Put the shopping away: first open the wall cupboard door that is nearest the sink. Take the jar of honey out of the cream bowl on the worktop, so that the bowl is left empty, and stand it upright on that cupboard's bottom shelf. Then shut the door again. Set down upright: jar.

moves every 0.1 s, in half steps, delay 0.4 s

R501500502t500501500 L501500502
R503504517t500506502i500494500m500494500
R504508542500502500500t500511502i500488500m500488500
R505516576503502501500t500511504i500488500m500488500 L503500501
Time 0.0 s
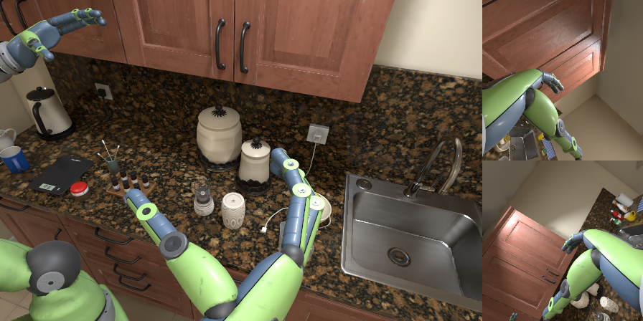C540 R498550298468494594595496532118t515472641i523610644m506610644e455596159 L425549393590484459463524410118t515527641i523390644m506390644e320603320

R506522605504504500500t500511501i500488500m500488500
R507526623506504499500t500509499i500488500m500488500
R508528632506502499500t500505498i500488500m500488500
R510528631507502500500t500505500i500488500m500488500
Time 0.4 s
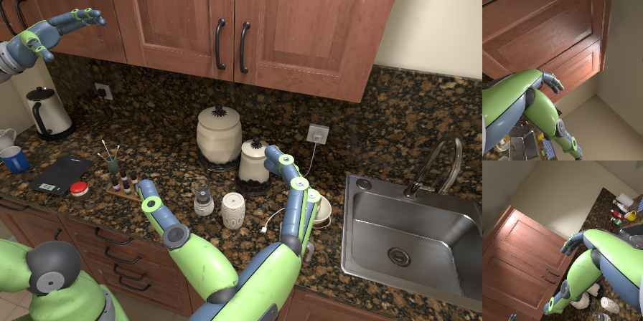C540 R498551304468493595595496532101t515482644i523599644m506599644e455592163 L425549393590484459463524410118t515527641i523390644m506390644e320603320

R510530631509502499500t500506501i500488500m500488500
R510530631509502499500i500488500m500488500
R509530629509502499500t500507499i500488500m500488500
R507530630507504500500t500507501i500495500m500495500
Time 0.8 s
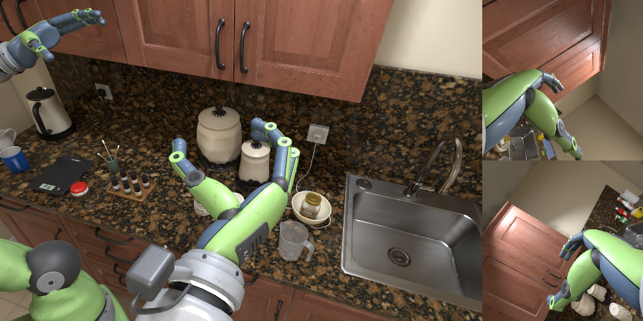C540 R499556327469490595595494530079t515490646i523583644m506584644e460580179 L425549393590484459463524410118t515527641i523390644m506390644e320603320

R509530629507506500500t500511502i500496500m500496500
R509532629506508499500t500512502
R506530629504510500500t500511501
R505532627504512502500t500502500i500497499m500498499
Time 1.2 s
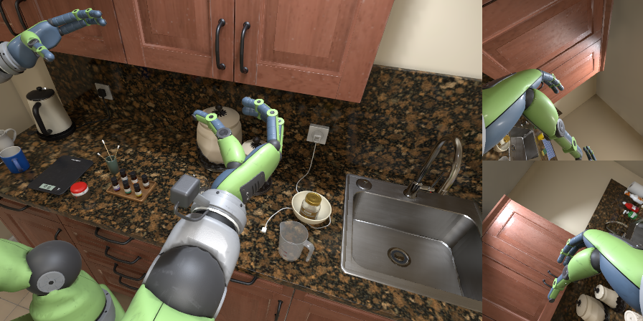C540 R501561350471486595596492529055t515499645i523569644m506570644e467570200 L425550393590484459463524410118t515527641i523390644m506390644e320603320

R503530628504512502500t500511501i499491497m500495498
R503532628502514503500t499503500i500501500m500500501
R500530627502516503500t500508501i500499500m500499500
R500530627500520504500t500498500i501505502m500502501
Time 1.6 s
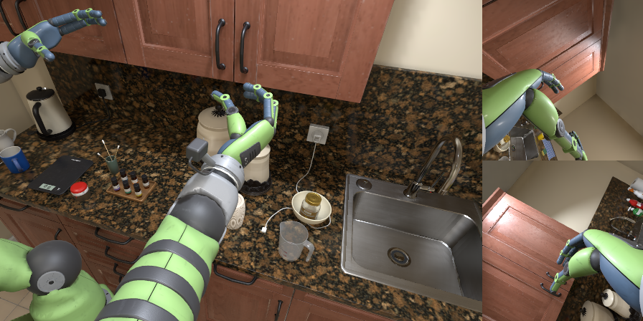C540 R502566374476483596597491523041t515511646i523567644m506568644e474566224 L426550393590484459463524410118t515527641i523390644m506390644e320603320

R500530627500520504500t500498499i500503501
R500528627500522507500
R499528626500522507500m500501500
R499524626500524507500t500499500
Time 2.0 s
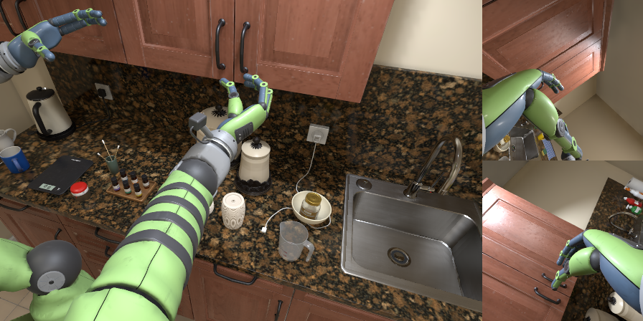C540 R503572397485482597599493514032t515518647i523565643m506566643e476567248 L426550393590484459463524410118t515527641i523390644m506390644e320603320

R500520623501524506500
R501514608501520506500
R503506584502516503500
R502500550501510502500
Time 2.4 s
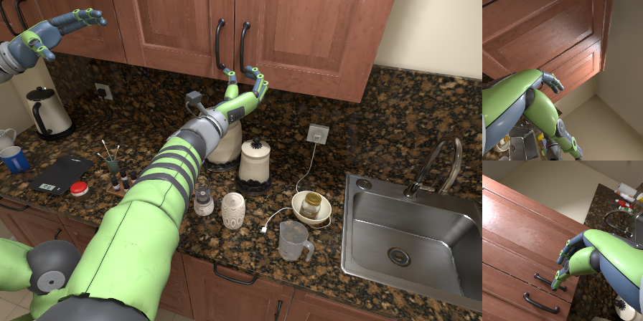C540 R503577421499482598600497501037t515515646i523567644m506567644e473574274 L425550394590484459463524410118t515527641i523390644m506390644e320603320

R503498521
R502496503
hold
hold
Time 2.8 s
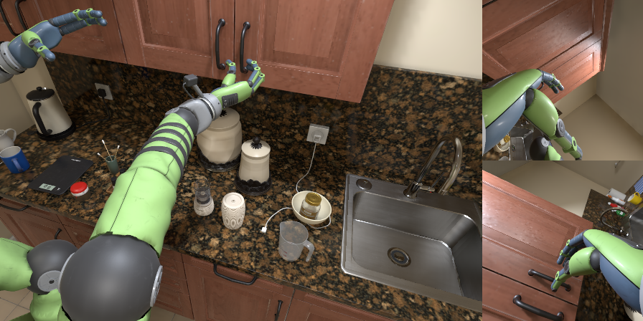C540 R504579438510482598600500490038t515514646i523567644m506567644e469584292 L426550394590484459463524410118t515527641i523390644m506390644e320603320

hold
hold
hold
R501496495 L501498497
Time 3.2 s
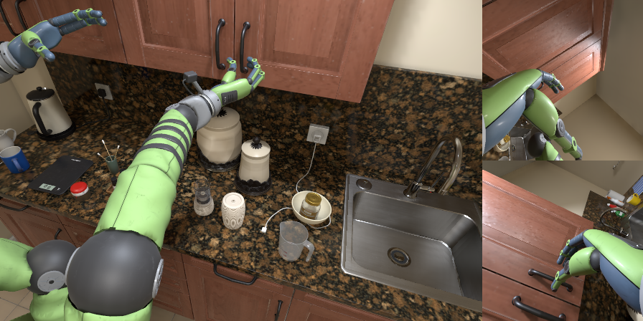C540 R504579439510482598599500489038t515514646i523567644m506567644e469585294 L425550393590484459463524410118t515527641i523390644m506390644e320603320

hold
hold
hold
R503498517
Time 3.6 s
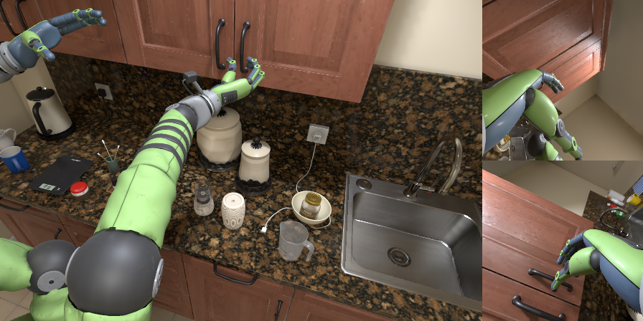C540 R504579439510482598599500489038t515514646i523567644m506567644e469585294 L425550394590484459463524410118t515527641i523390644m506390644e320603320

R504496539
R504494558500502500500
R504492562
R502492559
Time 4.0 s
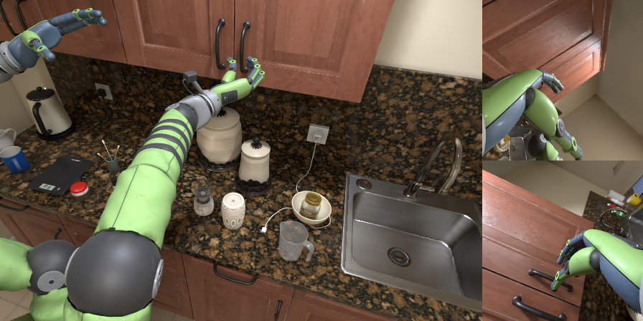C540 R504578439510482598599500489038t515514646i523567644m506567644e469585294 L425549393590484459463524410118t515527641i523390644m506390644e320603320

R503494549
R502494531
hold
hold
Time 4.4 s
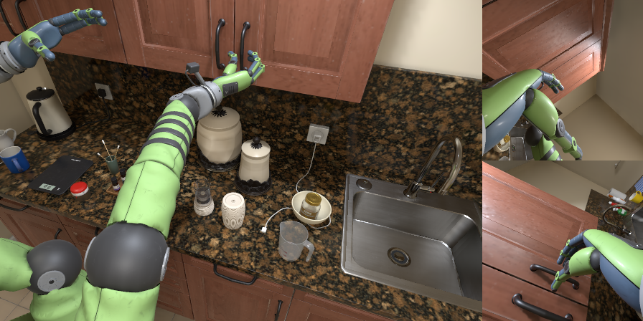C540 R505577450511483598599500489038t515514646i523567644m506567644e468595305 L425550394590484459463524410118t515527641i523390644m506390644e320603320

R500498496t500503500i500497500m500497500
Rt500505500i500495500m500495500
Rt500505500i500495500m500495500
Rt500505500i500495500m500495500
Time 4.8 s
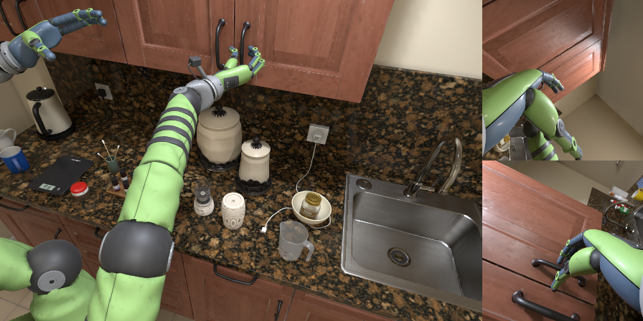C540 R505577455511482598599500489038t515514646i523567644m506567644e467601310 L426550394590484459463524410118t515527641i523390644m506390644e320603320

Rt500505500i500495500m500495500
Rt500505500i500495500m500495500
Rt500505500i500495500m500495500
Rt499500500i500495500m500495500
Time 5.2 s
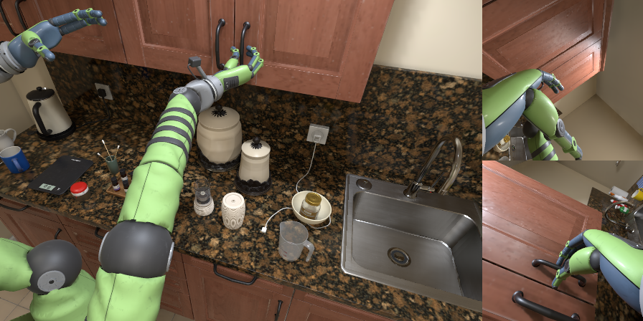C540 R505577455511482598599500489026t515520647i523561644m506562644e467601310 L425550394590484459463524410118t515527641i523390644m506390644e320603320

Rt500499500i500495500m500495500
Ri500494500m500495500
Ri500494500m500495500
Ri500494500m500495500
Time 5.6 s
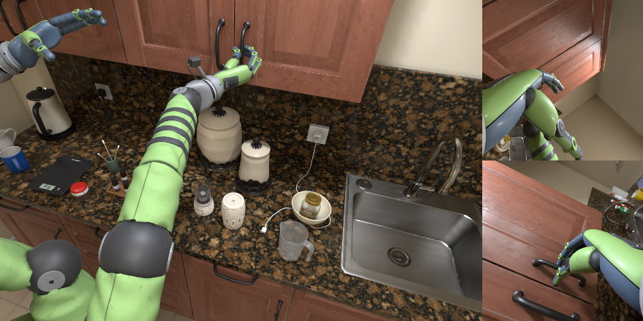C540 R505577455511482598599500489015t515524647i523555644m506555644e467601310 L425550394590484459463524410118t515527641i523390644m506390644e320603320

Ri500500499m500495500
Rt501513500i498492496m500497498
Rt501527498i496485492m500495496
Rt502537495i495479489m499493494
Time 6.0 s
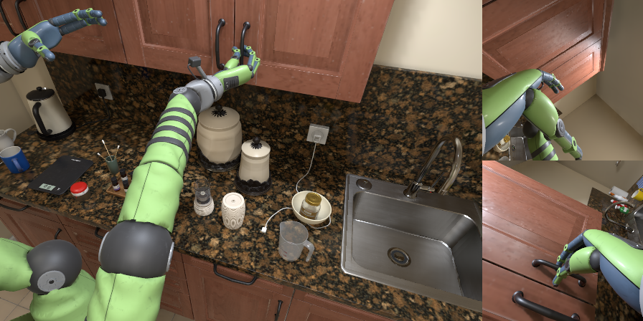C540 R505577455511482598599500489010t515523647i523549645m506548644e467601310 L426550394590484459463524410118t515527641i523390644m506390644e320603320

Ri495479488
Rt502532494i494475487m500492497
Ri492476488m500493498
Rt500530494i491474486m500494498
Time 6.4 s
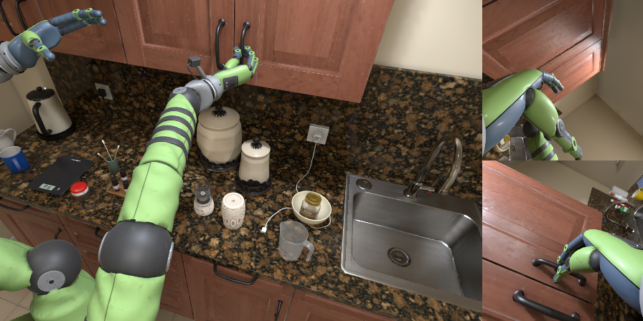C540 R504577455511482598599500489000t515532647i523548644m506543640e467601310 L425550394590484459463524410118t515527641i523390644m506390644e320603320

hold
hold
R506496475502496499500i493475487
R504496451502492499500
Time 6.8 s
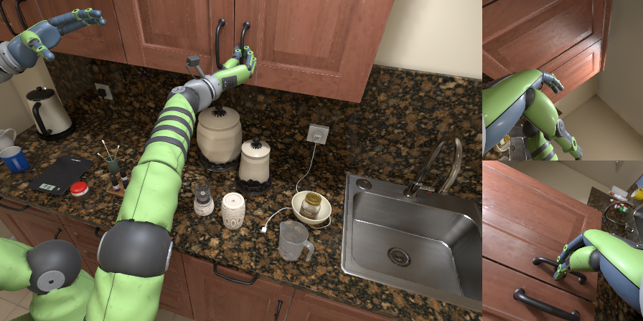C540 R504577455511483598599500489000t516535647i523548644m506541641e467601310 L425550394590484459463524410118t515527641i523390644m506390644e320603320

R503496422502486499500i493474485
R504496400502482499500
R508498384500480500500
R514498374500478500500
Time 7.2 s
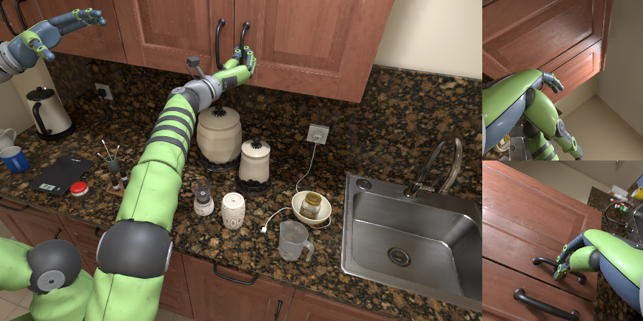C540 R503577453509482598600500491000t516535647i523548645m506541641e468597306 L425550394590484459463524410118t515527641i523390644m506390644e320603320

R522498371500480500500
R529498372500480500500
R537498374500482500500t500529494i494475486
R543498375500484500500
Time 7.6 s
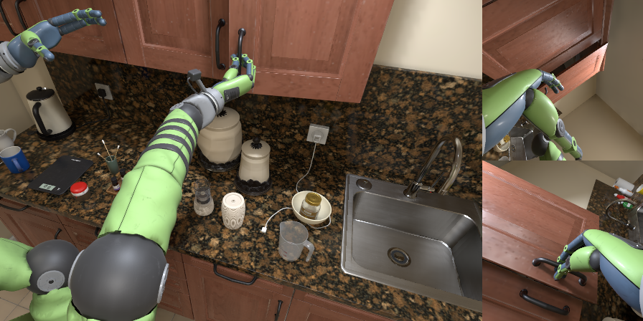C540 R502577434497482598600500503000t516535647i523548644m506540641e473580286 L425549393589484458463524410118t515527641i523390644m506390644e320603320

R551498377500486500500i494476487
R557498381501488497500
R565498385501488497500
R571498389502490499500
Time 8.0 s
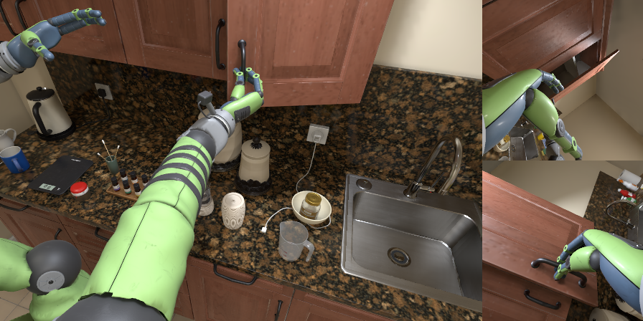C540 R506577412486482597599501514000t516535647i524548644m506540641e480571263 L425549393589484458463524410118t515527641i523390644m506390644e320603320

R579498393500492500500
R585498397502494499500t499528495i493476487
R591498402
R595498409
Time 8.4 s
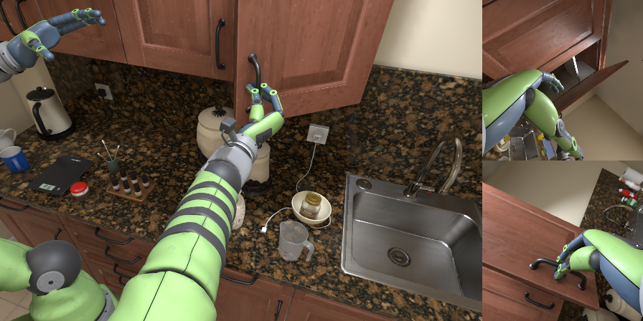C540 R515577392479482596598500521000t516536647i524548645m506540641e484569243 L425549393590484459463524410118t515527641i523390644m506390644e320603320

R599496416
R602496421e506504462
R608496427502502499500
R609496434502504499500
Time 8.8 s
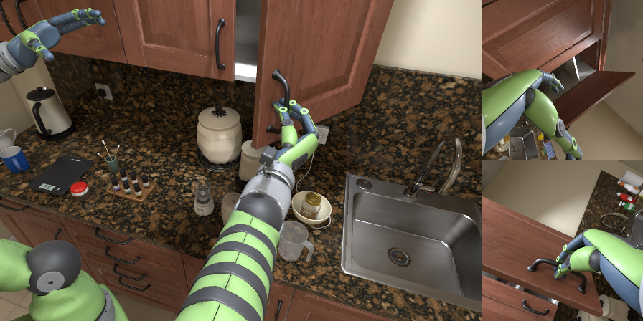C540 R529577374477482596597500524000t516537647i525548645m506540641e486569229 L425549393590484458463524410118t515527641i523390644m506390644e320603320

R610496442502506499500
R608496451502508499500
R589496462502508499500
R567496472502506499500
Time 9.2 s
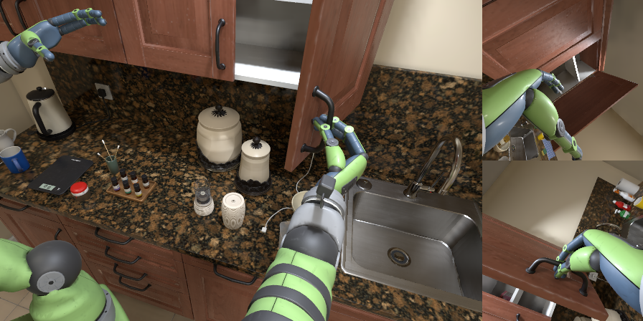C540 R547577361478482596597501523000t516538647i525548645m506541641e487570223 L425549393590484459463524410118t515527641i523390644m506390644e320603320

R537496483
R517496490
hold
hold
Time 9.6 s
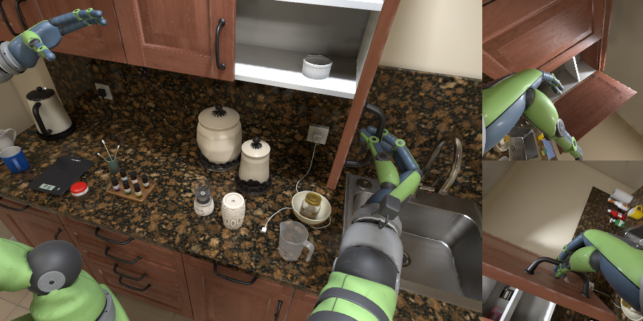C540 R564577354481482597598501519000t516539647i525548645m506541641e492572223 L426550393590484459463524410118t515527641i523390644m506390644e320603320

hold
L509518499500498507500t500495502i500505500m500506500
L523540503500496516500t500490502i500511500m500511500
L549564508497494523500t500489501i500512500m500512500
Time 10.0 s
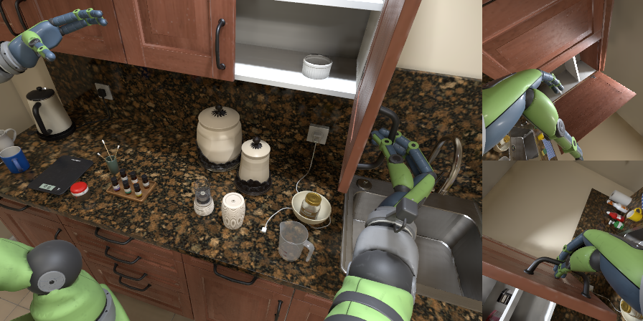C540 R566577354482482597598501519000t516539647i525548645m506541641e493572223 L426550394590484459463524410118t515527641i523390644m506390644e320603320

L568576513495494526500t500495500i500505500m500505500
L585584518493496527500t500497501i500504500m500504500
L591584521493496527500t500497502i500501500m500501500
L594582522493496527500t500491502i500504500m500502500
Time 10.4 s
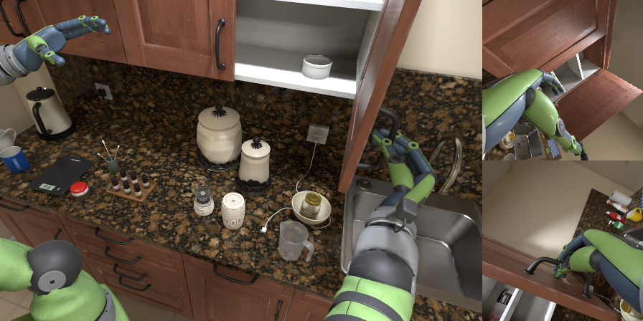C540 R566577354482482597598501519000t516539647i525548645m506541641e493572223 L430556395591490460463520409102t515518643i523400644m506400644e322601318

L594580522493494527500t500500501i500501500
L594580522494494525500t500498501i500503500m500502500
L595580521494492525500t500502501i500499500m500501500
R497496495 L595580521495492524500t500501500i500499500
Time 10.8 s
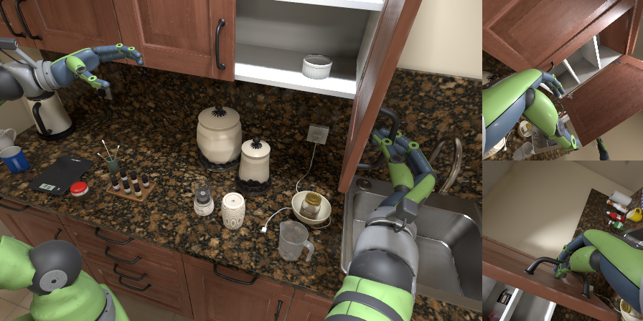C540 R567577354482482597598501518000t516539647i525548645m506541641e493572223 L446572399593504463463510408094t515512645i523404644m506403644e328593322

L594578519497490523500i500499500
L596578518497488523500t500501500
L594580519499486522500
L594582519500484521500
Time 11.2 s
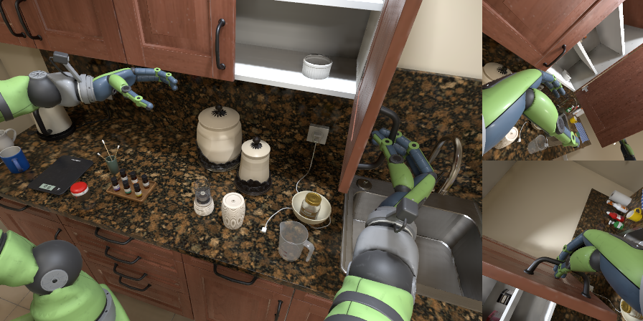C540 R567577354482482597598501518000t516539647i525548645m506541641e493572223 L463587403593517466466500406094t515513646i523404644m506405644e337584329

L593582517502482520500
L592580515502482520500
L592580515503480521500
L592582515505480520500
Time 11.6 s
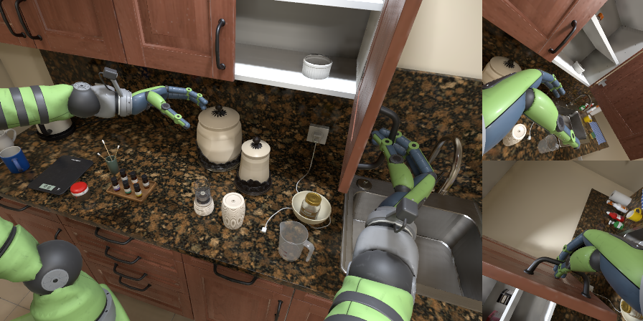C540 R567577354482482597598501518000t516539647i525548645m506541641e493572223 L481603408592529473473495404095t515514646i523404644m506405644e348576340

L592584515506480518500
Ri493477488 L592584515505480516500
L592584515505482516500
Rt499524495i493474486 L591584516505482516500
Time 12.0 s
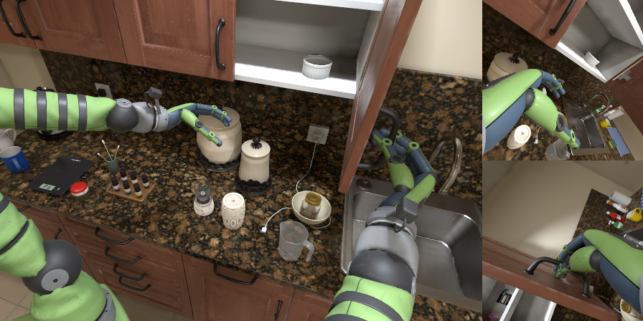C540 R567577354482482597598501518000t516539647i525548645m506541641e493572223 L498618412590541484485494401095t515514646i523404644m506405644e363570351

Rt500527493i494471484m499491496 L591586516506484515500
Rt500526493i494472485m499492496 L592586518507486512500
Ri494475488 L592586515506488510500
Rt500528494 L591588516504490507500
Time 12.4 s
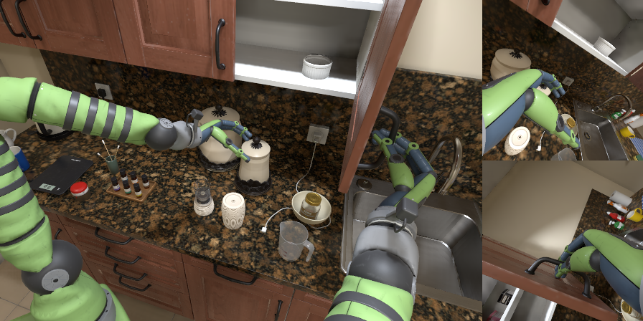C540 R567577354482482597598501518000t516539647i522548645m506541641e492572223 L514635416586551495497496400095t515514646i523404644m506405644e382568366

L589588517503492505500
Ri493472485 L590588519503494505500
L588588520503494505500
Ri493474486 L588590520503494505500
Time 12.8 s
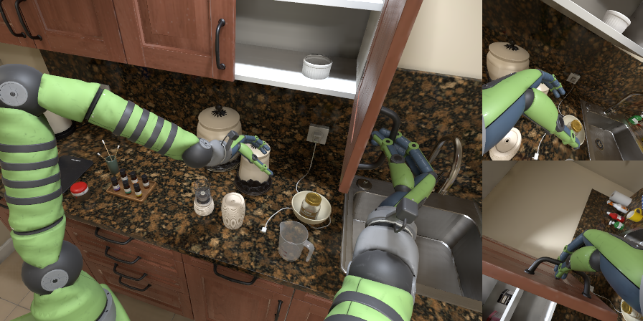C540 R567577354482482597598501518000t515538646i523548645m505539641e492572223 L531651420582557503505499400095t515514646i523404644m506405644e405572380

L586592519502494503500
L584592516500494504500
L580588513500494507500
L563572509498492508500
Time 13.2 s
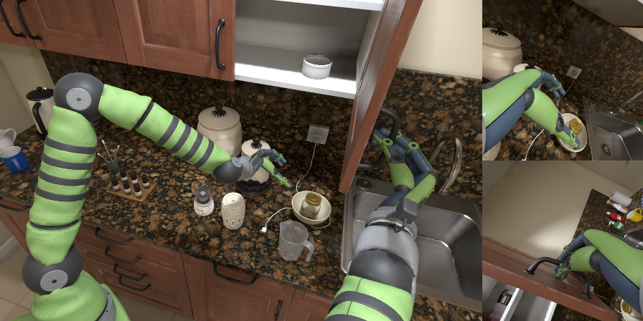C540 R567577354482482597598501518000t515540647i524548645m505539641e492572223 L547667424580560507509501400095t515514646i523404644m506405644e426582389

L545554506498492508500
L523530500499494505500
hold
hold
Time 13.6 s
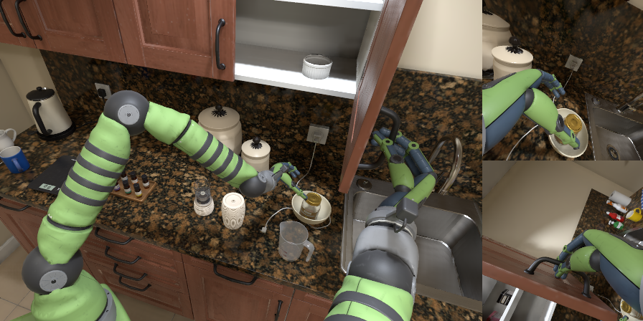C540 R567577354482482597598501518000t516540647i525548645m505539640e492572223 L562684428577564510512501401095t515514646i523404644m506405644e444594394

L497496499
Rm501495498
hold
hold
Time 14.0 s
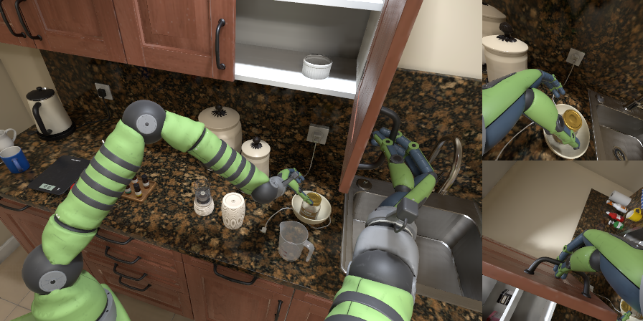C540 R567577354482482597598501518000t516540647i525548645m505539640e492572223 L565688428575566511515500401095t515514646i523404644m506405644e449598394

L497496499
L496494498
hold
R497496495501502497500
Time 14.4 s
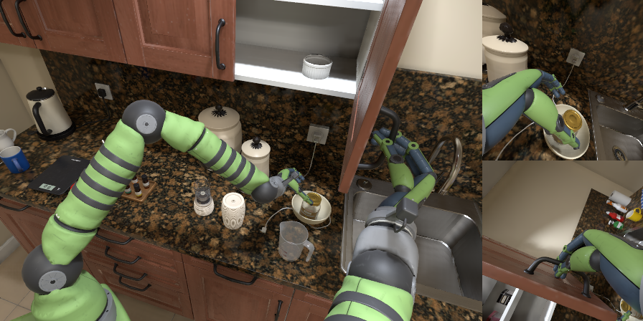C540 R567577354482482597598501518000t517540647i525548645m506539641e492572223 L565688428575565511515500401095t515514646i523404644m506405644e449598394

hold
hold
hold
L508518498
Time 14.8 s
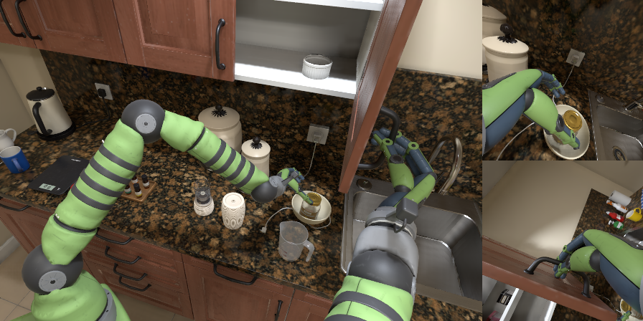C540 R567577354482482597598501518000t517540647i525548645m506539641e492572223 L564688428575565511515500401095t515514646i523404644m506405644e449597394

L520540498
Rt498527493i491473485 L532564500
L538572501
L538570501
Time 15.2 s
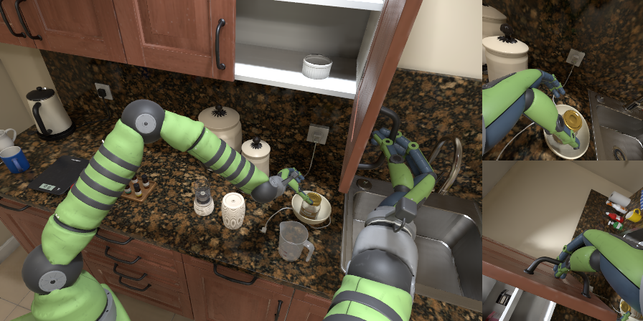C540 R567577354483483597598501518000t517540647i525548645m506539641e492572223 L565688428575565511515500401095t515514646i523404644m506405644e449598394

L533562501
L529550502
L523538500
L516522500
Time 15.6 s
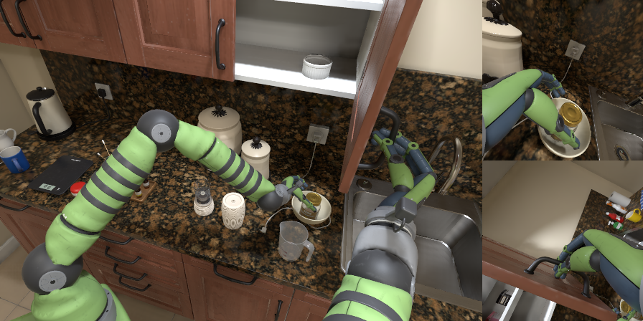C540 R567577354483483597598501518000t516539647i524548645m506539641e492572223 L571701428575566511515500401095t515514646i523404644m506405644e458607395

hold
hold
Lt500499499i500503500m500503500
Lt500494498i500505500m500505500
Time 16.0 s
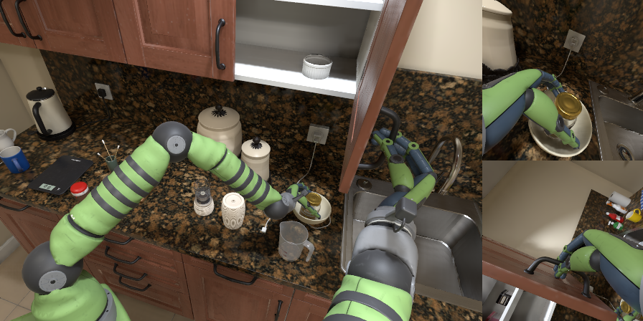C540 R567577354483483597598501518000t516539647i524548645m506539641e492572223 L576709429575566511515500401095t515514646i523404644m506405644e463614395

Lt500495497i500505500m500505500
Lt500498498i500505500m500505500
Li500505500m500505500
Lt500496499i500505500m500505500
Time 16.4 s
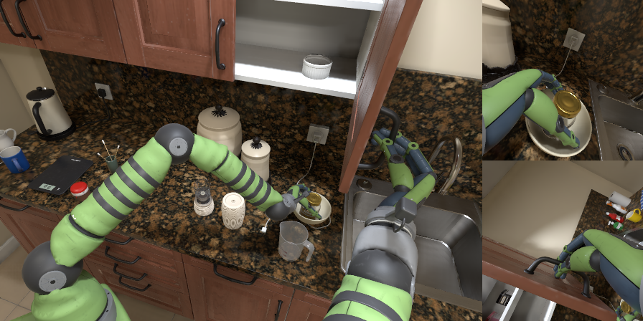C540 R567577354483483597598501518000t516539647i524548645m506539641e492572223 L577709429575565511515500401089t515511645i523407644m506407644e464614395

Lt500496500i500505500m500505500
Lt500496501i500505500m500499500
Lt500501500i500505500m500499500
Li500505500
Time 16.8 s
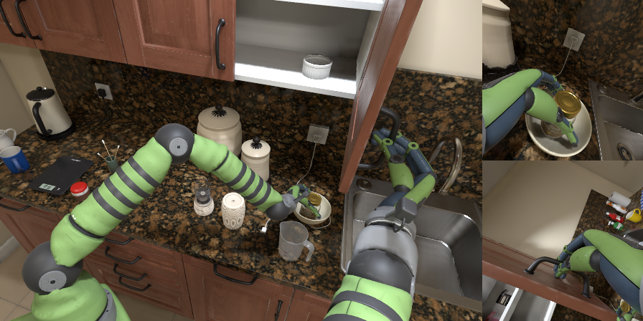C540 R567577354483483597598501518000t516539647i524548645m506539641e492572223 L577709429575565511515500401081t515509643i523414644m506413644e464614395

Lt500494502i500503500m500503500
Lt500479505i499511498m500507499
Lt501467505i498519496m500511498
Lt501466504i498523495m500513497
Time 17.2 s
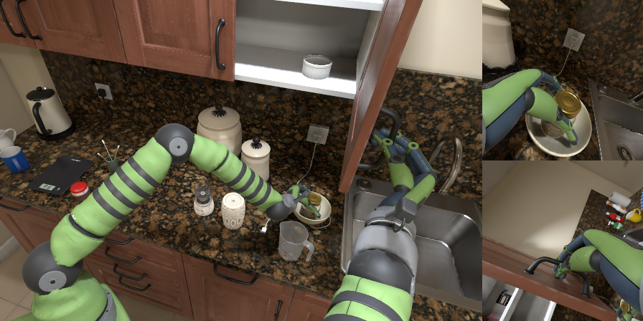C540 R567577354483483597598501518000t516539647i524548645m506539641e492572223 L576709429575565511515500401078t515509643i523419644m506413644e464614395

Rt498527493m499496498 Lt501470503i498523494
Li498524494m500514497
Lt501473502
hold
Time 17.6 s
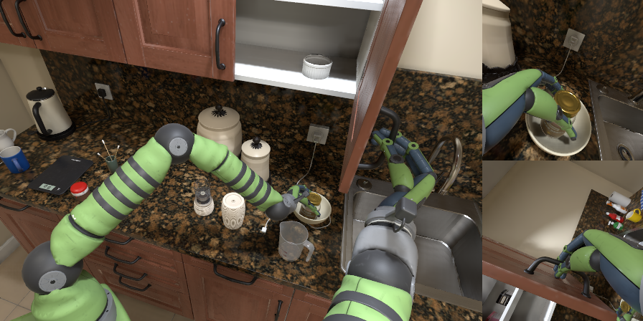C540 R567577354483483597598501518000t516539647i524548645m506539641e492572223 L577709429575565511515500401068t515499647i523420644m506414644e464614395

hold
L495476499
L490450499
L486420496
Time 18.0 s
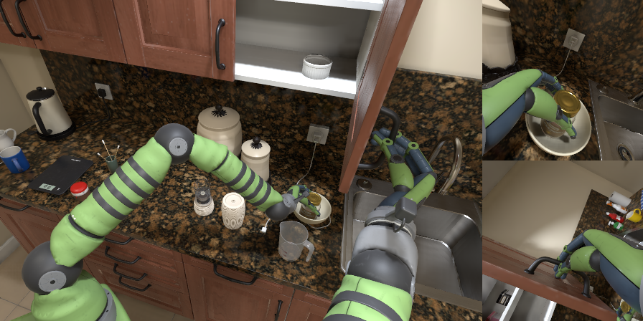C540 R567577354483483597598501518000t516539646i524548645m505539641e492572223 L576709429575565511515500401067t515499647i524420644m506414644e464614395

L485406495
L488414495
L489432497
L492460498
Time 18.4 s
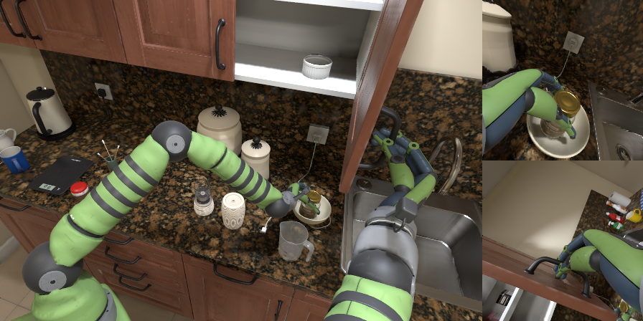C540 R567577354483483597598501518000t516539646i524548645m505539641e492572223 L575702429575565511515500401066t514498647i524420644m506414644e461610394

L495478499t503474502
hold
hold
hold
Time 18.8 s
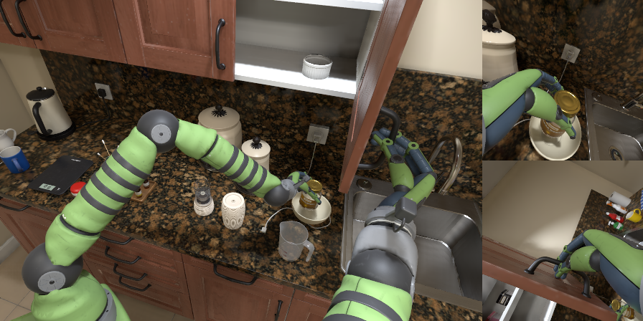C540 R567577354483483597598501518000t516539646i524548645m505539641e492572223 L574690429575565511515500401066t514498647i524420644m506414644e456602393

Rt498527494i492472484 L491474489500498500500
L483446482501494502500
L472410477502492503500
L463388480502490503500
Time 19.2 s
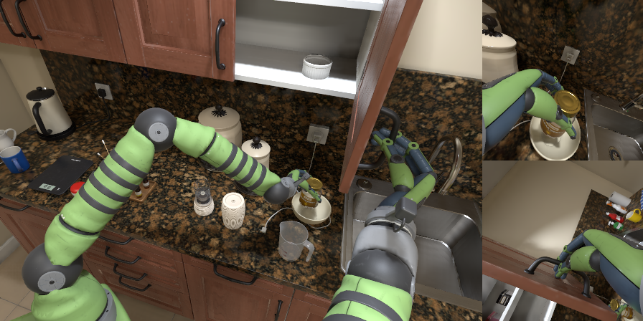C540 R567577354483483597598501518000t516539646i524548645m505539641e492572223 L573689428575565511515500401067t515499647i524420644m506414644e455602392

L458374488503488505500t503475502i497523495
L454372492503488505500
R497498495502500499500 L454372497503490505500
L453372500503490505500
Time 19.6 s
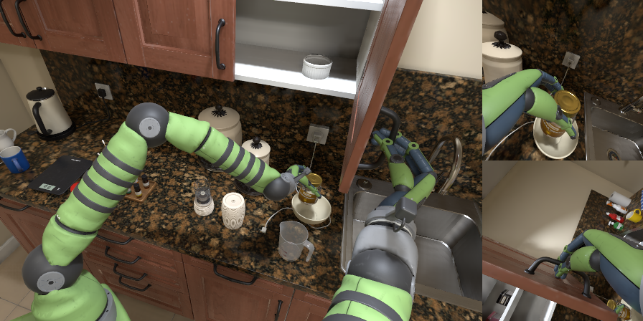C540 R567577354483482597598501518000t515540647i523548645m505539641e492572223 L569676426573566515519501402067t515499647i524420644m506414644e450594389

L453370502501490506500
L452370505500488504500
L454370508499490503500
L453372511499490503500
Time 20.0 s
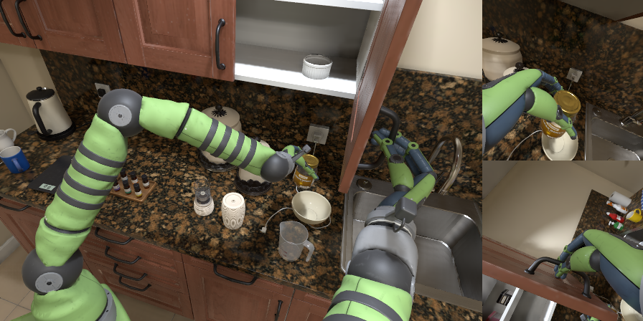C540 R567577354483482597598501518000t515540647i523548645m505539641e492572223 L561654426570568521526503403067t515499647i523420644m505414644e439584384

L453372514498490504500t501475502m501513498
L452372517497490502500
L454372520496492500500
L454374525494492497500
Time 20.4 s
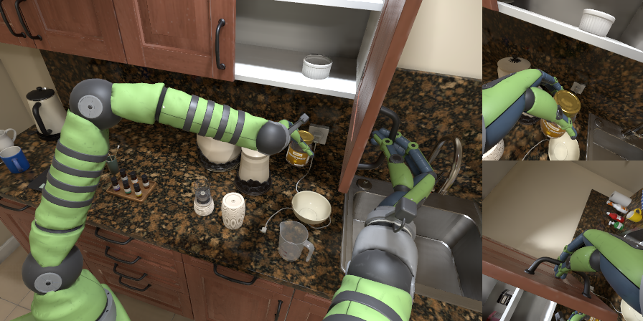C540 R566577354483482597598501518000t515540647i523548645m505539641e492572223 L553631428567570525532504405067t515499647i523420644m505414644e429578381

L455374531493492495500
L456378540493494495500
L456384551496496493500
L459392564499500491500
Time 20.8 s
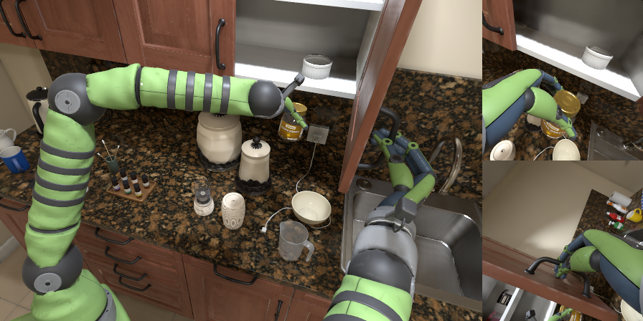C540 R566577354483482597598501518000t515540647i523548645m505539641e492572223 L545609431565571527537501407068t514500646i523420644m506414645e422575379

L469414581505502493500
L482436596508502493500t502476503
L500462611510500497500
L516478614508498498500
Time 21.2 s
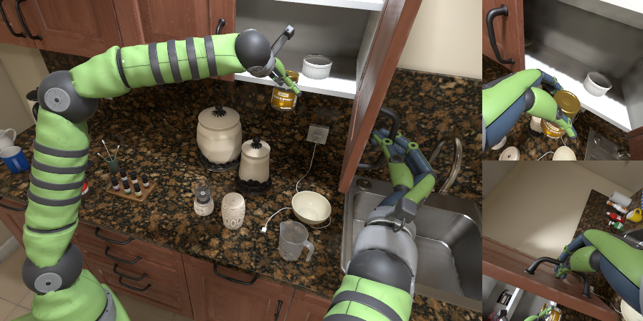C540 R566577354483482597598501518000t515540647i523548645m505539641e492572223 L538589440567569526540496408068t514500646i523420644m506414645e419574379

L520492602
L520502581503498498500
L514508555
L509514534
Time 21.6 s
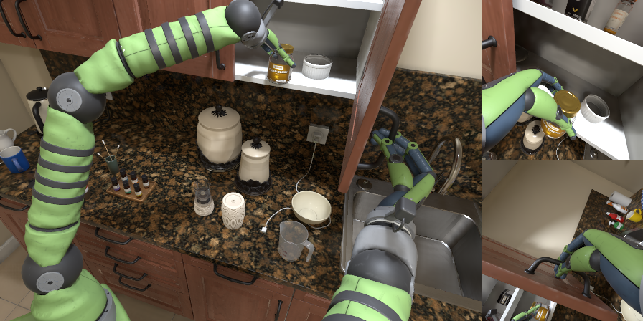C540 R566577354483482597598501518000t515540647i523548645m505539641e492572223 L537580460569567528539499408067t515499647i523421644m506414645e425578384

L506518518
L502518508
L498514501
hold
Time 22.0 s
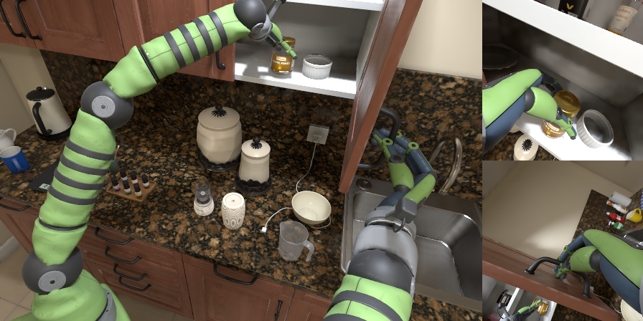C540 R567577354483482597598501518000t515540647i523548645m505539641e492572223 L540582472569566530539500408067t515499647i523421644m506414645e433584389

hold
hold
Lt501483502i498516497m500509498
Lt500494501i499506499m500503499
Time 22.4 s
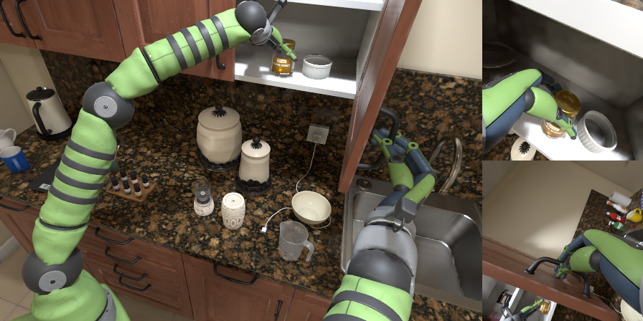C540 R566577354483482597598501518000t515540647i523548645m505539641e492572223 L540584473570565530539500408067t515499647i524421644m506415645e433584389

Lt500500502i500499500m500499500
Lt500494501i500499500m500499500
L500504500t500500499i500498500m500498500
Lt500499499i500498500m500497500
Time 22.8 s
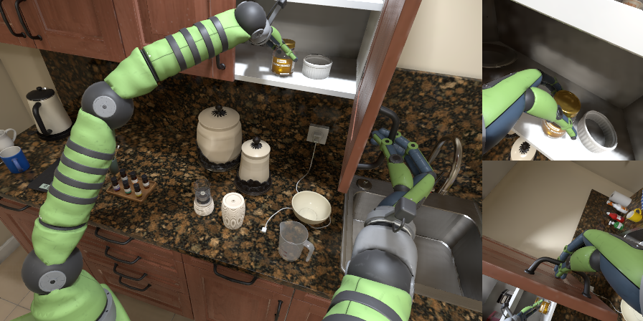C540 R566577354483482597598501518000t515540647i523548645m505539641e492572223 L540584473570565530539500408069t515501646i524420644m506414645e433584389

Lt499506500i500493500m500493500
L499502498t499519497i499481499m500487499
Lt499524494i499482499
Lt500516495i499490499m500495499
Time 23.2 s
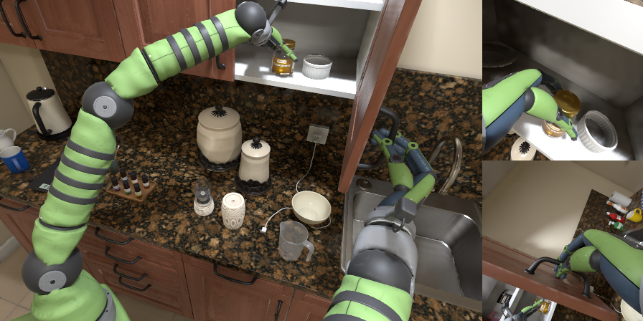C540 R566577354483482597598501518000t515540647i523548645m505539641e492572223 L541584473569565530539500408073t516502646i524417644m506412645e433585389

Lt500504499i500499500
Lt500498501
hold
Lt500496500
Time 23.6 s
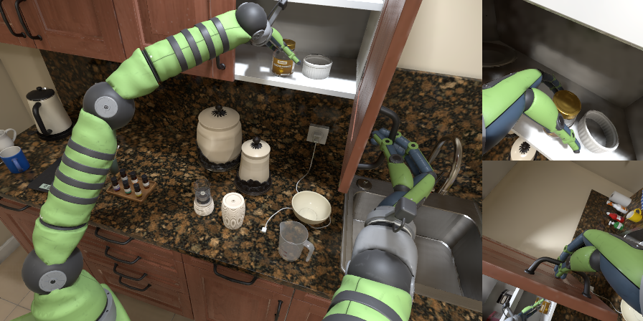C540 R566577354483482597598501518000t515540647i523548645m505539641e492572223 L541585474569566530540500408110t515524642i523399643m506399644e433585389

Rt497526493
hold
hold
hold
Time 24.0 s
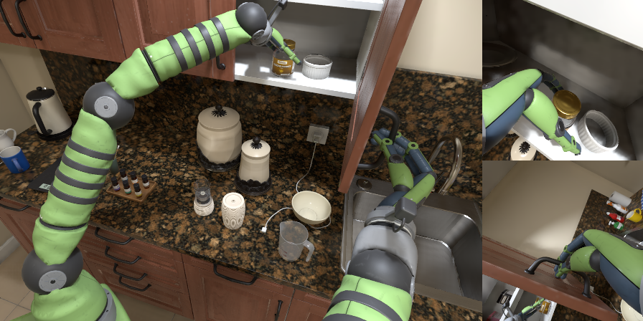C540 R566577354483482597598501518000t515540647i523548645m505539641e492572223 L541585474569566530540500408106t515521643i523399644m506400643e433585389

hold
hold
L499498494
hold
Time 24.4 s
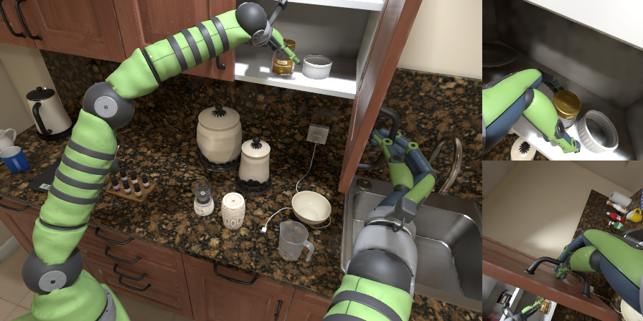C540 R566577354483482597598501518000t515539647i523548645m505539641e492572223 L541585474569566530540500408104t515518643i523400644m506400643e433585389

hold
hold
L476494484
L455492471
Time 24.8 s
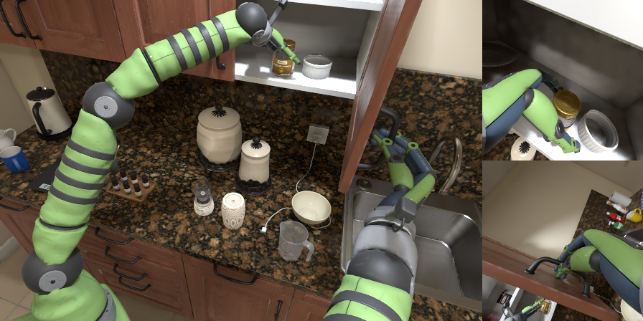C540 R566577354483482597598501518000t515539647i523548645m505539641e492572223 L541585473569566530540500408104t515518643i523400644m506400643e433585389

L435488457
L430488448
L437488428
L446486411499498503500
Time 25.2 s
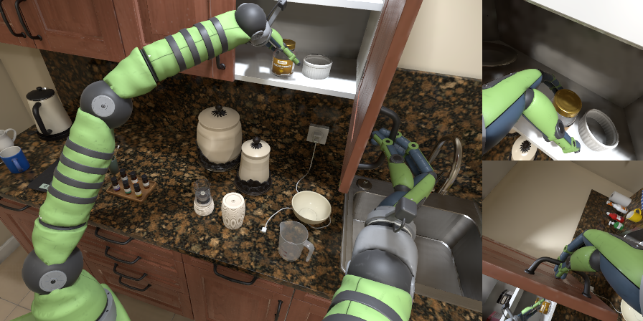C540 R567577354483482597598501518000t515539647i523548645m505539641e492572223 L538584471569565530540500408104t515518643i523400644m506400643e428582388

L455480392499498505500
L456476382500498507500
L447472385500498507500
L429470395499498505500
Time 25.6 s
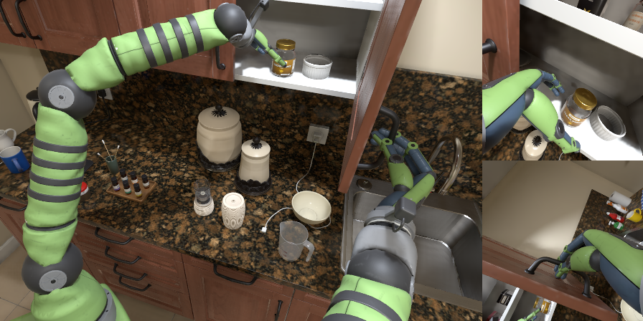C540 R566577354483482597598501518000t515539647i523548645m505539641e492572223 L527583460569565531540500408104t515518643i523400644m506400643e413574382

L408468417498498504500
L392470438498498504500
L381472459
L374474472499498503500
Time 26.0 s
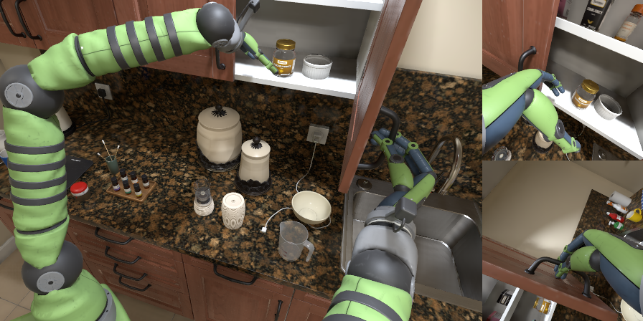C540 R566577354483482597598501518000t515539647i523548645m505539641e492572223 L517578441567568532541502409104t515518643i523400644m506400643e401570374

L371476481498498501500
L370476484498498501500
L370478488497498499500
L370478488
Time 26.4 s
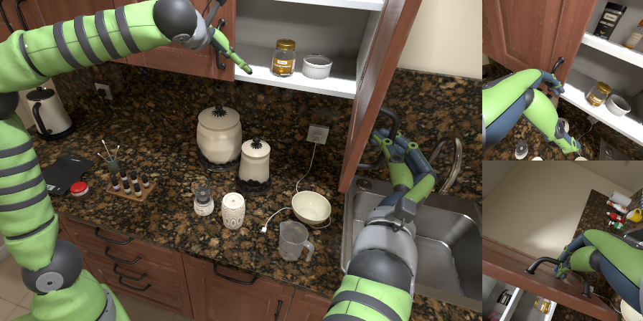C540 R566577354483482597598501518000t515539647i523548645m505539641e492572223 L497574432565569532543502410104t515518643i523400644m506400643e383568366

L371478490500496500500
Rt497526494i492471484 L371478490e419526448
L373480489500498500500
L380480485499498498500
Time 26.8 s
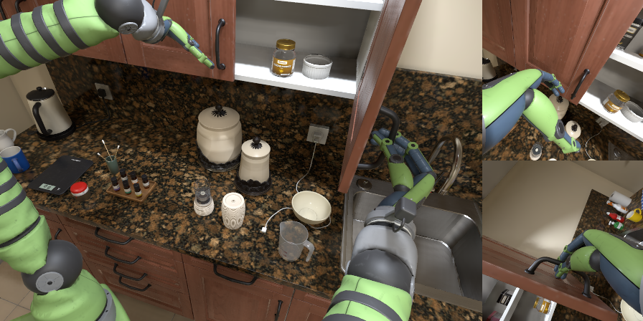C540 R566577354483482597598501518000t515539647i523548645m505539641e492572223 L474570430565568532544501410104t515518643i523400644m506400643e365570357

R499498494 L401482482
L427484482
L458490488
hold
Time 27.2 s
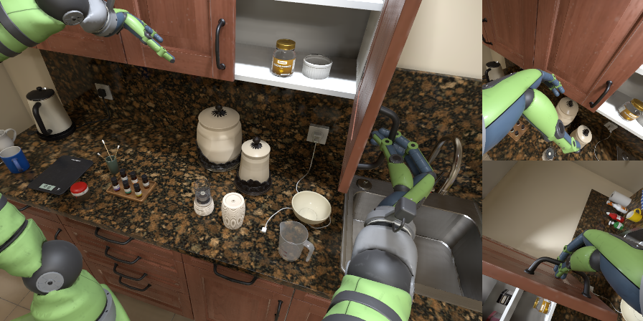C540 R566577354483482597598501518000t515540647i524548645m505539641e492572223 L452567428565568533545500411104t515518643i523400644m506400643e351576348

L495498496
hold
hold
R481498499
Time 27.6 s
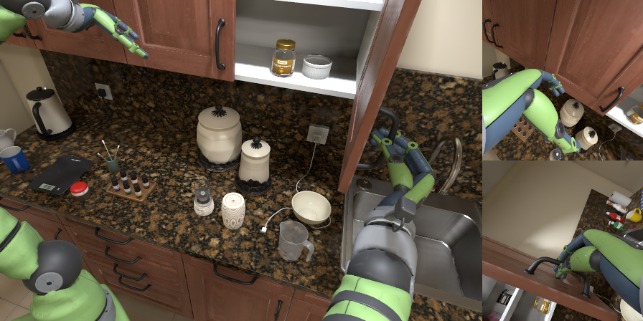C540 R566577354483482597598501518000t515540647i524548645m505539641e492572223 L442565426565568533545500411104t515518643i523400644m506400643e345579345

R465498507502498499500
R444498515501494497500
R432498522501494497500
R417498532501494497500
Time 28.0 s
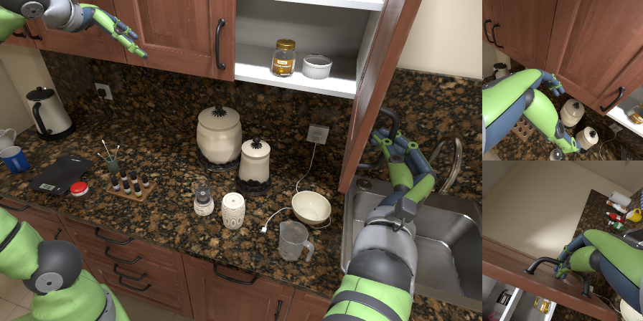C540 R566577354483482597598501518000t515540647i524548645m505539641e492572223 L442565426565568533545500411104t515518643i523400644m506400643e345578345

R405498544502494499500
R398498555502494499500
R395498566501494497500
R397498577
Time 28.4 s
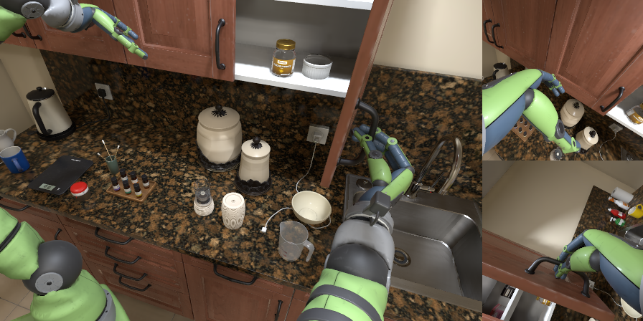C540 R555577358480483596598501521000t515539647i524548645m505539641e489571222 L442565426565568533545500411104t515518643i523400644m506400643e345578345

R401498584i491471483m500498499
R408500591
R413500597502500499500
R423500601502504499500t501529493i492473485m500495497
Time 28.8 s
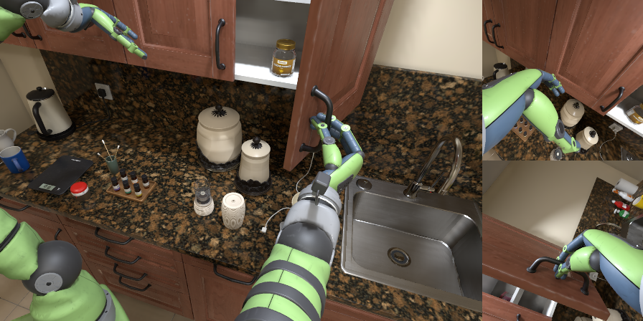C540 R537577368477482596597501523000t515538647i524547645m505538641e486569226 L442565426565568533545500411104t515518643i523400644m506400643e345578345

R428500607502506499500
R439500613501508497500e485504604
R445500616501510497500
R456500619499512498500
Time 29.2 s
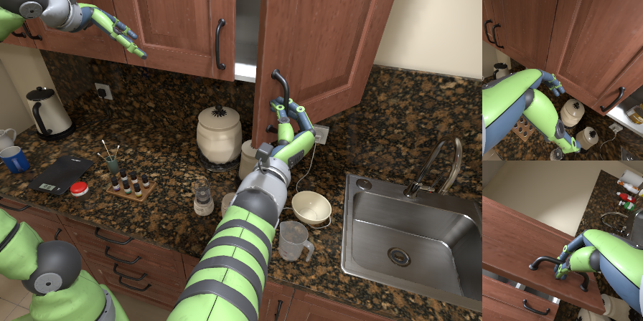C540 R520577384478482596597501523000t515538647i523546644m505537640e485569237 L442565426565568533546500411104t515518643i523400644m506400643e345578345

R464500621500514500500
R472500623502516499500
R481500622502516499500
R491500619502518499500
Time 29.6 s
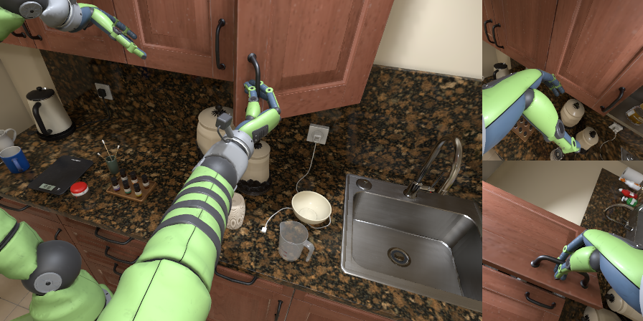C540 R508577405483482597599500517000t515537647i523544644m505536640e481570255 L442565426565568533546500411104t515518643i523400644m506400643e345578345

R499500612502518499500t500531493i493477487
R506500601502518499500
R512500588502516499500
R516500574502514499500
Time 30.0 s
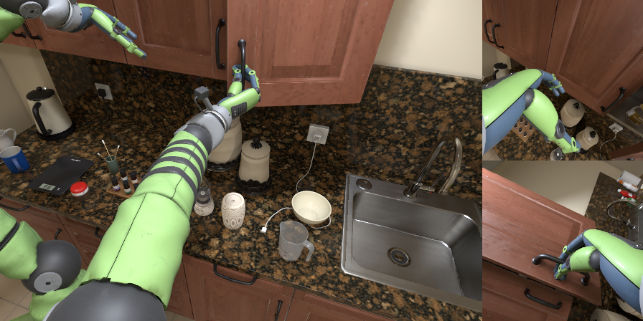C540 R502577427493482598600500508000t515537647i523543643m505536640e475576278 L442565426565568533546500411104t515518643i523400644m506400643e345578345

R519498563502514499500
R520498553502512499500
R520500546502512499500
R520498537502510499500
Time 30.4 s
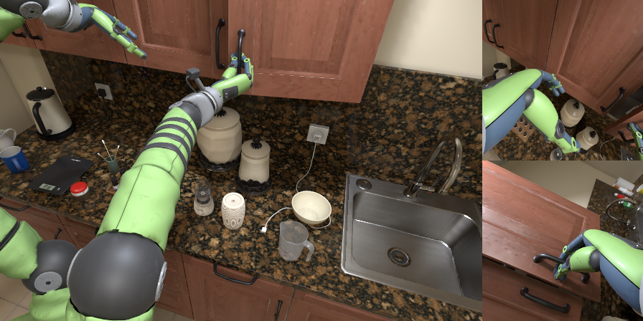C540 R501577444502482598600500498000t515537647i523544644m505536640e470587296 L442565426565568533545500411104t515518643i523400644m506400643e345578345

R521500527502508499500
R517500513
R517500502
hold
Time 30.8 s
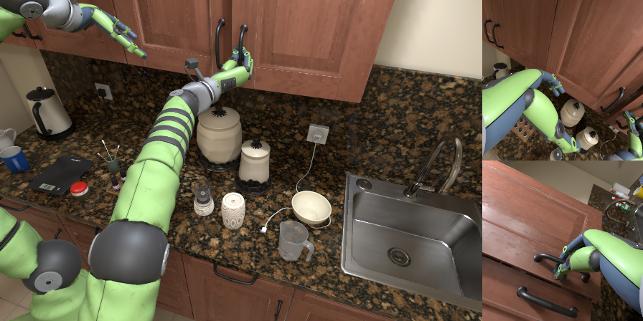C540 R503577454509483598600500491000t515537647i523544644m505536640e467598308 L442565426565568533545500411104t515518643i523400644m506400643e345578345

hold
hold
Rt500523495i495482490m500498498
Rt500508499i498494497m500499499
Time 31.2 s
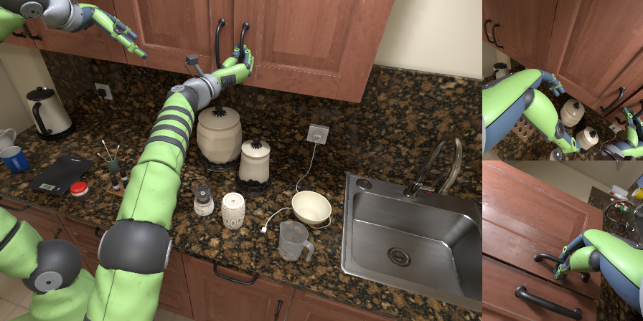C540 R503577457511482598599500489000t515537647i523544644m505536640e466603312 L442565426565568533545500411104t515518643i523400644m506400643e345578345

Rt500500501i501500500m500501500
Rt500500501i502501500m500502501
R514498492t499499500i500501500m500503501
Rt499499499i500502499m500504500
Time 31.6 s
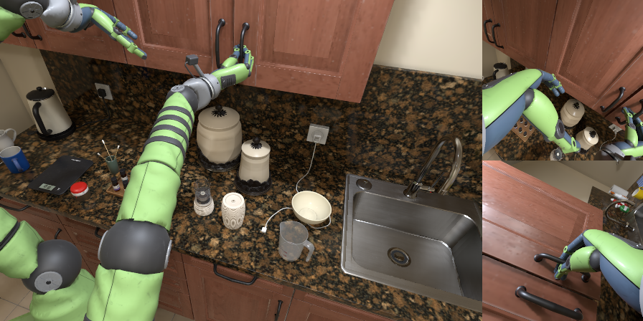C540 R503577457511482598599500489000t515536647i521545644m505536639e466603312 L442565426565568533545500411104t515518643i523400644m506400643e345578345

Rt499495499i500506499m500510501
Rt498487499i500513500m500516503
Rt499479499i500517501m500519503
Rt499476498i500515501m501521503
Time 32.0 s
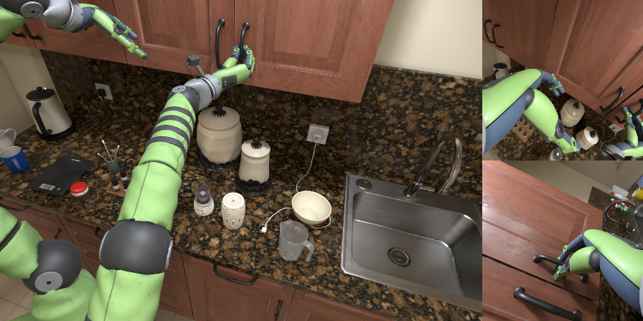C540 R504577457511482598599500489000t516532648i523546644m505537639e466603312 L442565426565568533545500411104t515518643i523400644m506400643e345578345

R501498497500500500500t500488499i500509500m501515502
Rt500501500 L498498497
Rt501507500m500503500
Rt500507500
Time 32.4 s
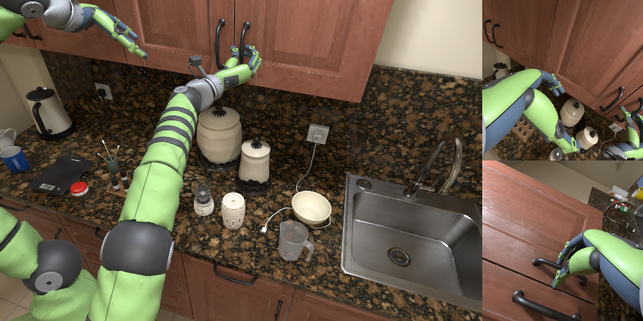C540 R505577456511482598599500489037t515509646i523564644m506560643e467603312 L442565426565568533545500411104t515518643i523400644m506400643e345578345

R500498496
Rt500501500
R498500492
R495502473
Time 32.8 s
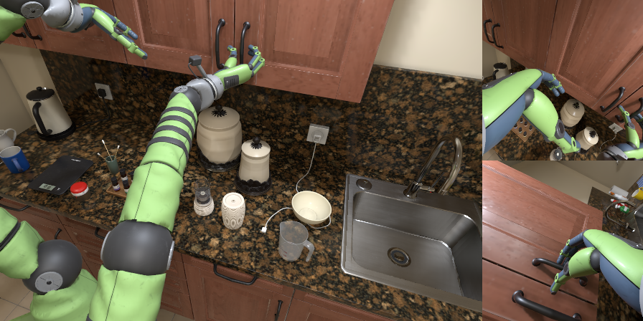C540 R505577456511482598599500489041t515512646i523568644m506568644e467603312 L442565426565568533545500411104t515518643i523400644m506400643e345578345

R493506448
R491508422
R489514407498500501500t500497500i500503500m500503500e495414412
R487520399489500502500t500491499i500508500m500508500
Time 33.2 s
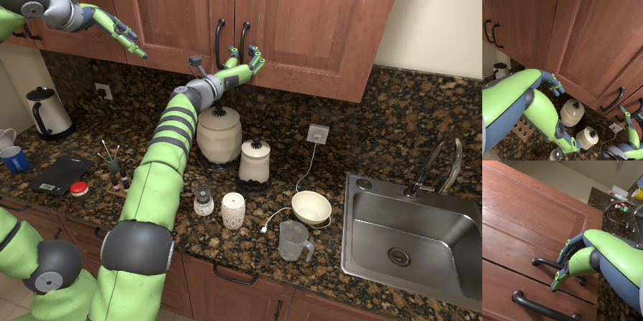C540 R505578455511482598599500489039t515514646i523568644m506568644e467601311 L442565427565568533545500411104t515518643i523400644m506400643e345578345

R487528394479500503500t500487498i500513500m500513500 L498498497
R487532391472500503500t500484498i500516500m500516500
R488532393468500505500t500483497i500517500m500517500
R489528409473500505500t500484500i500516500m500516500
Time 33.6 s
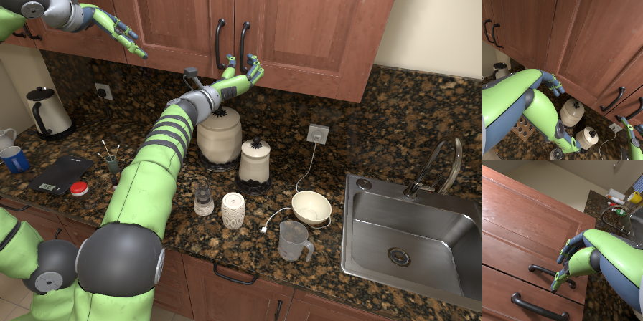C540 R503580441511483598599500489047t515510646i523572644m506572644e467586295 L442565426565568533545500411104t515518643i523400644m506400643e345578345

R490520432479500503500t500490499
R494512462487500501500t500493499
R497504483t500494498
hold
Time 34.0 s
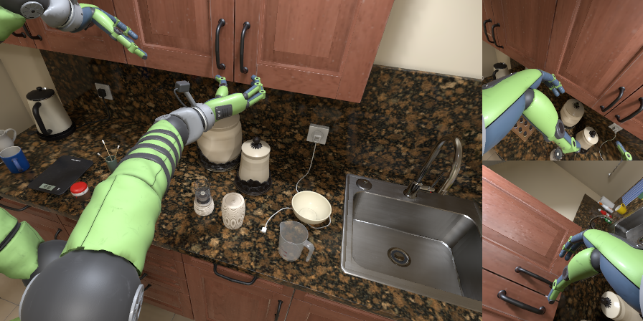C540 R501587422512500599599500488088t515490644i523594644m506594644e468574277 L442565426565568533545500411104t515518643i523400644m506400643e345578345

hold
hold
Rt500501499
hold
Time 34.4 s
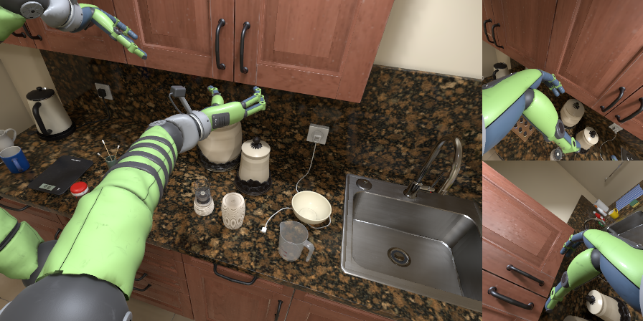C540 R501589418512506599599500488101t515482644i523598644m506598644e468572273 L442565426565568533545500411104t515518643i523400644m506400643e345578345

hold
hold
hold
hold
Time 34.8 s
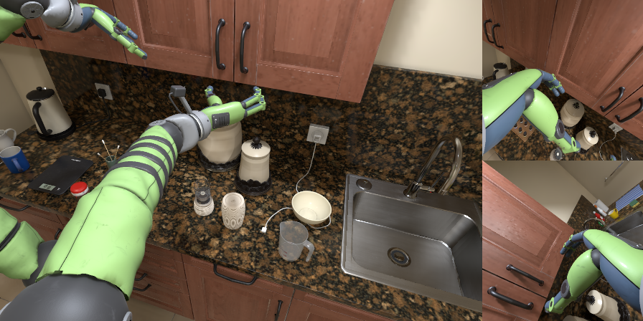C540 R501589418512506599599500488100t515483643i523598644m506598644e468572272 L442565426565568533545500411104t515518643i523400644m506400643e345578345

hold
hold
hold
hold
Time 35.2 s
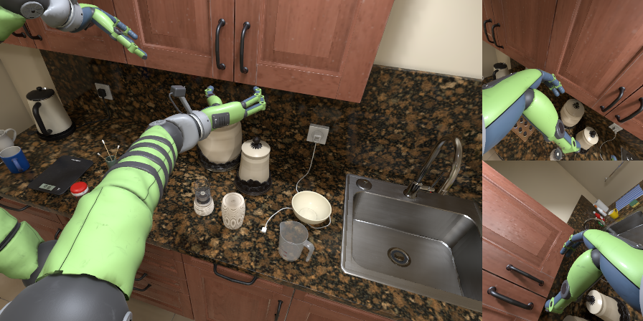C540 R501589418512506599599500488099t515483643i523598644m506598644e468572273 L442565426565568533545500411104t515518643i523400644m506400643e345578345

hold
hold
hold
hold
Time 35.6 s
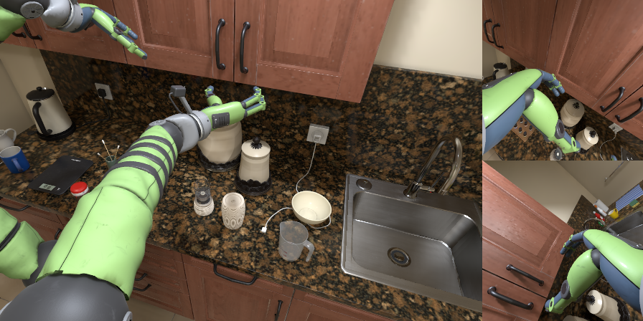C540 R501589418512506599599500488099t515483643i523598644m506598644e468572273 L442565426565568533545500411104t515518643i523400644m506400643e345578345

hold
hold
hold
hold
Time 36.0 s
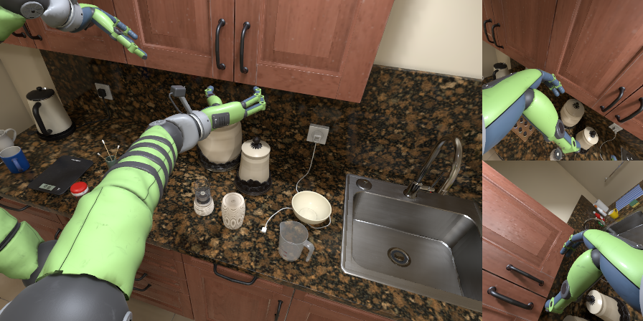C540 R501589418512506599599500488099t515483643i523598644m506598644e468572273 L442565426565568533545500411104t515518643i523400644m506400643e345578345

done
